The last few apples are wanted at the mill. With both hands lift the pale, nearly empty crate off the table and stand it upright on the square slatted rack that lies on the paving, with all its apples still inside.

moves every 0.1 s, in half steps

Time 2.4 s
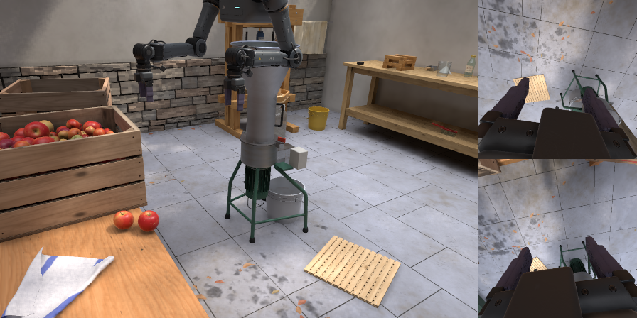C524 R391602656500600500448500586094e442547731 L496600623500600500449500586094e563551683

hold
R496496500499498502500 L487494494498502503500
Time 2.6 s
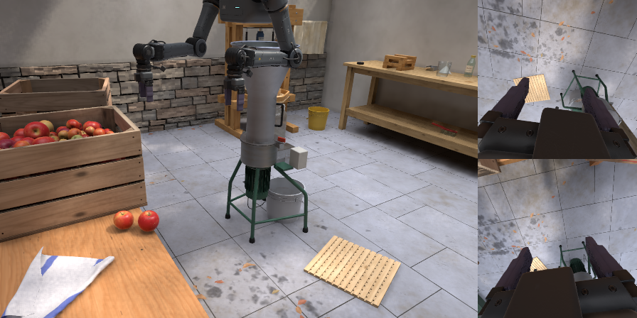C524 R391602656500600500448500586094e442547731 L496600623500600500449500586094e563551683

R488488497498496503500 L469486485496504507500
R480482494498494503500 L447478475492508512500
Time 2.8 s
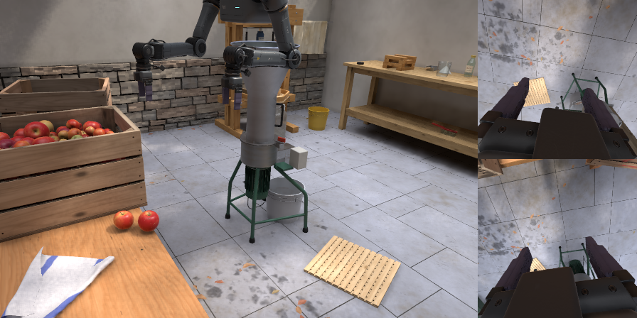C524 R390600656498600499446500584094e442547731 L492598621496600498451500587094e561552682

R476476494497494505500 L426470467490512515500
R471472493497492508500 L414464461489514517500
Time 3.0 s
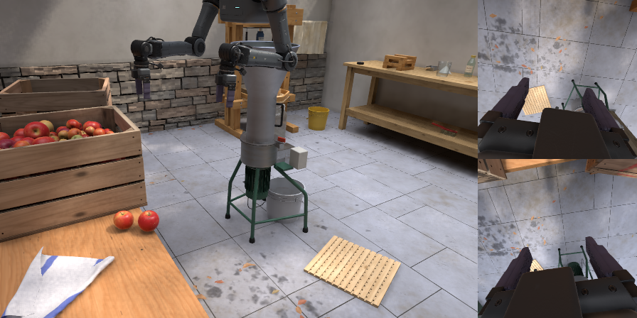C524 R387597655496600498444500583094e441547731 L483594617490599494455501590094e557555680

R464468493496490509500 L408460457488514518500
R461464491496488509500 L405460455487514520500
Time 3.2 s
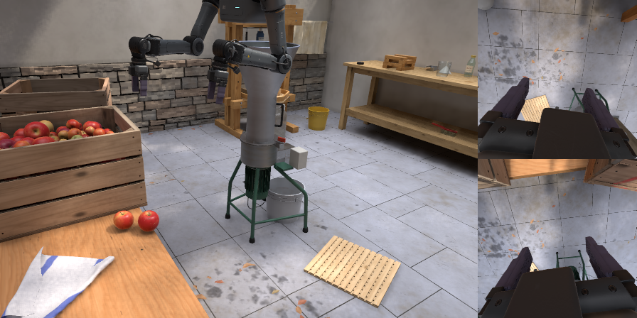C524 R383593654493600496441499581094e439546731 L473590612483598490460502592094e550557676

R458462492496486509500 L404462457488514518500
R456460491495486511500 L407462456487514516500
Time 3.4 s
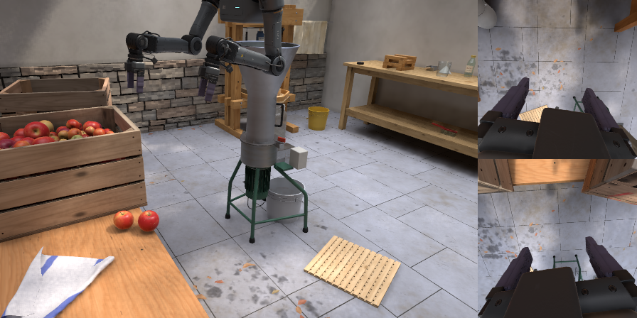C524 R378589653489599494437498577094e436544730 L462586607476596487465504594094e542559673

R454460489495488511500 L407462456486516515500
R454462489495488511500 L407464456487514513500
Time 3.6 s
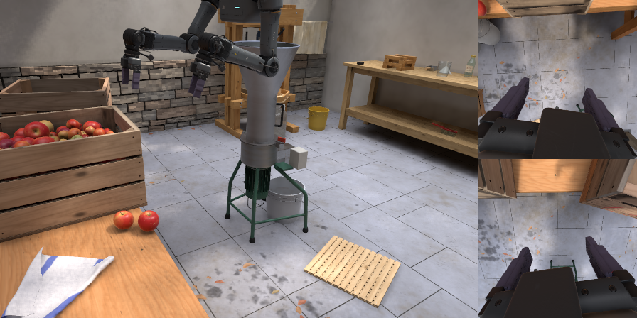C524 R373585652485599492433496574094e434543730 L452582602470594483471507595094e534560669

R453462488497486512500 L405464455487512513500
R452462490497486512500 L405466455488514511500
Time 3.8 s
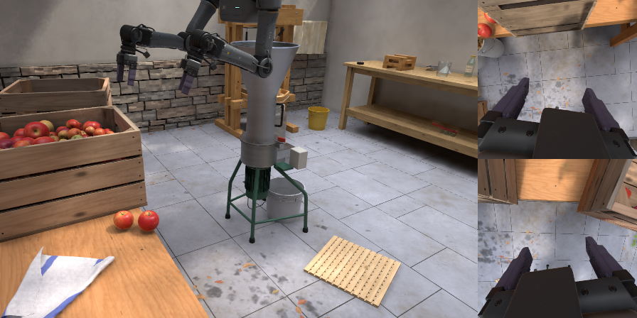C524 R368580651481598490429494571094e431541729 L441578597465592481475511596094e527560664

R452464490497488512500 L406468458490514508500
R450466489497488512500 L406470458491512506500
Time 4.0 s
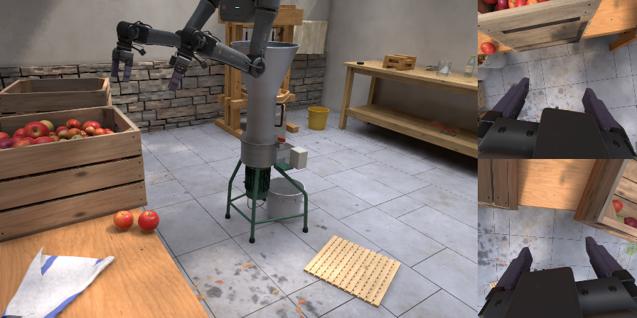C524 R362577650477597488427491567094e428539729 L431575593462590480480513597094e518559659

R450468489497488512500 L405472455490512505500
R448470488497488512500 L407474456492512502500
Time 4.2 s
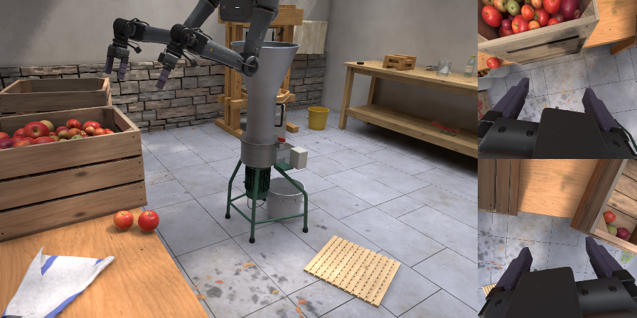C524 R356573649473595485424489564094e425537728 L420572588460589478484517597094e510557654

R447472490499486513500 L407478456493512500500
R444476487499486513500 L405482455493512500500
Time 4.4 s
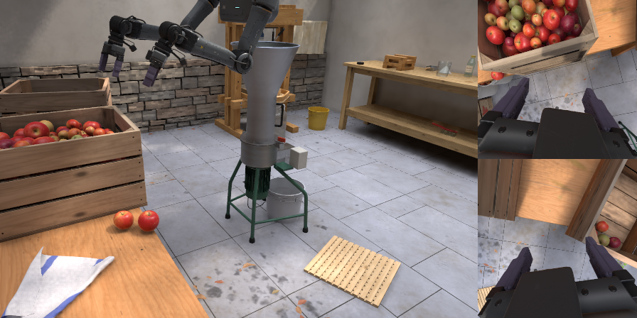C524 R352571648470594484422486561094e422534728 L412570584459589478487518597094e502553648

R444482487499488513500 L406488458494512498500
R445488488499490513500 L406492458495510497500
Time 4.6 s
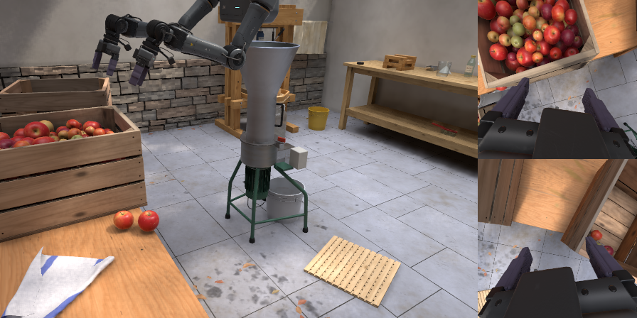C524 R346569646466592482420482557094e418531727 L402568579459588478492521597094e493548643

R447496490500490512500 L405498455495510497500
R454502489499490509500 L408502457494512498500
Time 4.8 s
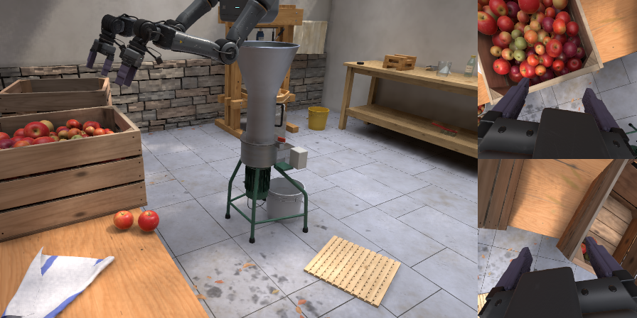C524 R338568645463591480418478553094e415527727 L389568573459589478497523597094e485542637

R463502490499492509500 L414504461494512498500
R471502493499494509500 L428506468496508500500
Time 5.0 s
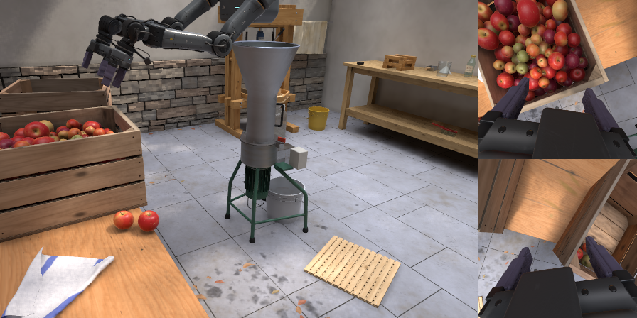C524 R335569644460589479418475551094e413524726 L379568569459588478502525597094e478534632

R474502495498496506500 L445504474497506501500
R485502497 L469504485498504499500
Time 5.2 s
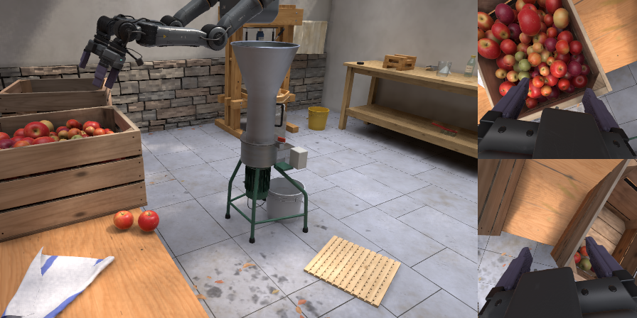C524 R332569643459588478417474550094e412523726 L374569566459588478504526597094e473527628

R496502500500498500500 L489502495
R500500500 L500502500
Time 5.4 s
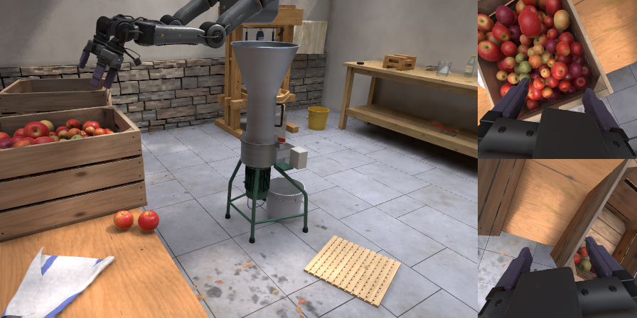C524 R332569643459588478417474549094e411522725 L374569566459588478504526596094e472524627

hold
hold
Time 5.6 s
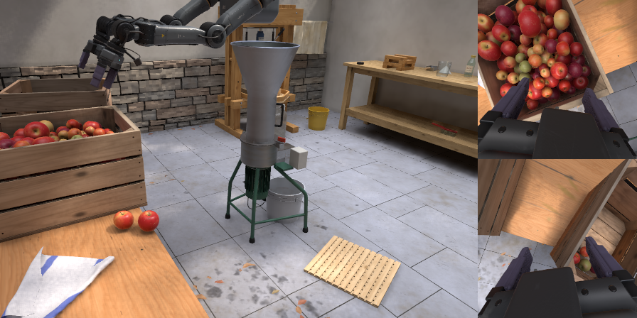C524 R332569643459588478417474549094e411522725 L374569566459588478504526596094e472525627

B501497499
B505490496
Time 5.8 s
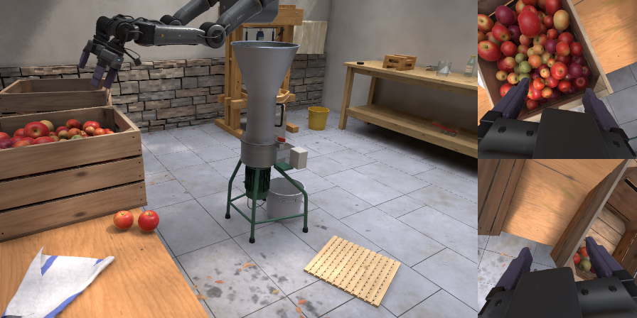C524 R331569644459588478417474550094e411522726 L373569566459588478504526596094e472525628

B509479491
B513468487
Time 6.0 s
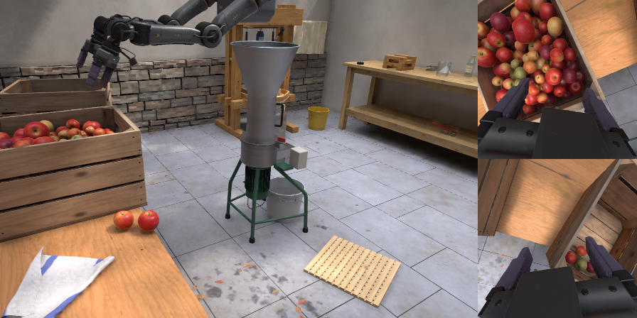C524 R325569650459588478418474551094e407522729 L366569572458588478506526596094e467525631

B517460483
B520453480
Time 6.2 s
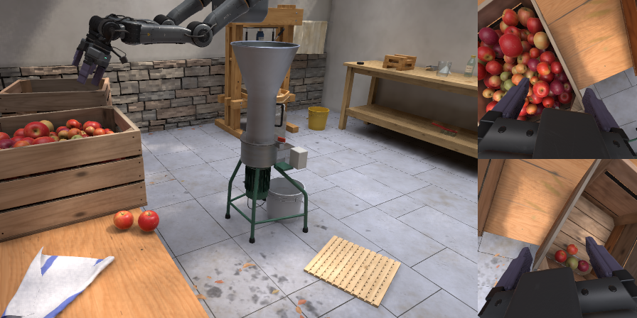C524 R315569661458588480419474553094e400522738 L353569582458588480509526596094e457525637

B523447478
B524442477
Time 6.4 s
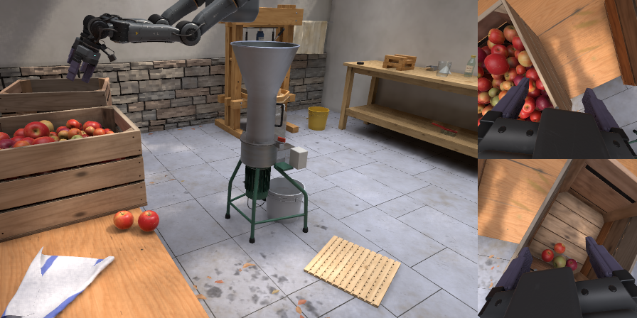C524 R302569676457588481421474556094e390522748 L337569595457588481512526596094e444525646

B525440476
B524440476
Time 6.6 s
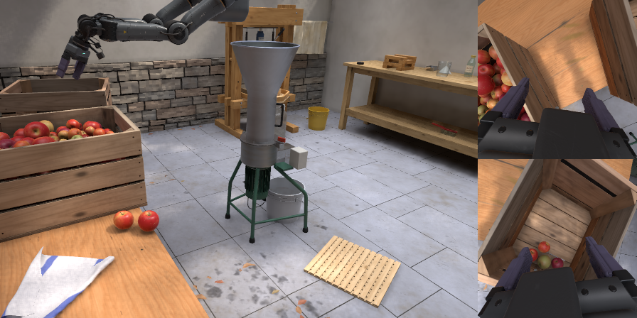C524 R289569693457588483423474559094e380522761 L321569611456588483515526595094e430525658

B524442476
B522446477
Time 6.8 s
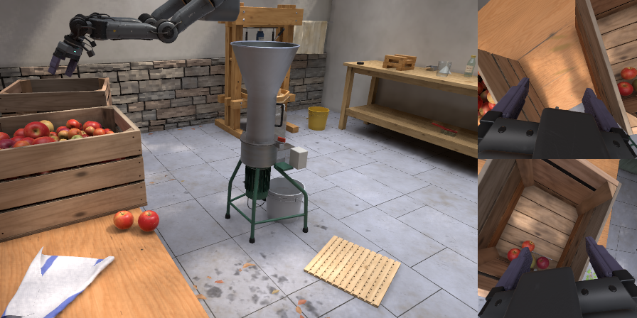C524 R277569709456588484426474562094e370522775 L306569626456588484519526595094e416525669

B520452480
B517459483
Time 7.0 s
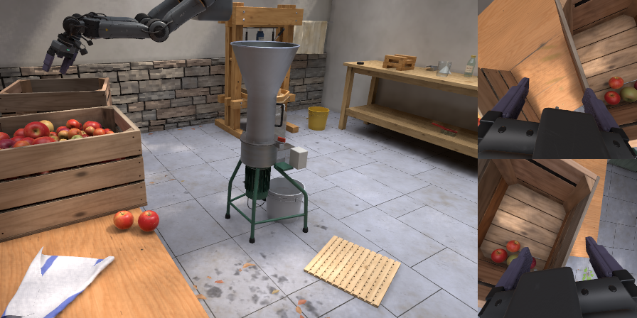C524 R267569723456588485427474564094e362522786 L294569639455588486522526594094e405525679

B514467486
B511476490
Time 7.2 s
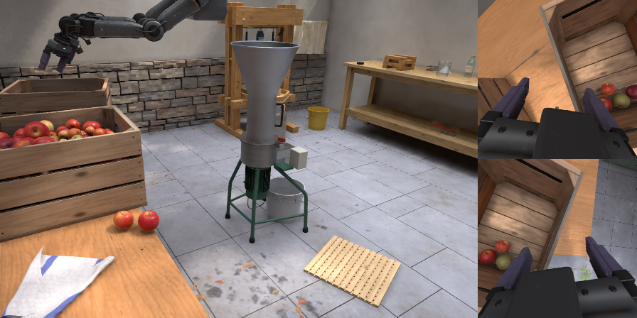C524 R261569732455588486429474565094e357522794 L286569648455588487523526594094e397525686

B506486495
hold
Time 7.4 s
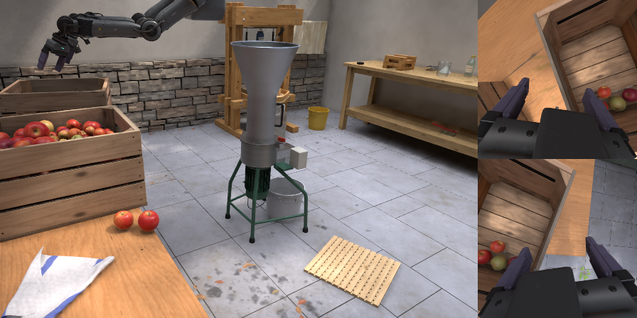C524 R259569735455588487429474566094e354522798 L284569650455588487524526594094e393525690

hold
hold
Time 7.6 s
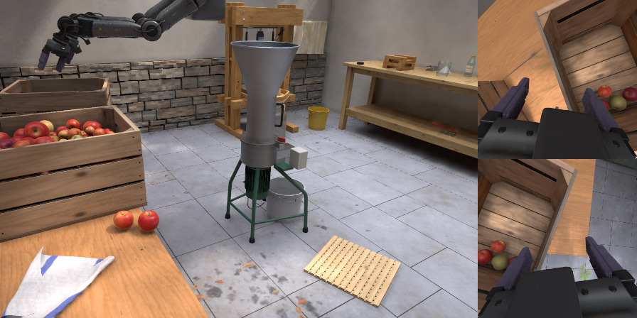C524 R260569734455589486429474566094e355522798 L285569649455588487524526594094e394525689

hold
hold
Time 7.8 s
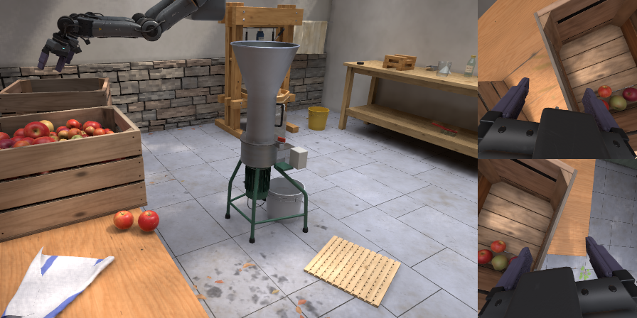C524 R260569734455588487429474566094e355522798 L285569650455588487524526594094e394525689

hold
hold
R500508500e500508500 L500508500e500508500
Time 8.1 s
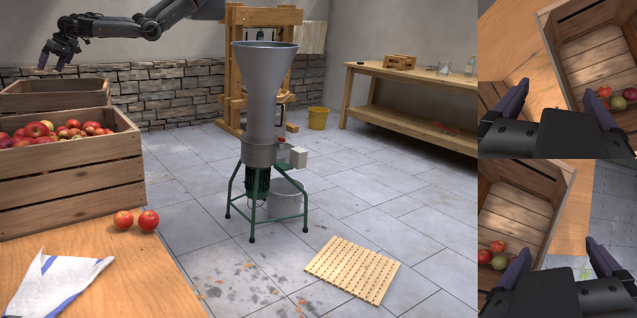C524 R260569734455588487429474566094e355522798 L285569650455588487524526594094e394525689

R500522500e500522500 L500522500e500522500
R502538501e500536500 L502538501e500536500
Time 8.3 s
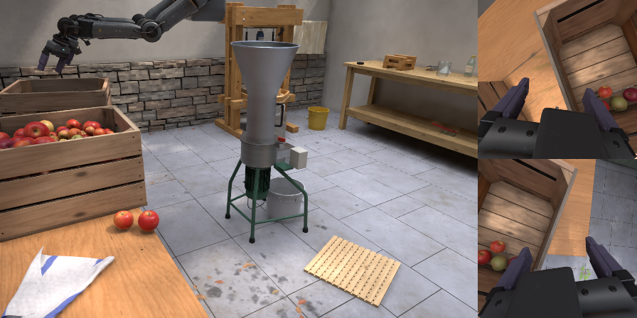C524 R260570734455588487429474566094e355524798 L284570650455588487524526593094e394527689

R500548500e500540500 L500548500e500540500
R500550500e500542500 L500550500e500542500
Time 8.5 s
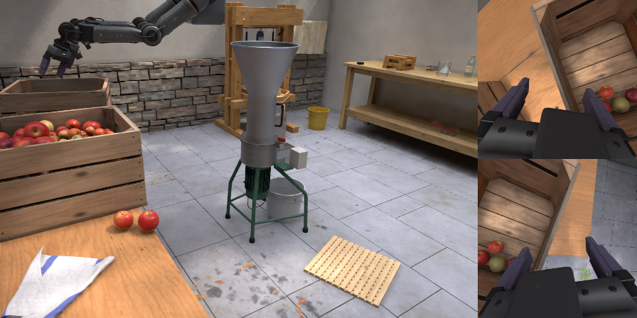C524 R260577734455589487429474566094e355529798 L285577650455588487524526594094e394531689

R500544500e500542500 L500544500e500542500
R500540500e500542500 L500540500e500542500
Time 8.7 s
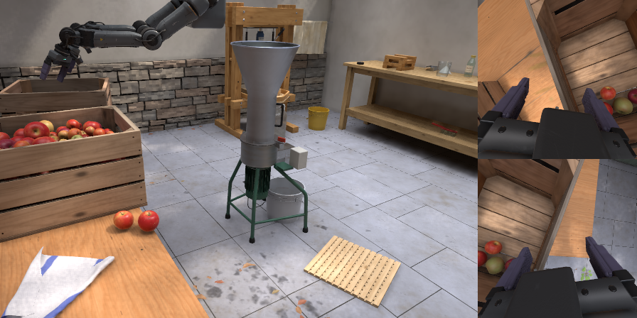C524 R260581734455588487429474566094e355533798 L285581650455588487524526594094e394536689

R500532500e500542500 L500532500e500542500
R500518500e500530500 L500518500e500530500
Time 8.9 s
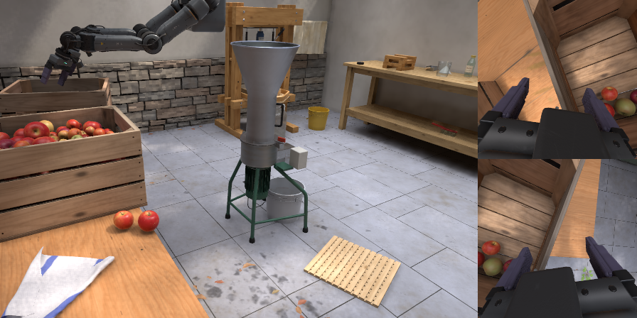C524 R260585734455589487429474566094e355538798 L285585650455588487524526594094e394541689

hold
hold
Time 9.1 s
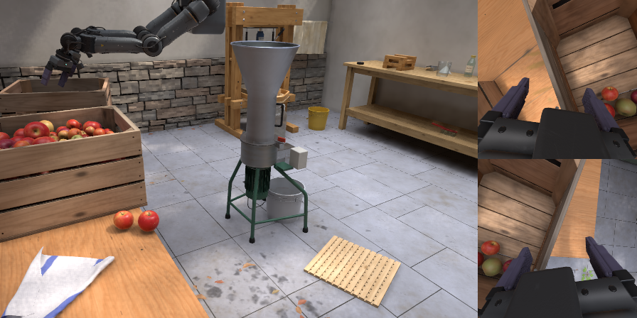C524 R260586734455589487429474566094e355540798 L285586650455588487524526594094e394542689

hold
hold
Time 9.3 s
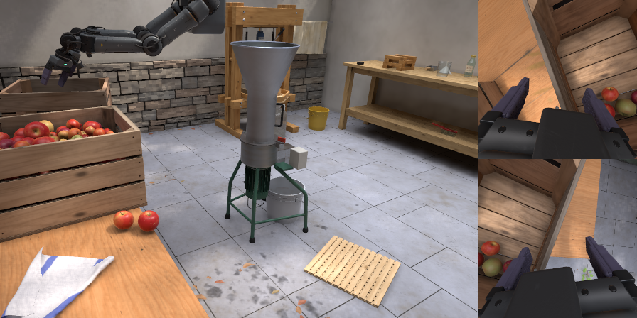C524 R260586734455588487429474566094e355539798 L284586650455588487524526594094e394542689

R501522498 L501522498
R500546496500500500486 L500546496500500500486
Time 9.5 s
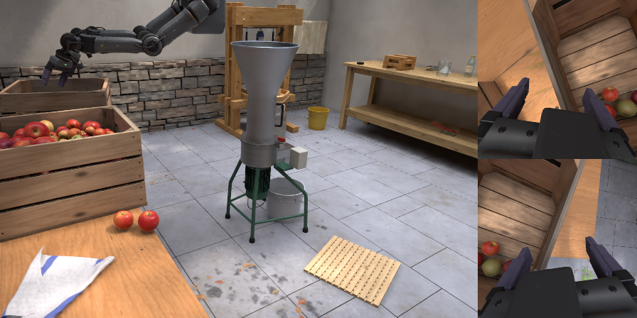C524 R260587734455588486429474566094e355539798 L284587650455588487524526593094e394542689

R502566494 L502568494
R503574492500500500471 L502574494500500500471
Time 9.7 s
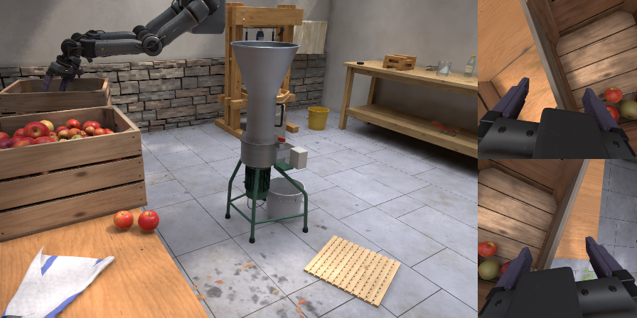C524 R260593734455589487429474566094e355539796 L285593649455588487524526593094e394542689

R502566494 L502566494
R500550496 L500548496
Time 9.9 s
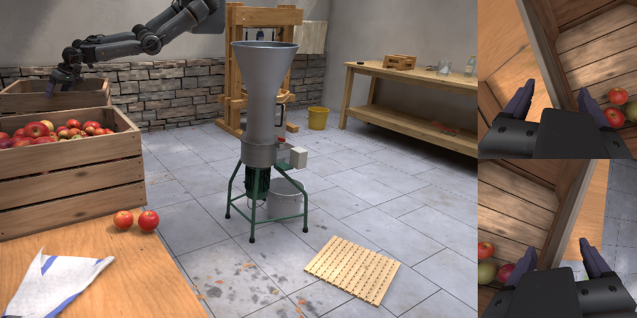C524 R260603733456589487429474566067e355537794 L285603648455589487524526594068e393540688

R499526497 L499526497
hold
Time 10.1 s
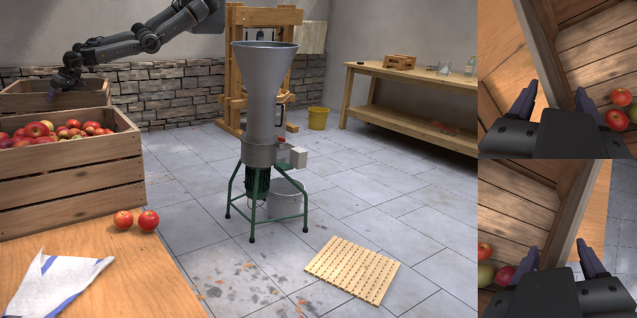C524 R260606732455589487429474566065e355535792 L285606648455588487524526594065e392539687

hold
R499502502500500500460 L499500502500500500460
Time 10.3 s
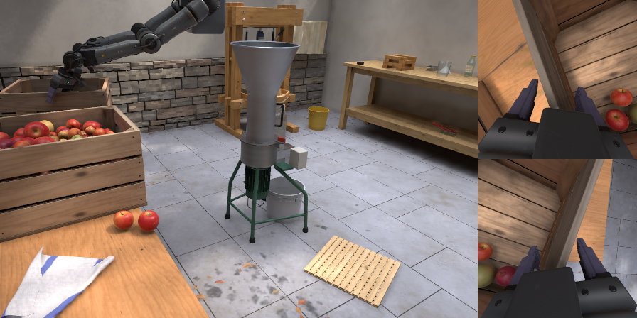C524 R260606732455589487429474566065e355535792 L285606648455588487524526594065e392539687

R500502500500500500460 L499500502500500500460
R500500500500500500460 L500500500500500500460
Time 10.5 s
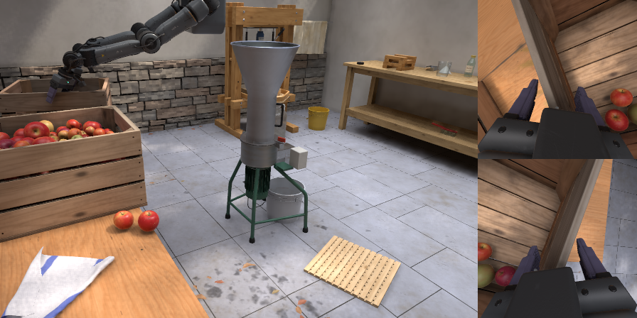C524 R260606732455589487429474566065e355535792 L285606648455588487524526594065e392539687

L500500500500500500460
R500500500 L500500500500500500460
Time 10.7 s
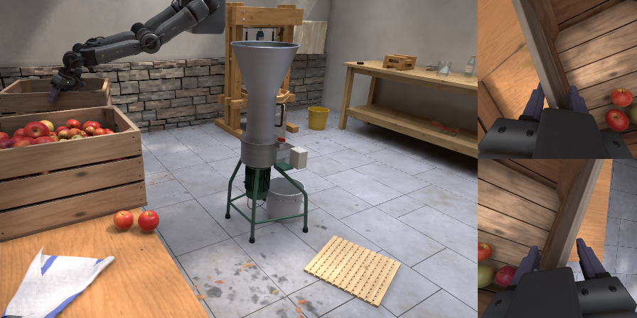C524 R260606732455589487429474566064e355535792 L285606648455588487524526594039e392539687

R500498500500500500460 L499500502500502500467
R500498500500500500460
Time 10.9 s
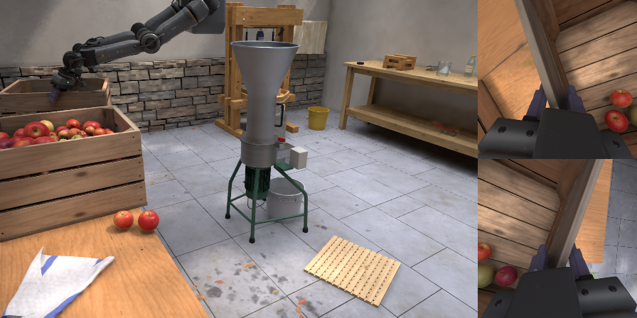C524 R260606732455589487429474566034e355535792 L285606648455588487522526594033e392539687

R500500500500500500490
R500500500502496501490
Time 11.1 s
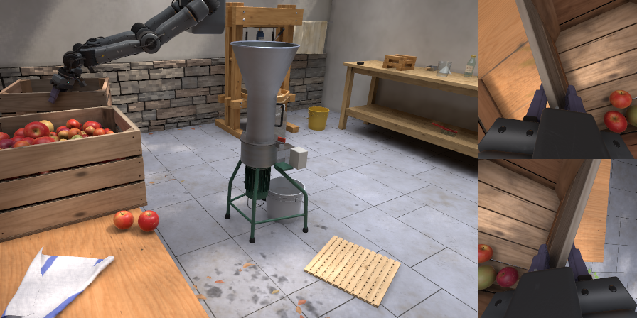C524 R260606732455588487431475568032e355535792 L285606648455588486521525594032e392539687

R500500500508484503490 L499500502492518497500
R500500500514474504500 L499500502486528496500
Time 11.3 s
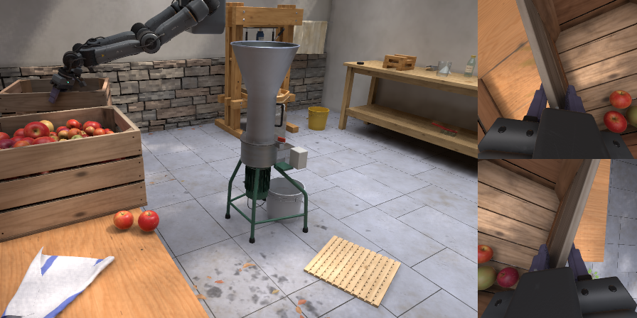C524 R260606732455588487431475568032e355535792 L285606648455588486521525594032e392539687

R501498498518464505500 L499500502482538495500
R501496498520456506500 L501496503480544494500
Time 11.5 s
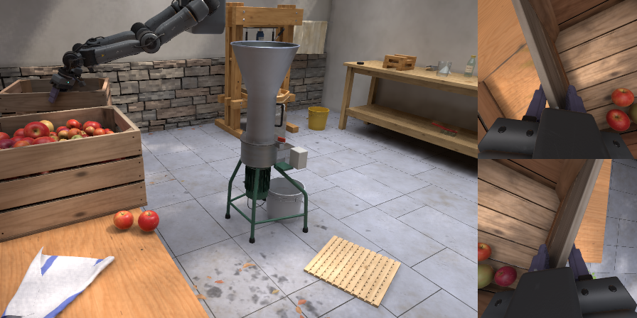C524 R260606732455588487428473564034e354535792 L285606648455588486526528592034e392539687

R500488500518462505490 L499488502483538494500
R500478500514470504490 L499478502
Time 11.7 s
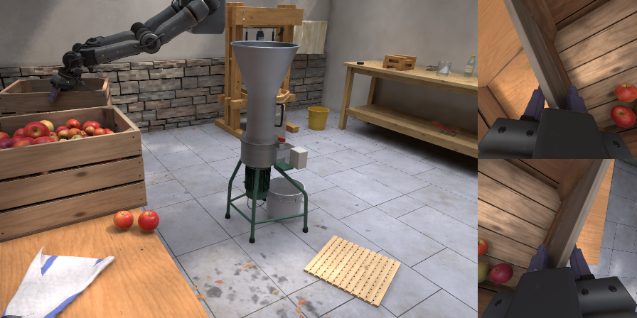C524 R260606732455589488425471560037e354535793 L285606648456589486531530590037e392539686

R499462497511472505490 L497460501
R494442494511474505490 L492442497
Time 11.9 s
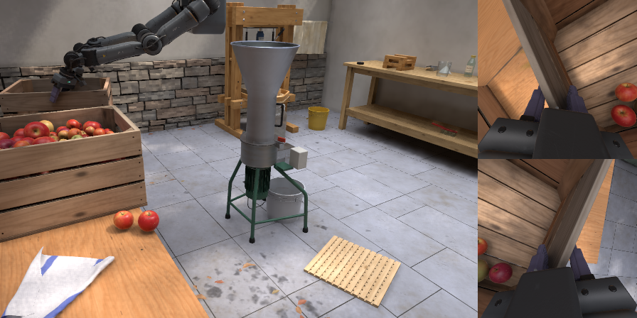C524 R262605734456589488425471559037e355537794 L287606649456589487532529590037e394541687

R486428489 L484426492
R484416487 L483414489
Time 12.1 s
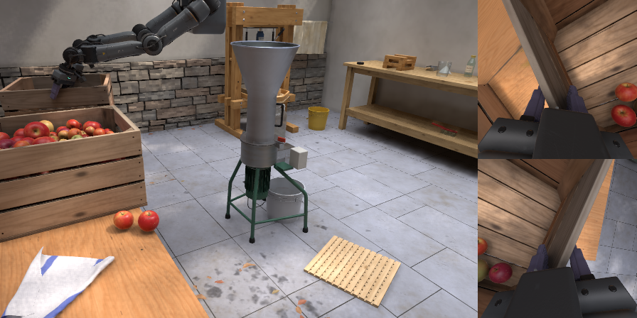C524 R262600734458590489424472559037e354537795 L287601649458590487533528590037e394541687

R488430490 L485426493
R492452495 L491450496
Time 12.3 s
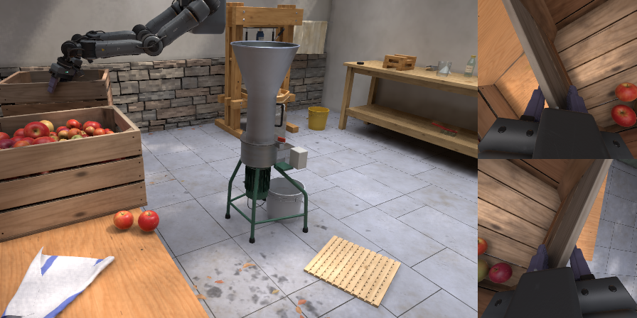C524 R261594733456589488425471559037e354538797 L286594648456589486532529590037e394542687

R493470496 L492470497
hold
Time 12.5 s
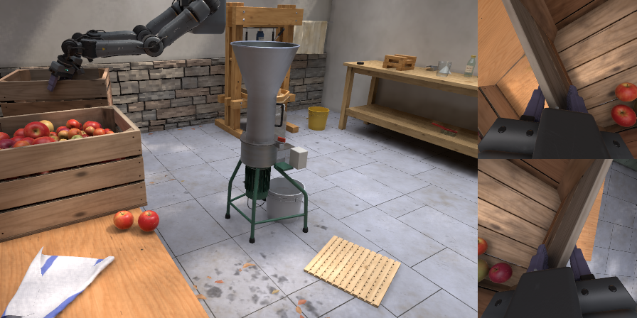C524 R261593733455589488425471559037e354538797 L286593649456589486532530590037e395542687

hold
hold
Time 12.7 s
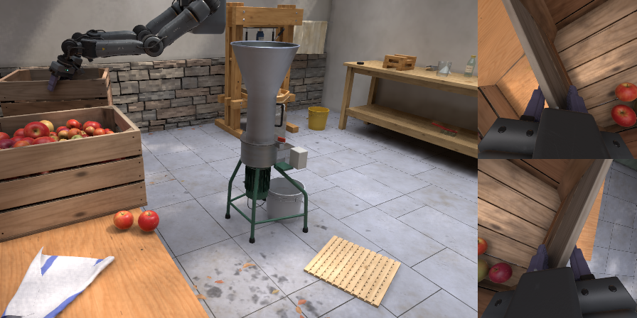C524 R261593733456589488425471559037e354538797 L286593649456589486532530590037e395542687

L492478495
hold
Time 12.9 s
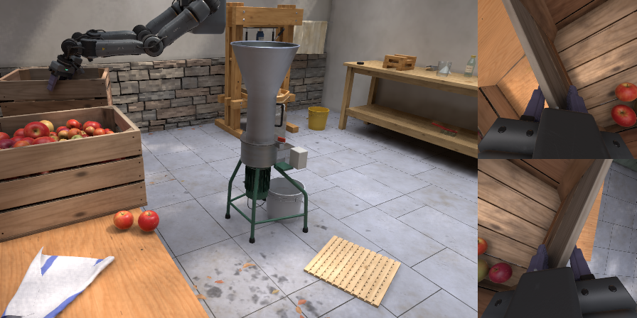C524 R261592733455588488425470559037e354538797 L286592648455588486532530590037e395542687

hold
hold
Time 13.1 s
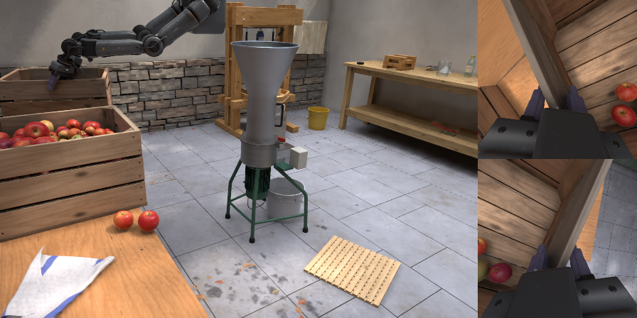C524 R261592733455589488425470559037e354538797 L286592648456589486532530590037e395542687

R506484502 L505482503489524498500
R518482509 L518482512
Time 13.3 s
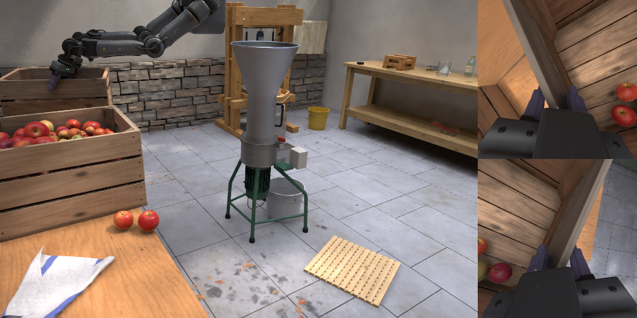C524 R263592734455588487425470559037e355540798 L287592649455588486532530590037e396544687

R535486520 L535486523
R546488528512474503500 L545488529
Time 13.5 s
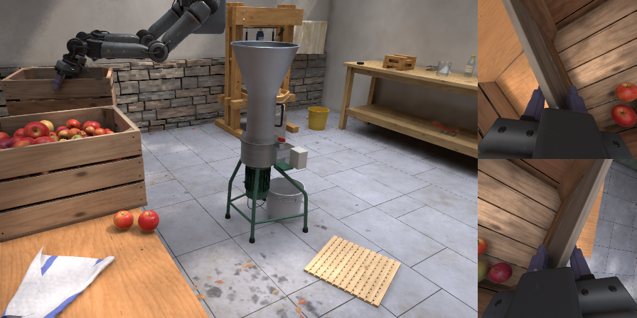C524 R266592736455589487425470559037e357545802 L291592651456589486532530590037e400549689

R558486533 L558486535489524498500
R566486538 L569484540
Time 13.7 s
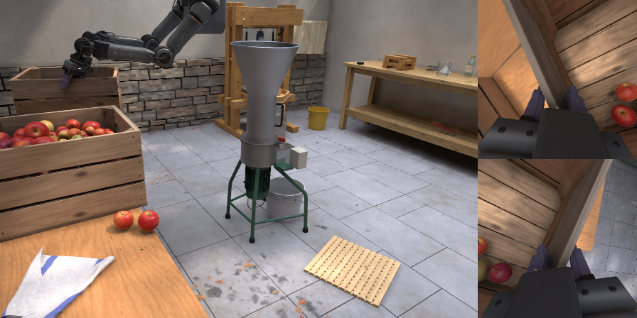C524 R273592740456589487424471559037e362552807 L298592655456589486532529590037e406556692

R573488542511472505500 L576486545488522500500
R575490546 L579490547
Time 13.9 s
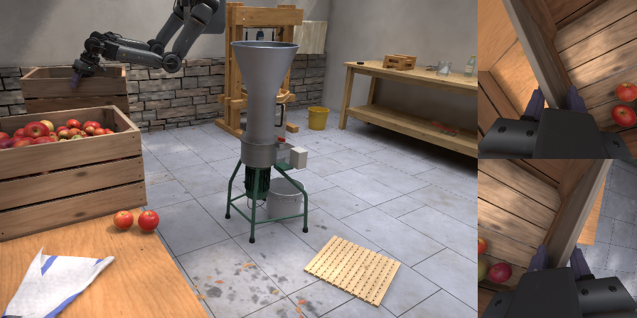C524 R283592746456589487424471558037e369559812 L309592662456589486531530590037e414563696

R577488547511474505500 L579490547
R577488547511474505500 L579488547
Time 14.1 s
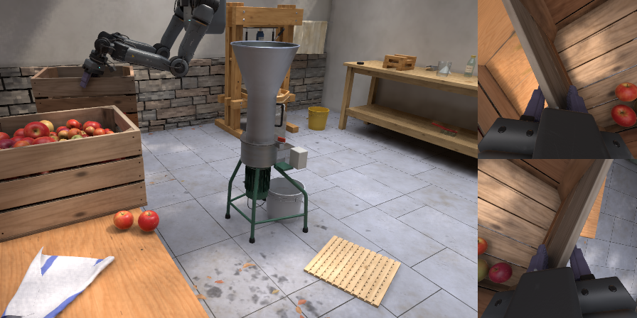C524 R290591750456589487424470558037e376565817 L316592666456589486531530590037e423568699

R576490545 L579488547489522498500
R578490546 L580488545
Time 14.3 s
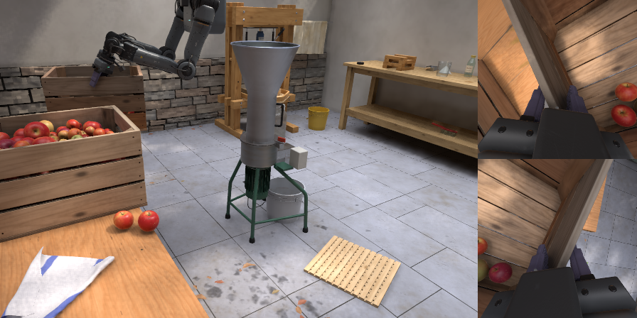C524 R299591755455588486424470557037e384570821 L325591672456588485530530591037e432572702

R578490546511474505500 L579488547
R577490547 L581490548489522498500
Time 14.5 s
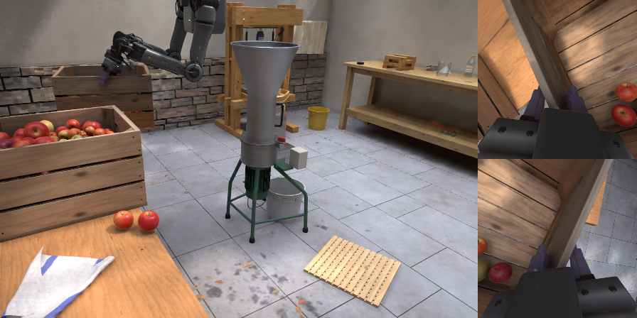C524 R308591760455588486423470557037e393573825 L335591677456588485530530591037e441575704

R578490548 L583490549
R579490547512474503500 L584490547e588508504
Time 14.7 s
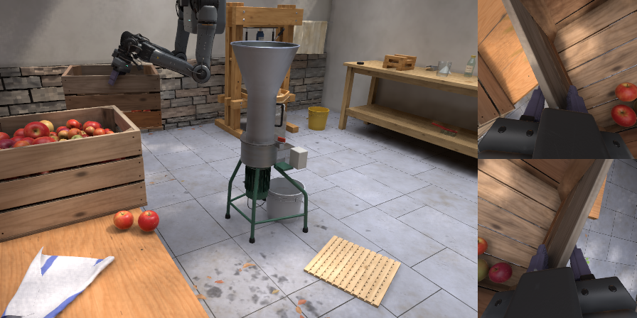C524 R317591766455588486423470557037e401576829 L344591683455588485529530591037e451577704

R579492547 L582490546489522495500e588502493
R579492547512474503500 L582490546e589496488
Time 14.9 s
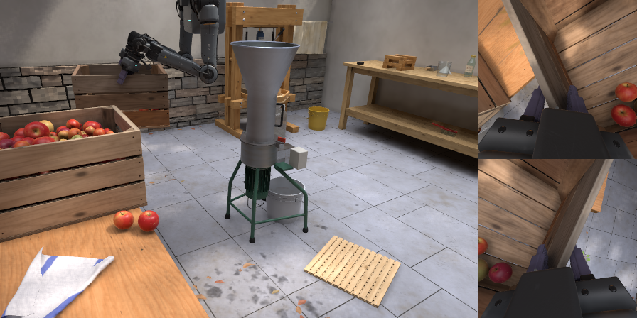C524 R328591772455588485423470556037e410577833 L356591689456588485529530591037e461577702

R577492547 L579492547
R575492546512474503500e587496528 L576492545
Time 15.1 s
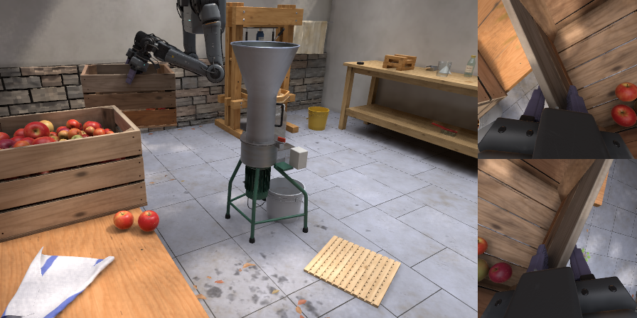C524 R336591778455588485422470556037e419577838 L365591695456588485528530591037e471576699

R565494540e578492527 L566490538489522495500
R553494532e567490522 L556490531
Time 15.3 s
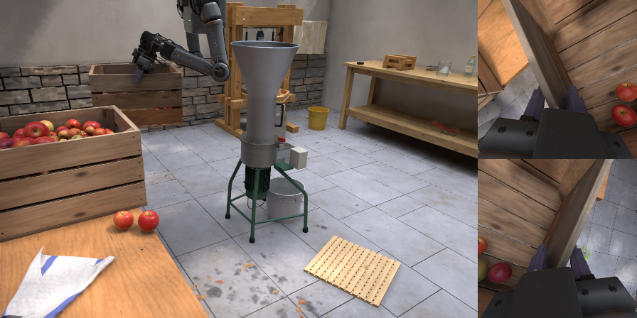C524 R342591781456588485422470555037e427576843 L370591698456588485528530591037e478573693

R540492523e551490517 L542490523
R529492519e538492511 L530492517
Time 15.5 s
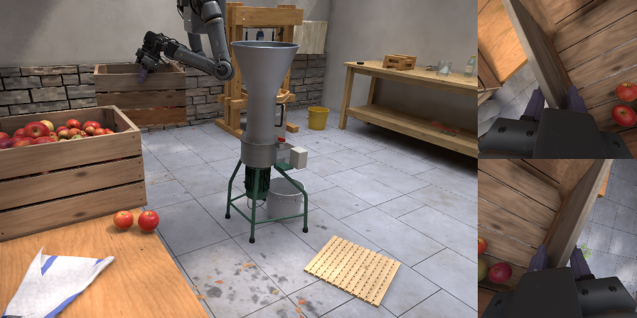C524 R347591784456588485422470555037e431575847 L376591701456588484528530591037e482571687

R515492510e527496499 L515492510
R505494503e517500489
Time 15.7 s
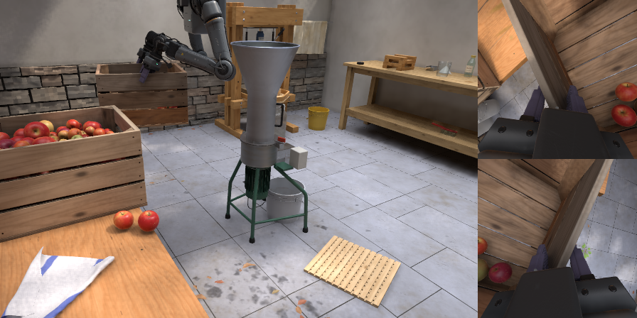C524 R349591785456589485422470555037e433574848 L377591702456588485528530591037e484570685

Re513500484 L501492498
hold
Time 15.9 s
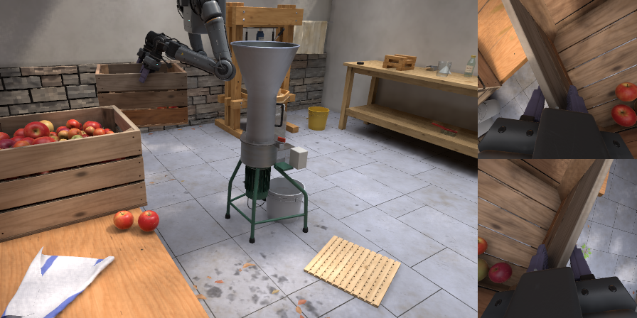C524 R348591785456588485422470555037e433574849 L377591702456588484528530591037e484569685

hold
B500501501
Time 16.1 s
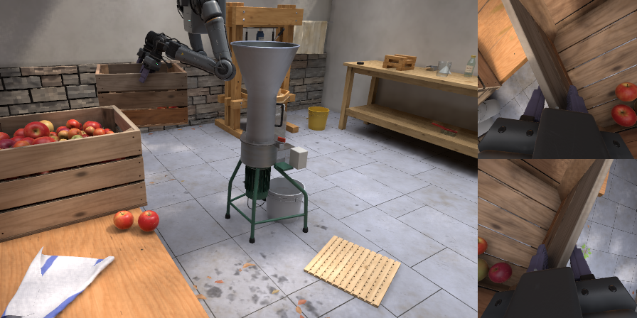C524 R348591785456588485422470555037e433574849 L377591702456588484528530591037e484569685

B499506508
B496515521
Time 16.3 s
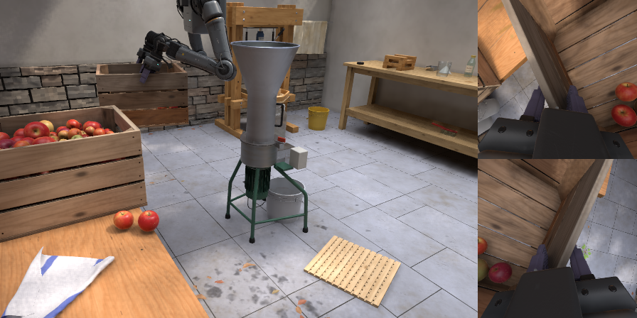C524 R348591784456588485422470554037e433574847 L378591701456588484527530592037e485569684

R503494495 B494526536
B492536550
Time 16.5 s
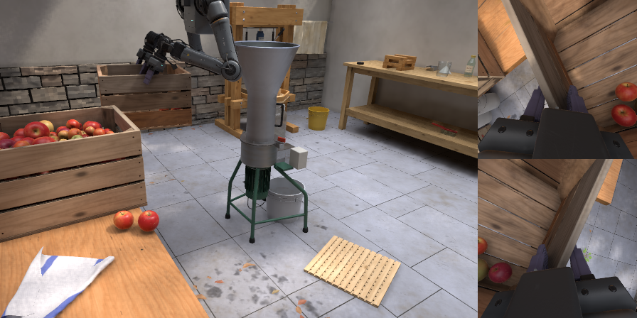C524 R352591770457588482418470549037e431574842 L387591690457588481521530593038e492569681

B489544560
B488548566
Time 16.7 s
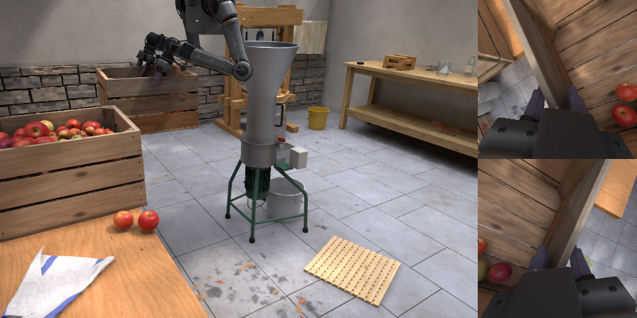C524 R358591751459588478414470540037e431574832 L401591675459588477511530595038e506569678

B487550569
B487549570
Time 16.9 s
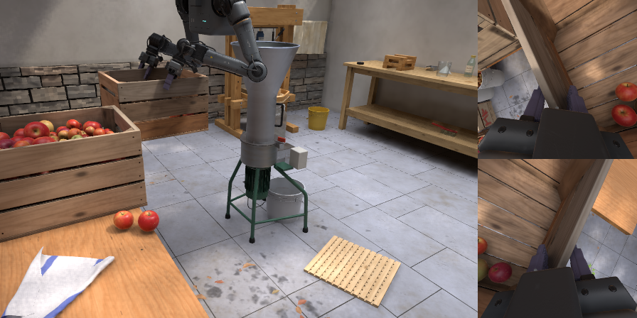C524 R365591736461588474411470533037e430574820 L414591664461588473504530595038e522569674

B488547566
R502494504510476507500 B489542559
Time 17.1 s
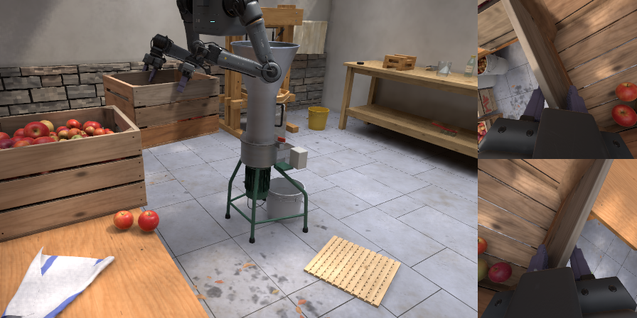C524 R378591715465588469407470521038e432574809 L436591649465588469492530595038e538569673

B491535549
B494525536
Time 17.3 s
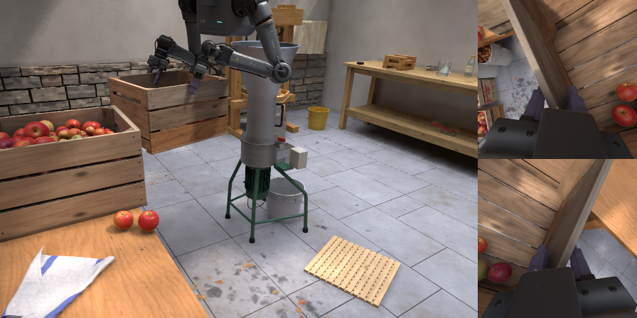C524 R387591704467588467406470515038e434574800 L450591642467588466485530594038e550569674

B497515521
B499505508
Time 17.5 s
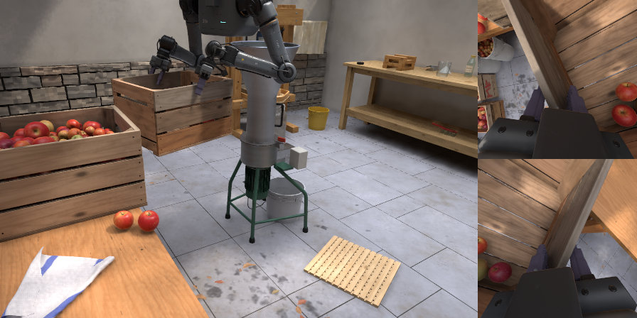C524 R390591700468589466405470512038e435574796 L454591640468588466483530594038e556569675

B501502504
R495492504 B502505509
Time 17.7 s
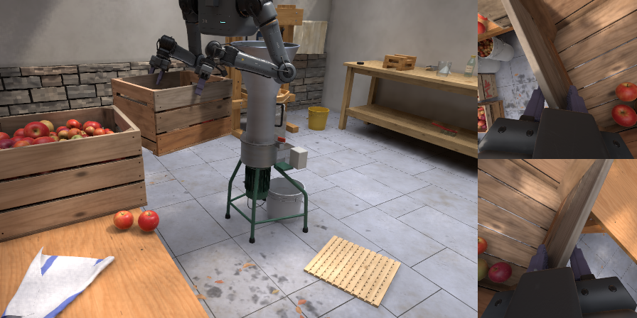C524 R390591700468588466405470512038e435574796 L454591640468588466483530594038e556569674

B502510517
B503514523
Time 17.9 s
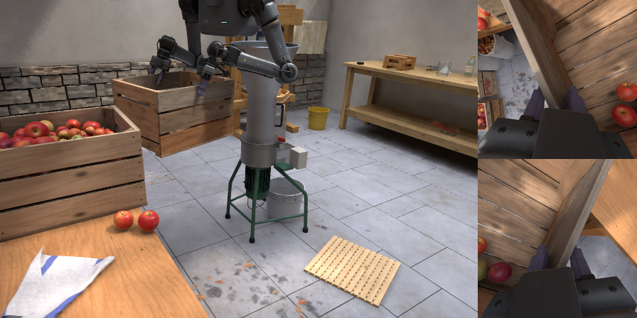C524 R392591695469588465405470509038e435574793 L458591637469588465479530593038e558569675

B503518529
B504522535
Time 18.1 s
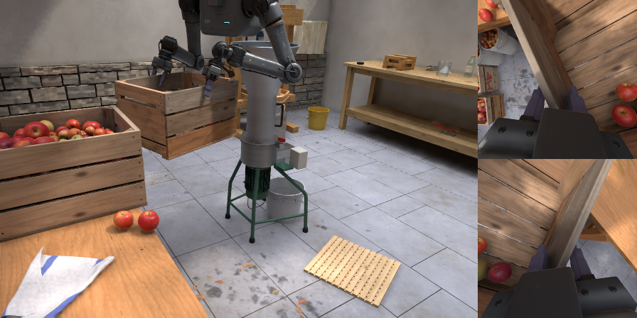C524 R397591687470588464405470504038e434574787 L465591633471588463475530592038e563569675

B505525542
B505528547
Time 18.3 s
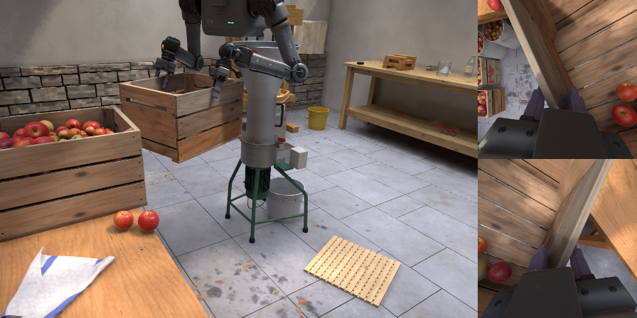C524 R404591676473588462405470498038e434574780 L476591627474588461469530590038e570569675

B505531552
B506534556
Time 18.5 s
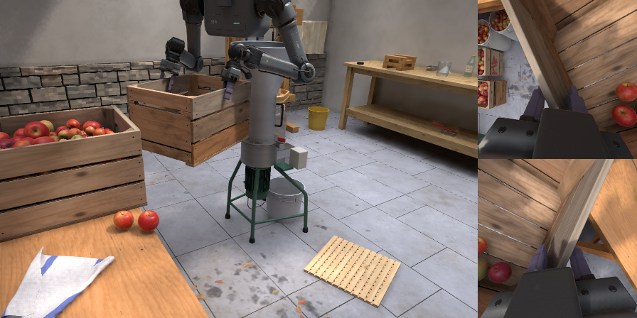C524 R411591667475588460405470492038e435574770 L486591622476588460463530588038e579569677

B507537561
B507539565
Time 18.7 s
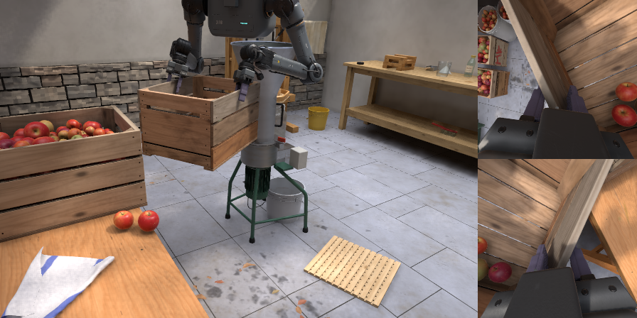C524 R426591651480588458407470481038e437574759 L505591615481588457453530583038e589569679

B507541569
B507543572
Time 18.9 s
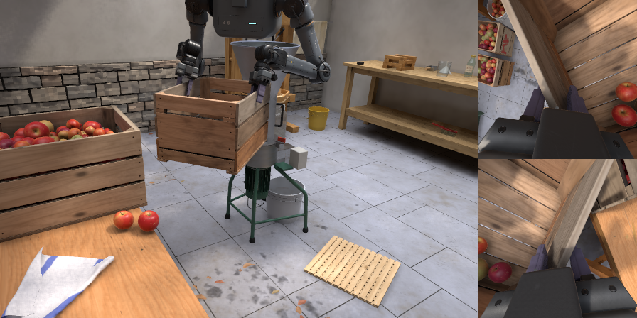C524 R441591637485588456409470471038e440574746 L524591610486588455445530577038e600569683

B507546576
B507547578
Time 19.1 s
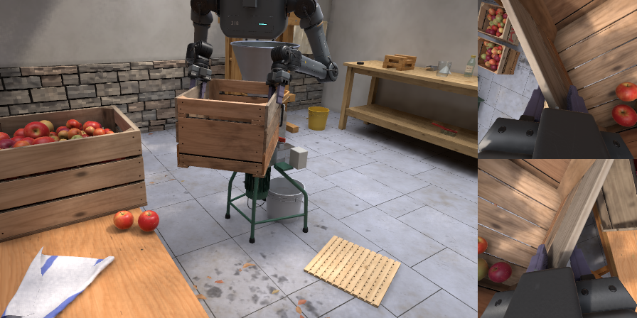C524 R454591628489588455412470463038e446574733 L540591608490588454438530572038e612569689

B507548580
B507549582
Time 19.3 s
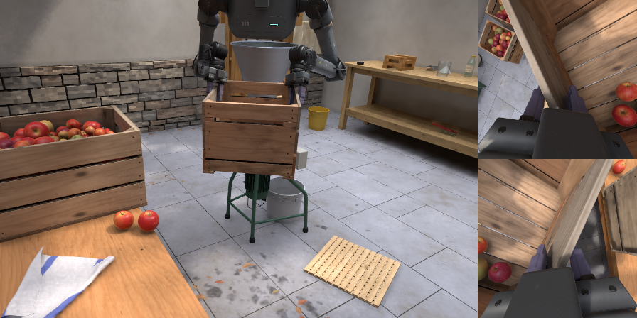C524 R480591614496588453419470450038e453574720 L567591608497588453428531562038e623569697

B508550583
B508551584
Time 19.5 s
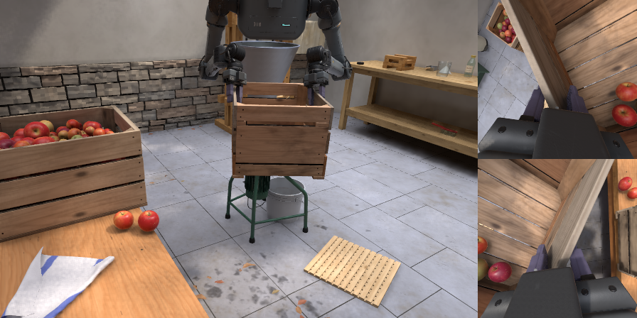C524 R503591605502588453426470439038e462574707 L590591611503588453420531552038e634569706

B507550583
B507550583
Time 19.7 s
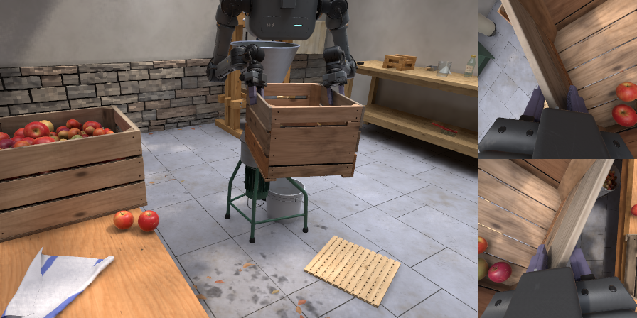C524 R526591600508588454435470431038e473574696 L613591616509588453414531541038e644569717

B508550582
B508549581
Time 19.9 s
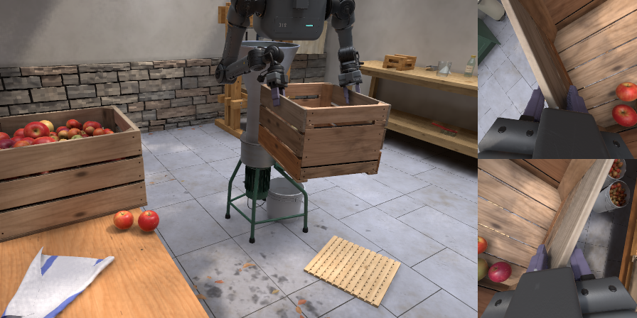C524 R544591598512588455442470424038e485574686 L628591623513588455411531533038e652569728

B507547579
B507546577
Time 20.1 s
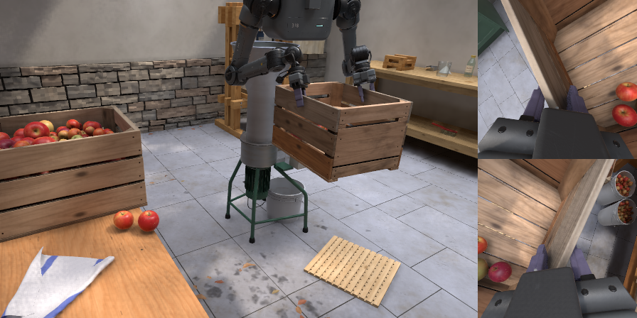C524 R573591598519588457454470417038e498574678 L652591636520588457407531519038e658569741

B507544574
B507542571
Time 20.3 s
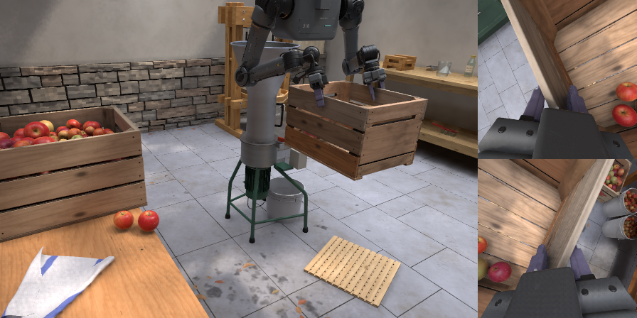C524 R589591601523589459461470413038e511574672 L665591645524588459405531511038e662569753

B507540567
B506538563
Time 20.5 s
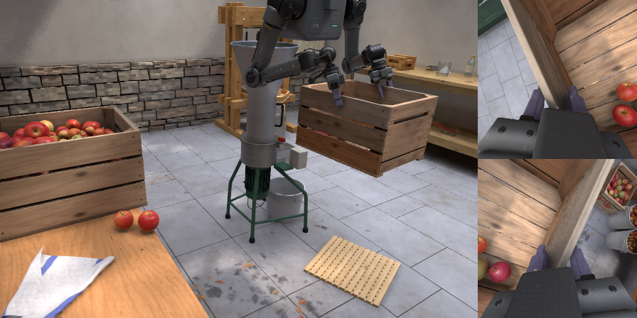C524 R612591606528588463473470409038e523574668 L682591660529588462405531499038e665569764

B506535558
B506532554
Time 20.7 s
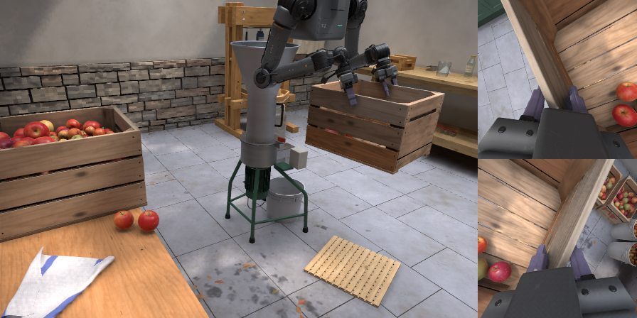C524 R628591612531589465481470406038e534574666 L693591672532588465405531490038e667569774

B505529549
B505526543
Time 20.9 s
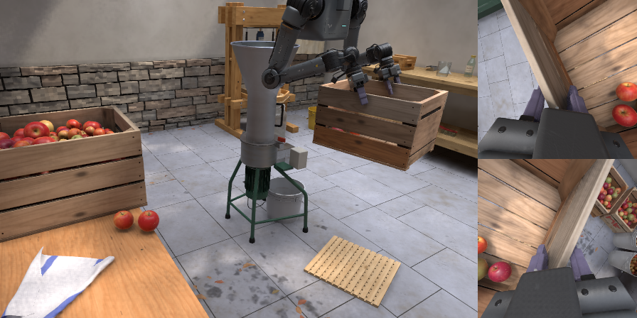C524 R640591618533589468488470405038e543574665 L700591682535588468406531483038e667569783

B505523538
B504519532
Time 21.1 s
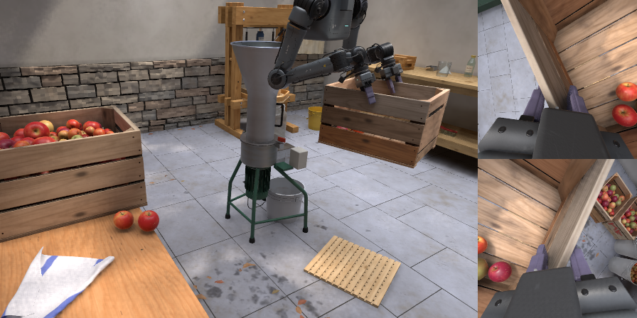C524 R650591623535589470493470405038e550574664 L706591690536588470407531478038e667569789

B503515526
B502512520
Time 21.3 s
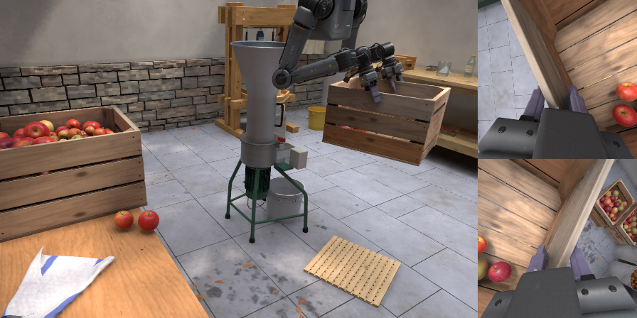C524 R654591626536589471496470405038e555574664 L709591694537588471408531476038e667569794

B502508513
B501504507
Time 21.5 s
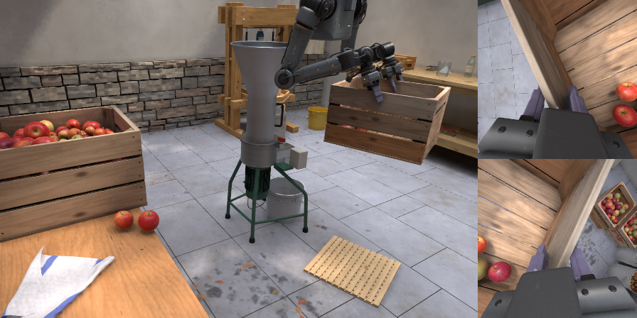C524 R658591628537589472498470405038e558574664 L711591698538588472409531474038e666569796

hold
hold
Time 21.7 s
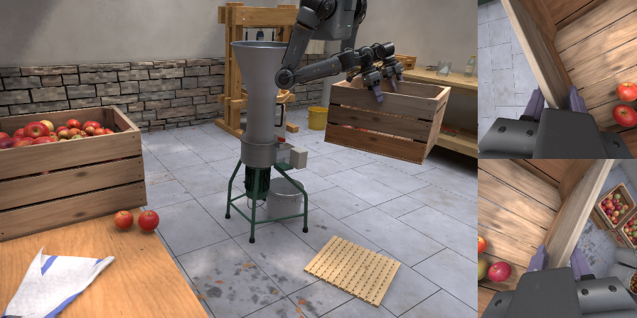C524 R658591628537589472499470405038e558574664 L711591698538588472409531473038e666569797

hold
hold
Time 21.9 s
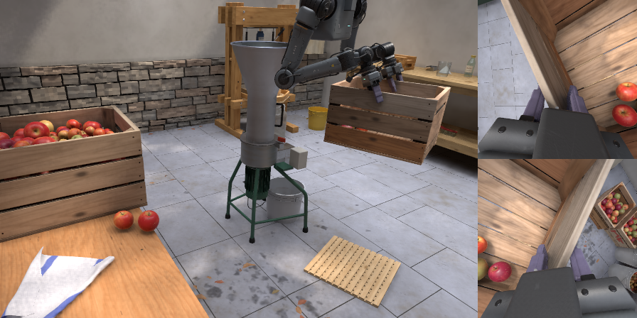C524 R658591628537589472499470405038e558574664 L711591698538588472409531473038e666569797

hold
hold
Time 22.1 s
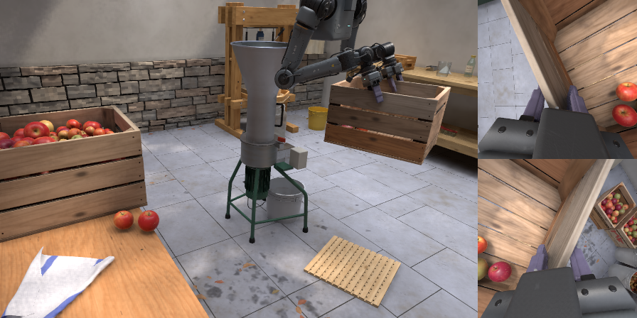C524 R658591628537589472499470405038e558574664 L711591698538588472409531473038e666569797

hold
R500494500
R500498500e504506519 L499498502e481512492
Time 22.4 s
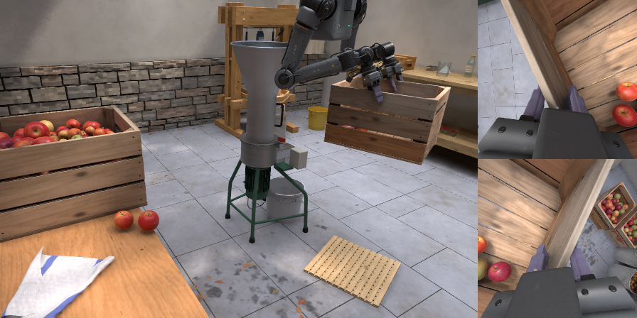C524 R658591628537589472499470405038e558574664 L711591698538588472409531473038e666569797

R500506500e504514519 L499506502e481520492
R498512499e504522519 L499512502e479528491
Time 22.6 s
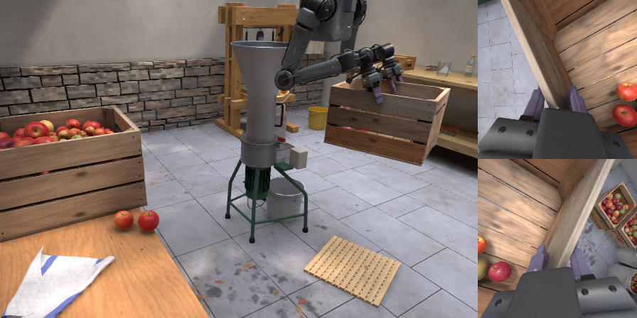C524 R658593628537589472499470405038e558575664 L711593698538588472409531473038e666570797

R500518500e504528519 L499518502e479532491
R500526500e504534519 L502524501e479538491
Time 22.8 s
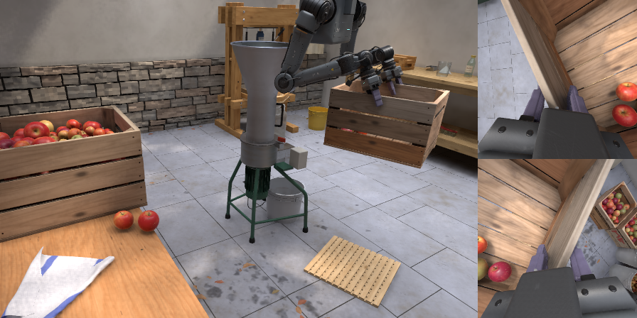C524 R658596628537589472499470405038e558578664 L711596698538588472409531473038e666573797

R500532500e502538518 L502530501e481544492
R500536500e502540516 L499536502e478546493
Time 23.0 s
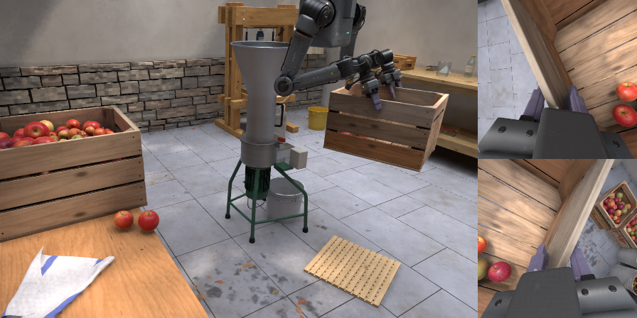C524 R658600628537589472498470405038e558582663 L711600698538588472409531473038e667577797

R500542500e498540511 L499542502e479544496
R499542502e497538508 L499542502e482544495
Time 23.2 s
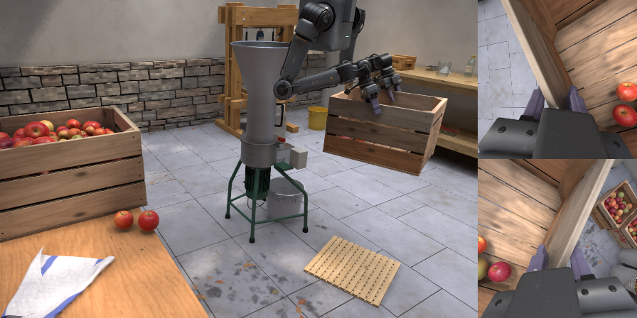C524 R658606628537588471499470405038e557586662 L711606698538588472409531473038e667581798

R500534500e503540521 L499534502e478546490
R500532500e505542522 L499532502e478546490
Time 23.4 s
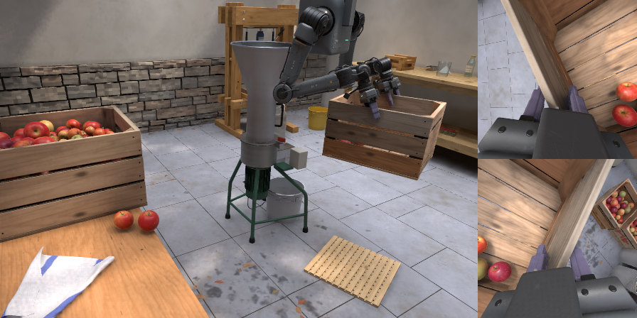C524 R658610628537589472499470405038e557591661 L711610698538588472409531473038e667586798

R500534500e502540518 L502532501e479546491
R500530500e504540519 L500530500e479546491
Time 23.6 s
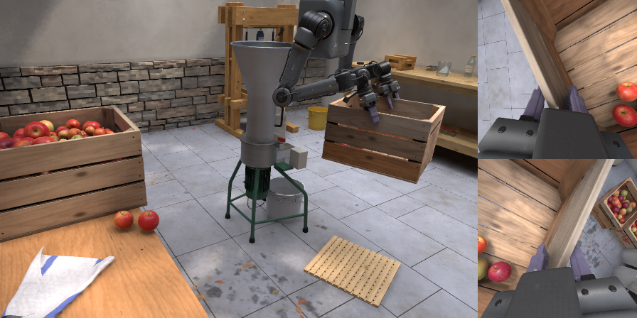C524 R658616628537589472499470405038e557595661 L711615698538588472409531473038e667590798

R498530499e506542523 L500530500e477546492
R500532500e503542521 L499532502e478546493
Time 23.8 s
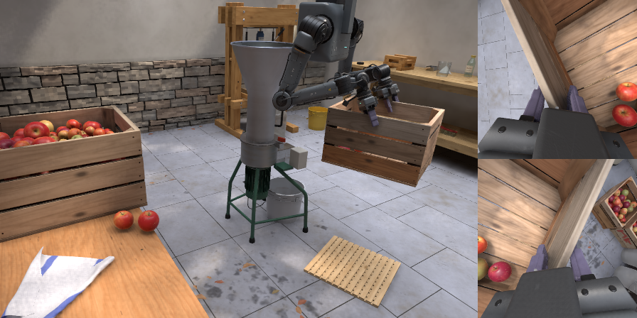C524 R658618628537589472499470405038e557599661 L711619698538588472409531473038e667594798

R500532500e503542521 L501532503e479546491
R500534500e505542522 L499532502e478546493
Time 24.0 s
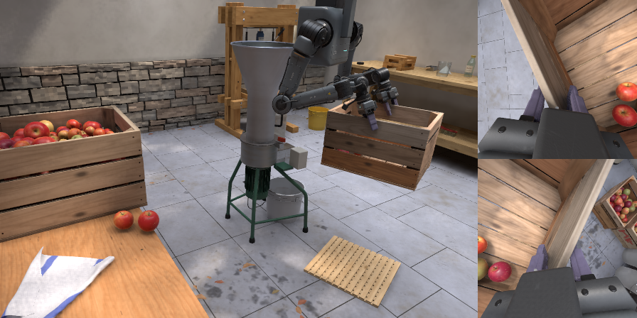C524 R658624628537589472499470405038e557604661 L711624698538588472409531473038e667599798

R500532500e503542521 L500532500e478546493
R500532500e503542521 L500530500e478548490
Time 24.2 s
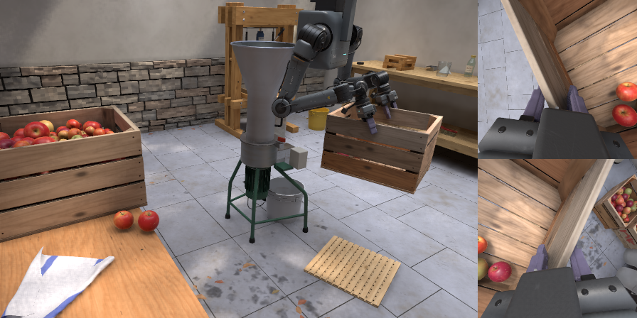C524 R658629628537589472499470405038e557608661 L711629698538588472409531473038e667603798

R498534499e505542522 L499534502e477548492
R500534500e502542518 L501534503e478546493
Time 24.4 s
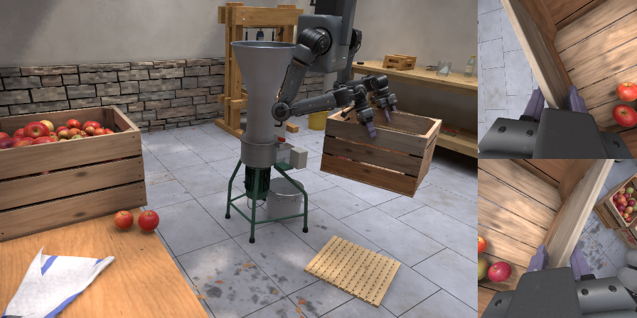C524 R658633628537589472499470405038e557613661 L711633698538588472409531473038e667608798

R500532500e506542520 L499532502e477548492
R500530500e507542526 L500530500e476548489
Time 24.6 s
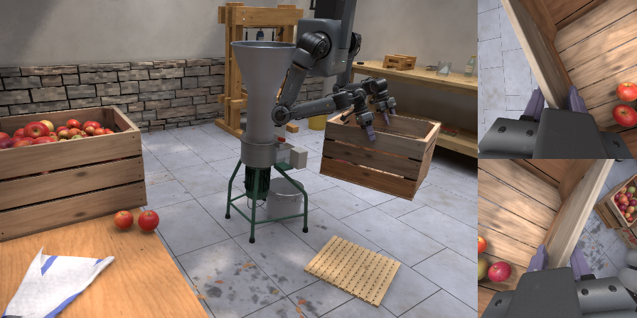C524 R658638628537589472499470405038e557617661 L711638698538588472409531473038e667612798

R500532500e503540521 L500530500e478546490
R500532500e504540519 L500532500e479544491
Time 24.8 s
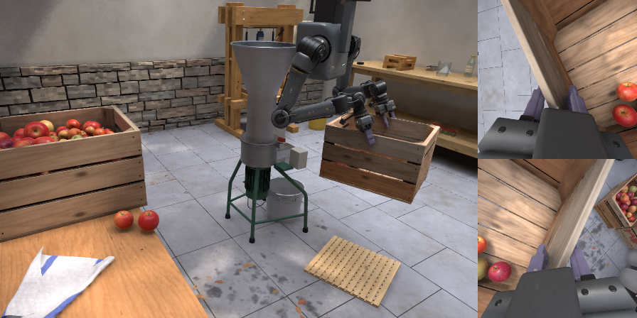C524 R658641628537589472499470405038e557622662 L711641698538588472409531473038e667617798

R500532500e504540519 L500532500e477546492
R500530500e505542522 L499530502e477546492
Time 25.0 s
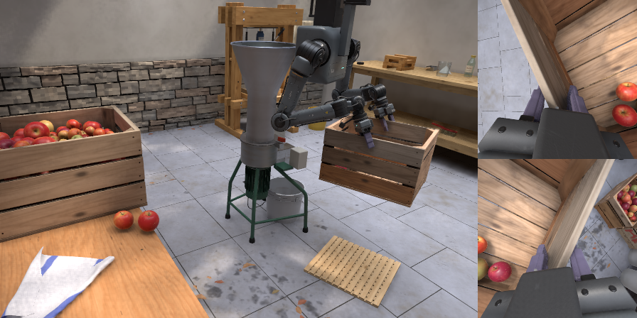C524 R658646628537589472499470405038e557626661 L711646698538588472409531473038e667621798

R500534500e502542518 L499534502e480546494
R500534500e502542518 L502534501e479546491
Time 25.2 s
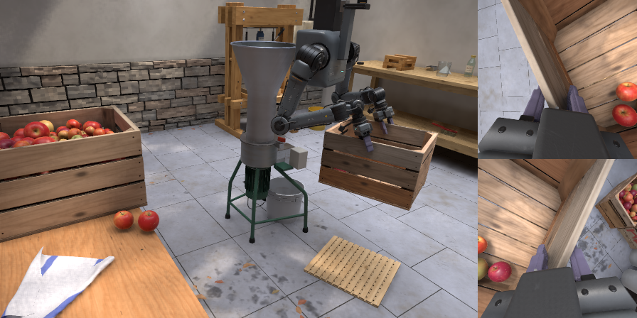C524 R658651629537589472499470405038e557630661 L711651698538588472409531473038e667625798

R500532500e506542520 L500532500e478546490
R501532498e505540522 L500532500e479546491
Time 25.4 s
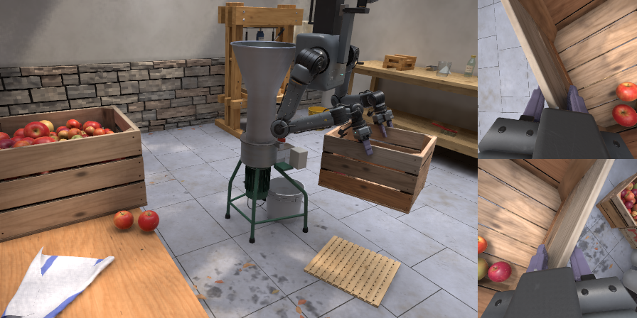C524 R658655628537589472499470405038e557635661 L711655698538588472409531473038e667630798

R500532500e504540519 L501532503e481546492
R500532500e504542519 L502532501e479546491
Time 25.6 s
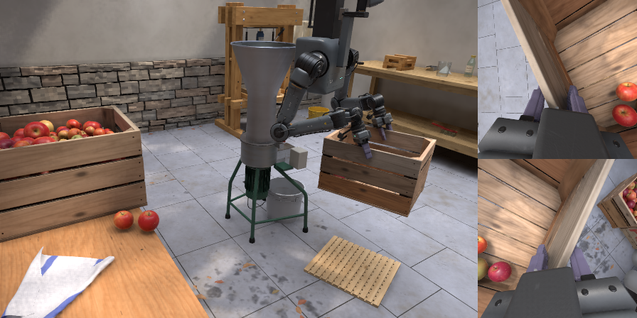C524 R658659628537589472499470405038e557639661 L711659698538588472409531473038e667634798

R500530500e505542525 L500530500e478546490
R500532500e505540522 L500530500e479546491
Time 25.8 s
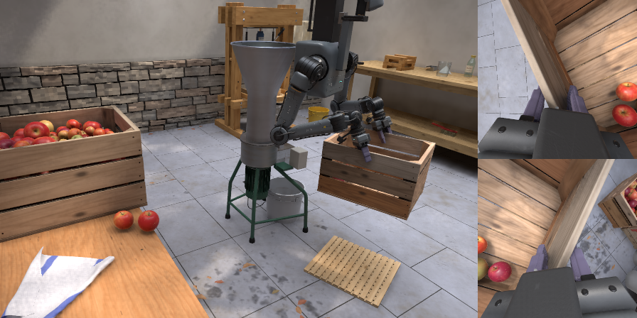C524 R658664628537589472499470405038e557644661 L711664698538588472409531473038e667639798

R500532500e503540521 L499530502e481544492
R500530500e503540521 L501530503e479546491
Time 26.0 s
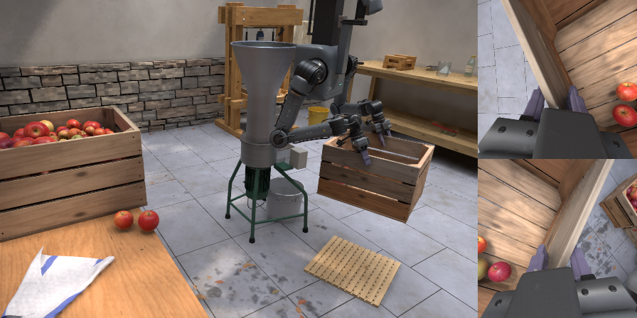C524 R658667628537589472499470405038e557648662 L711667698538588472409531473038e667643798

R500532500e504542519 L502532501e478548490
R501534498e504542519 L500534500e478548490
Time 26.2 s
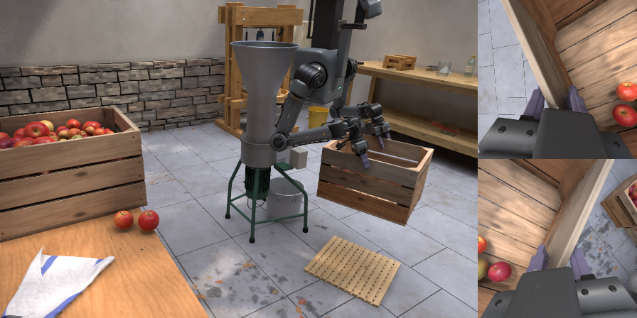C524 R658673629537589472499470405038e557652662 L711673698538588472409531473038e667647798

R501534498e502542518 L500534500e481546492
R500532500e505542522 L500532500e479546491
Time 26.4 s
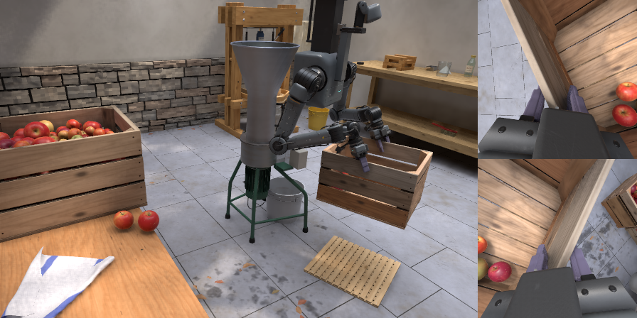C524 R658677628537589472499470405038e557657661 L711677698538588472409531473038e667652798

R500532500e505542522 L500532500e477546492
R500532500e503540521 L499532502e478546493
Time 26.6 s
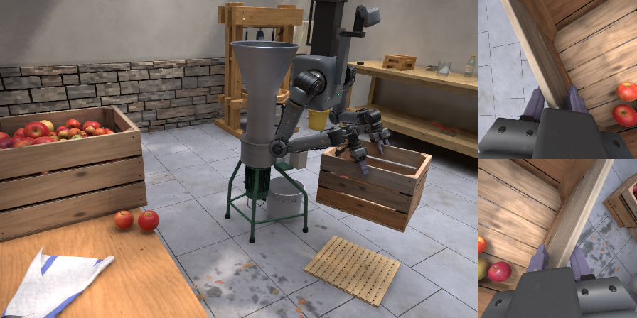C524 R658681628537589472499470405038e557661662 L711682698538588472409531473038e667656798

R500530500e505542525 L502528501e478546490
R500524500e512544534 L502522501e475548486
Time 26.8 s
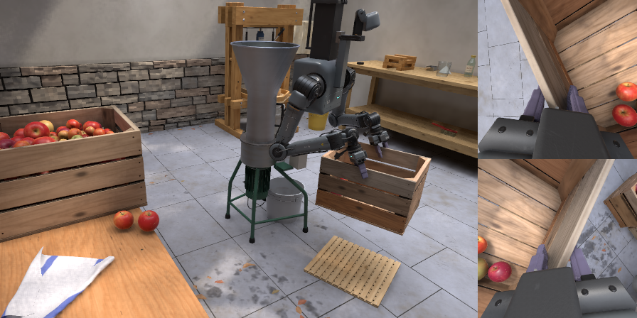C524 R658685629537589472499470405038e557666662 L711685698538588472409531473038e667661798

R501516498e512538534 L502516501e475544486
R501510498e502524511 L502510501e481528492
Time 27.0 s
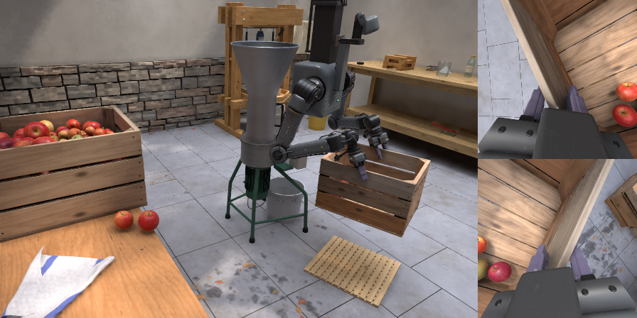C524 R658688629537589472499470405038e559670664 L711688699538588472409531473038e666665797

R501502498e498510503 L500502500e483514496
Re501502510 Le483506496
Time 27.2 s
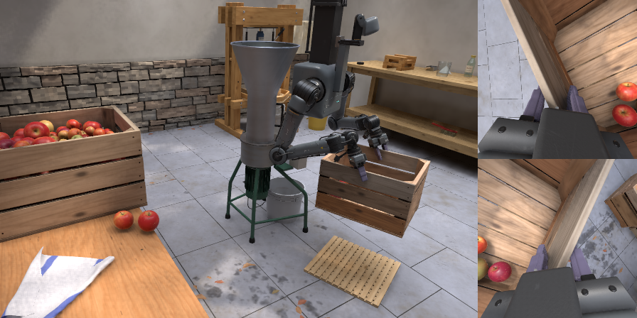C524 R658688628537589472499470405038e558671663 L711688698538588472409531473038e667666797

Re503502514
R500494500e503502514 L502494501
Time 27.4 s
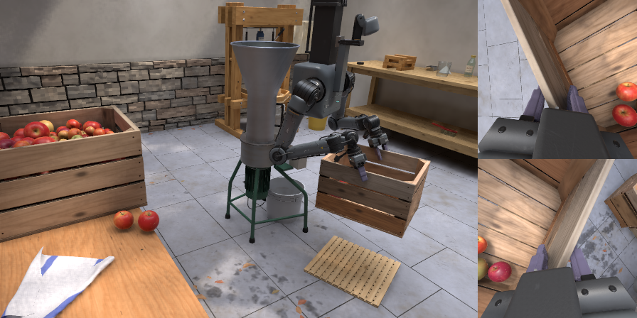C524 R658688628537589472499470405038e558671663 L711688698538588472409531473038e667666797

Re505500515
Re505500515
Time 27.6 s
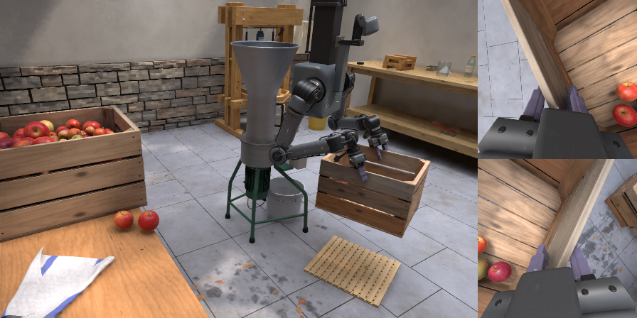C524 R658688629537589471499470405038e558671663 L711688698538588472409531473038e666667797

Re504502517
Re505502518
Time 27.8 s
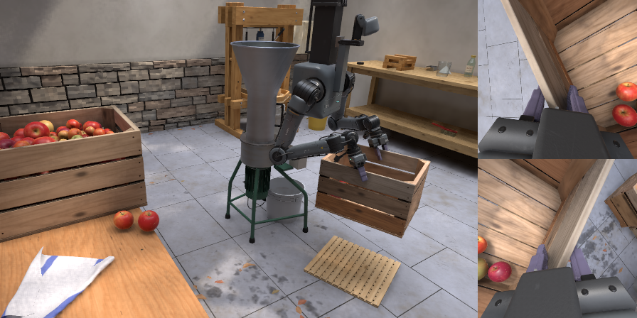C524 R658689628537589472499470405038e558671663 L711689698538588472409531473038e666667797

R500496500e501500513 L502496501
R500508500e492496495 L500508500
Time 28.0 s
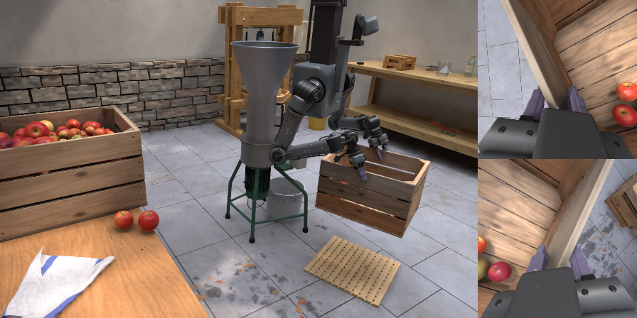C524 R658689629537589471499470405038e557671662 L711689698538588472409531474038e666667797

R500522500e482492472 L499522502
R500538500e473484439 L499538502
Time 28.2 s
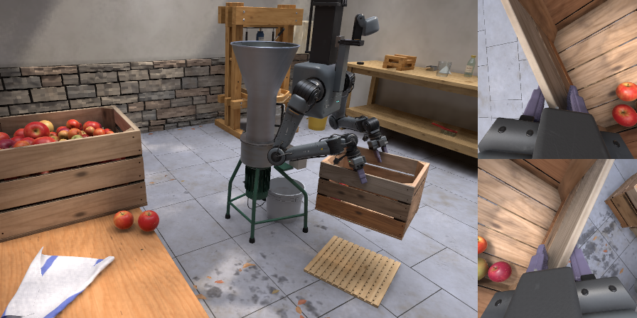C524 R658693629537588471498469405038e554670656 L711693699538588471409531473038e668665799

R500550500e473478406 L498550499
R499560502e482460367 L497560498
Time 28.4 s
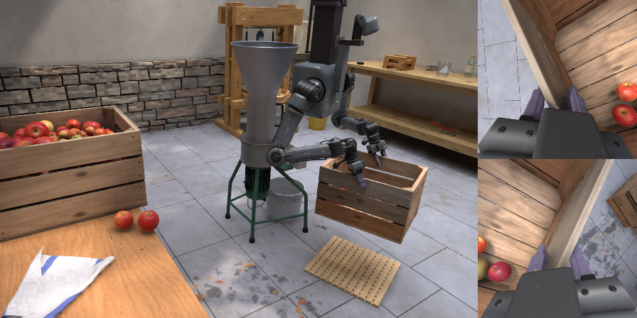C524 R658700629537588471498469405038e551666643 L711700699538588471409531473038e673663802

R498566503e499442351 L497566498
R498574503e511438373 L495574497511522498500
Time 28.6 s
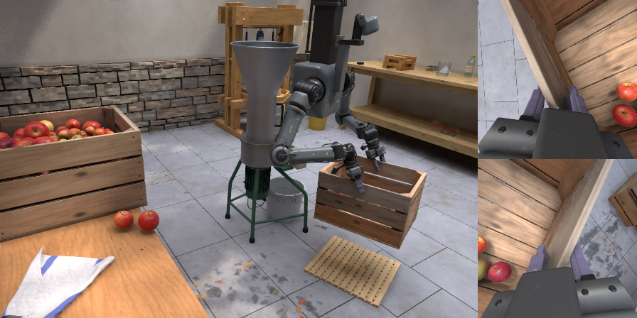C524 R657708629537588470498469405038e551658623 L711708698538587470409531473038e679660804

R496584502495478508500e517456418 L495580497
R494590506e522480459 L494584501512522496500
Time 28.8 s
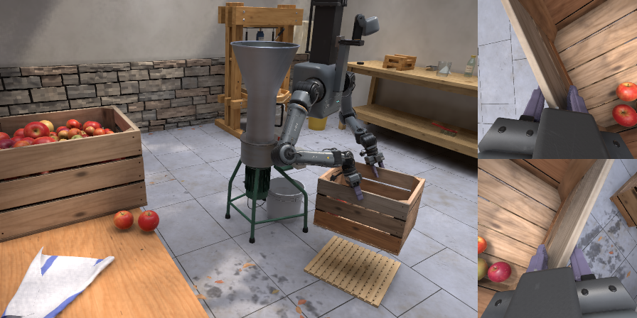C524 R657715628538587469498468405038e555651610 L711716698539587470409532473038e684658804

R493594507e520504494 L493590503
R491594506e520516510 L493592503
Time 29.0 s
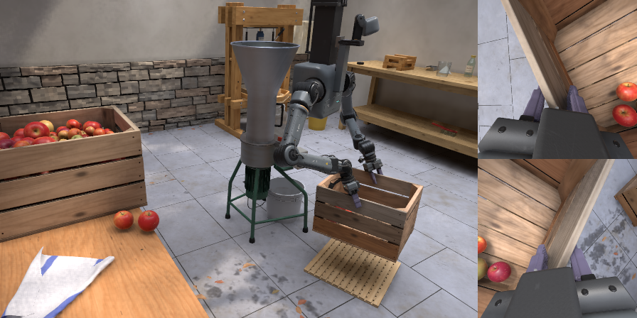C524 R656729629538587470497468405038e558651609 L710729698539587470409532474038e685659802

R492592505495480511500 L494592501
R493592503 L496590500513522499500
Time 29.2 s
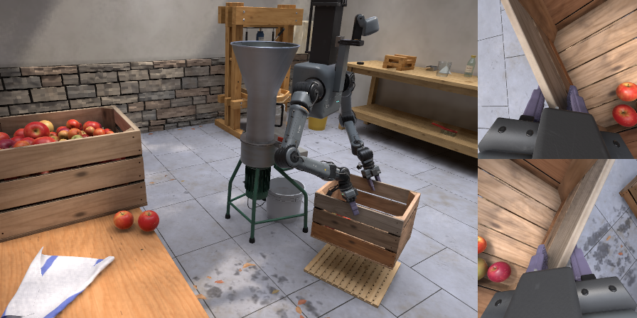C524 R655740629538588470497469405039e559654611 L709740698539587470409532475038e683661799

R495590504 L498590499
R499586502 L500588500
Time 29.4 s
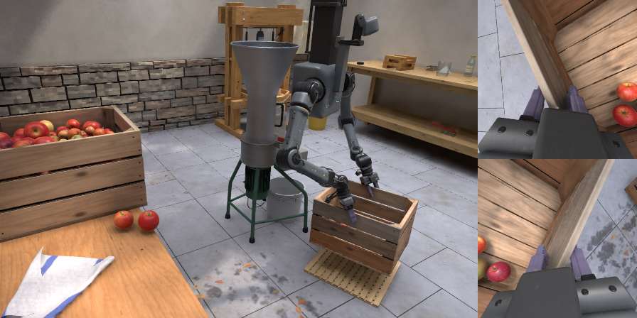C524 R655751629537588470497469405039e562657615 L709751698538587470408532475038e681664796

R499588502 L500588500
R499588502495480508500 L501588498
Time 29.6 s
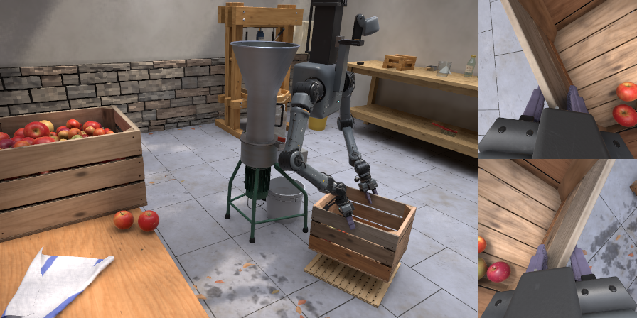C524 R655762629538587470497468405039e565660619 L709762698539587470409532475038e679666792

R499586502 L499586497
R499582502e547524526 L498582499512520500500
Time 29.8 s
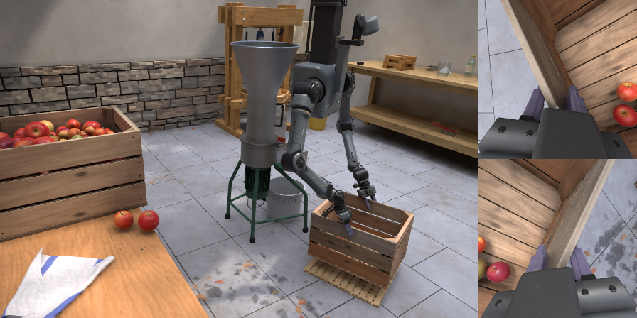C524 R654773629538587469497468405039e569664624 L709773698539587470408532476038e677669786

R501574503e550522525 L500574500
R503560499e547518523 L502560497
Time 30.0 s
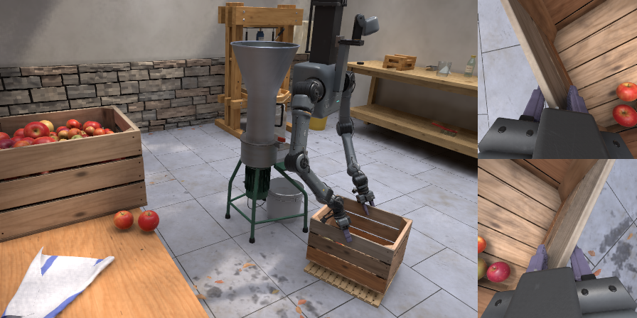C524 R654782630537588470497469405039e574667628 L709782698538588470408531476038e675671779

R506546499e542516520 L504546498
R504534498e535512513 L502534497
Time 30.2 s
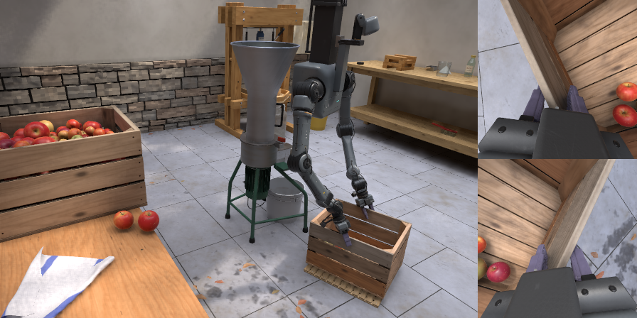C524 R654788629537588470497469405039e578669632 L709788698538588470408532476038e674672774

R503522499e527508506 L501522498
R503512499e521506501 L502512497
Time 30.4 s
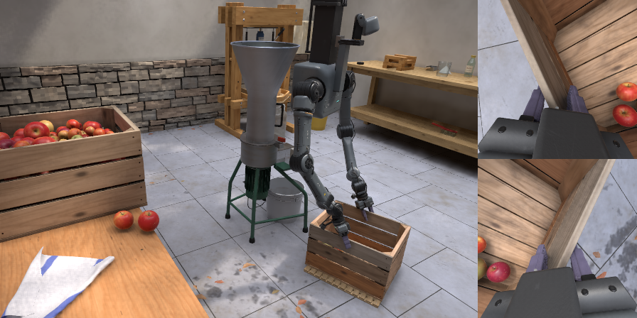C524 R654791629536588471497469405039e581670634 L709791698537588471408531476038e674673770

R503508499e519506500 L502508497
R504502498e513504494 L502504497
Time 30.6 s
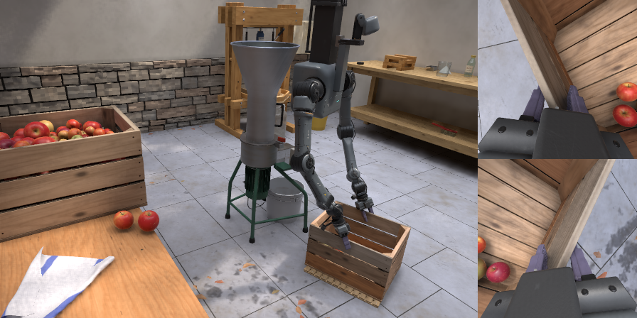C524 R654792629536588470498469405039e582670636 L709792698537588471408531476038e674673768

Re512502496
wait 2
R503500499492480505535 L502500497509520494536
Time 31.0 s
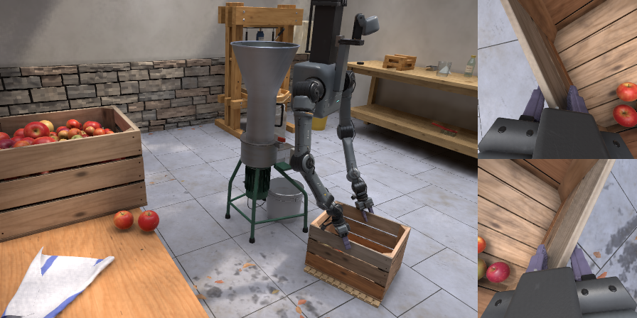C524 R654792629536588470498469405039e582670636 L709792698537588471408531476038e674673768

R504508498 L503506495
R504504498 L503504495
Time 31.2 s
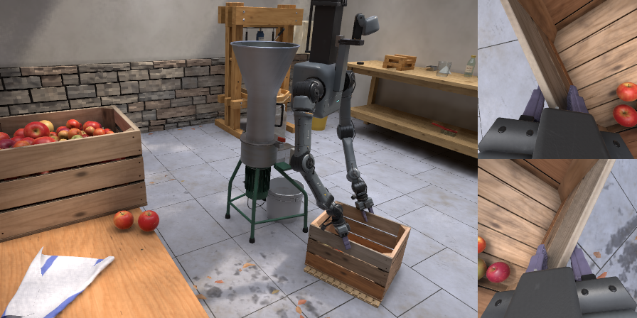C524 R654792629536588470498469405039e583670636 L709792698537588471408531476038e674672768

hold
R504502498492480505540 L507498500505512496529
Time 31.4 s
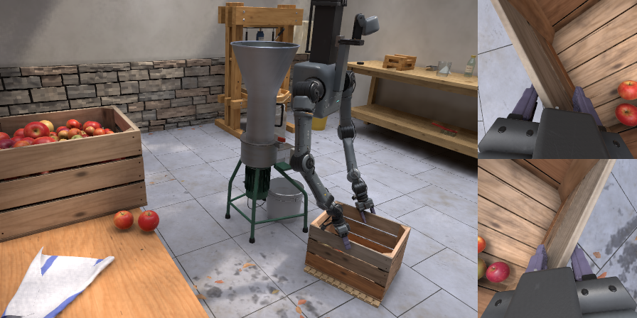C524 R654792629536588471498469405040e583670636 L709792697536588471407532481058e674673767

R504500498495484504532
R497500501498492503500
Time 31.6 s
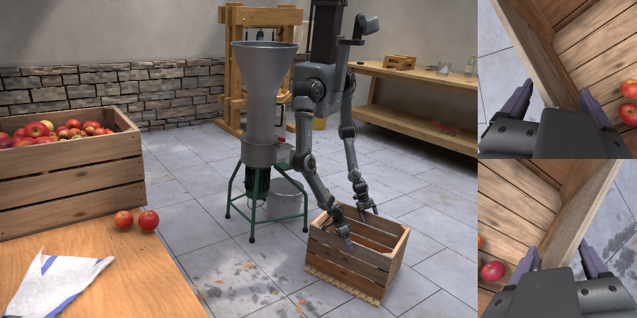C524 R655792629537588471504467406069e583670635 L710792697536588470407533484080e675672767

hold
R496496500499498502507 L497498501500500500506
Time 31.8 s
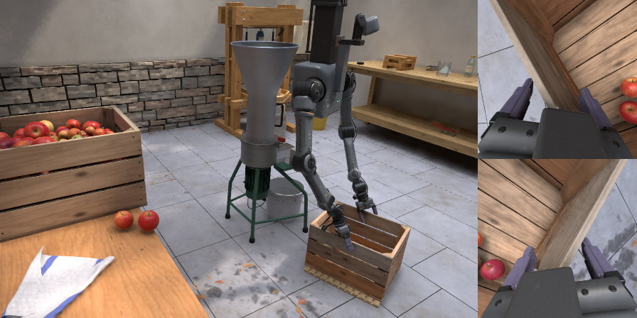C524 R655792629537588471506467406079e583670635 L710792698536588471407533485080e675672768

R498478499501504498500 L500480500499496502500
R500458500502508497500 L501456503496492502500
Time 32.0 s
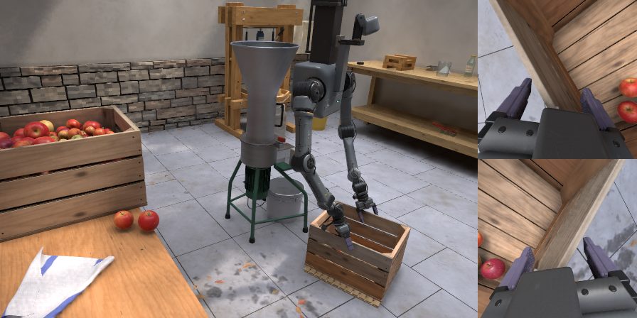C524 R655790629537588471505467406086e582669634 L709790697536589471407533484086e675672770

R497434501505514496500 L500432504495486504500
R496418502509518497500e441478455 L497418505496482507500
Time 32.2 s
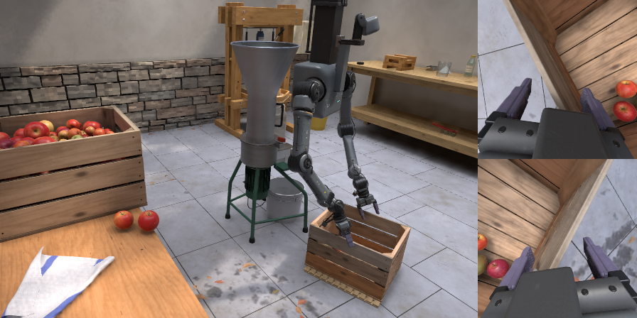C524 R655783629536588471500469405086e576668630 L709783698536589471407531479086e675671777

R485416509515520503500 L489414510499480513500
R477420516519520508500 L477420516503478521500
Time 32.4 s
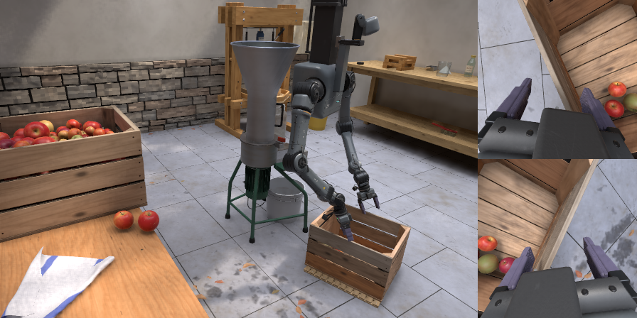C524 R653774630534590473493474404086e569665625 L708774699534590473408527472086e675670785

R469434525522520514500 L468434524508480524500
R463450531524518518500 L462450530513482528500
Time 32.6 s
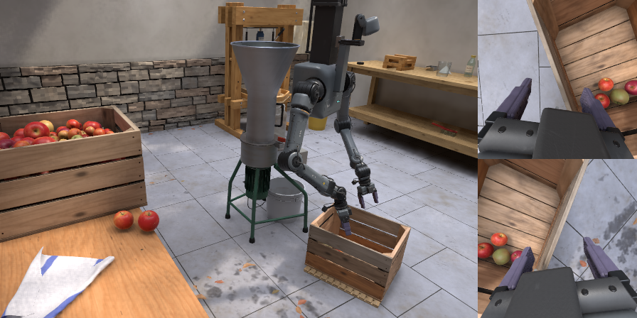C524 R650766633528594478487481403086e563663624 L704766701528593478408519465086e673668790

R459462533524516522500 L459462533516484527500
R459470530522514524500 L459470533519486526500
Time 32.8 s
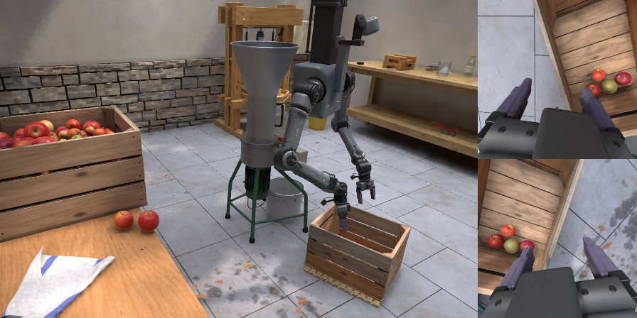C524 R646761637519597485482489402086e559663626 L700761705519597485409512461086e669668792

R462474530521514523500 L460474532519488526500
R463476528519512522500 L464476529516488523500
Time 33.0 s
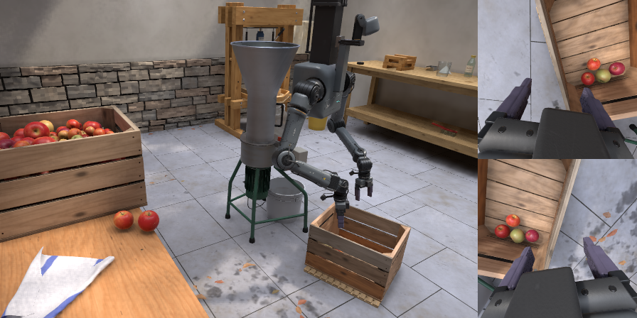C524 R643759639512599490479493402086e557665632 L697759708512599490410507458086e662669791

R468482524515510517500 L469482525514490519500
R475490520510508514500e505516544 L478488519510492514500
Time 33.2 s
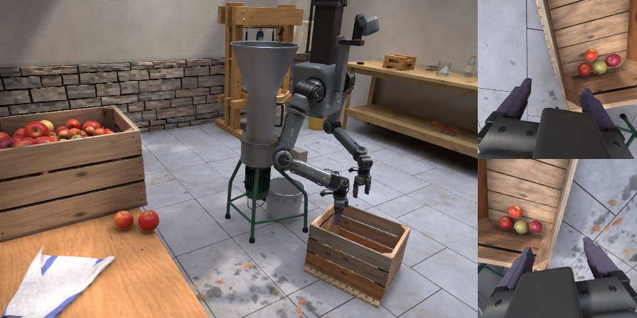C524 R638756643504600498475499403086e556667638 L692756711503600497411502454086e655670789

R486496510506504509500e508510524 L487494508506496509500
hold
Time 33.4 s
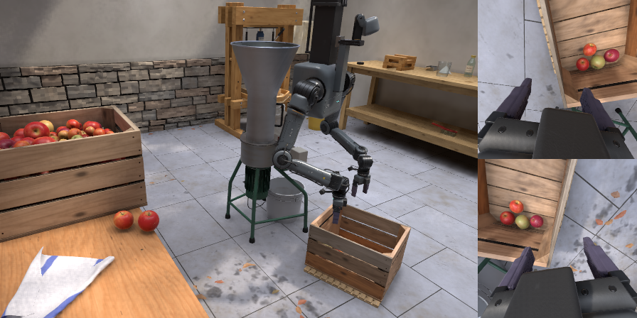C524 R636755644501600500474500404086e557668641 L691755713500600500412499452086e652671787

hold
R500500500
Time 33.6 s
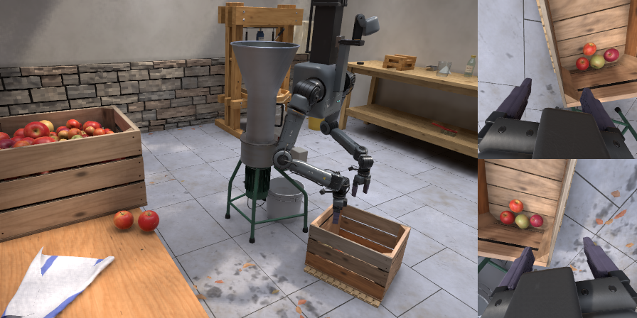C524 R636755644500600500474500404086e557668641 L691755712499600500412499452086e651671786

L499500502
hold
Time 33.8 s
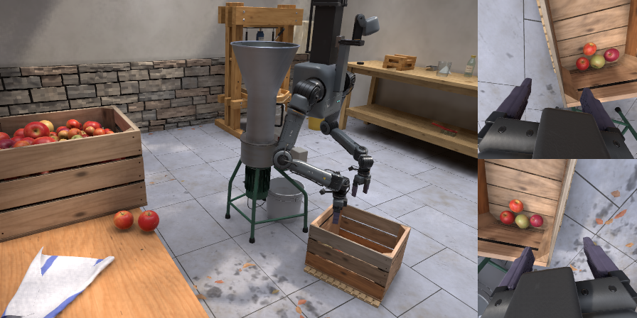C524 R636755644500600500474500404086e557668641 L691755712499600500412499452086e651671786

hold
hold
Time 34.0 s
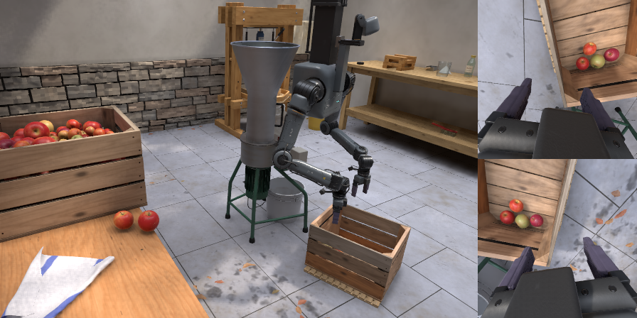C524 R636755644500600500474500404086e557668641 L691755712499600500412499452086e651671786

hold
hold
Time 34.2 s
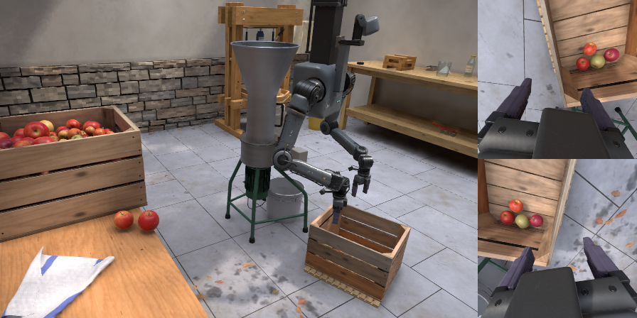C524 R636755644500600500474500404086e557668641 L691755712499600500412499452086e651671786

hold
hold
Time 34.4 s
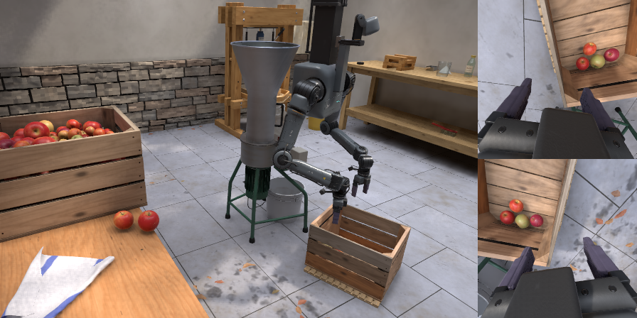C524 R636755644500600500474500404086e557668641 L691755712499600500412499452086e651671786

hold
hold
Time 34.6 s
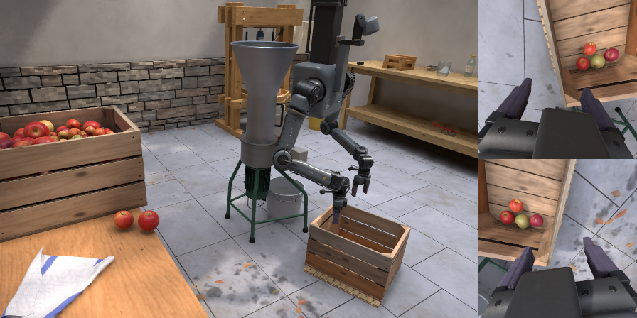C524 R636755644500600500474500404086e557668641 L691755712499600500412499452086e651671786

done
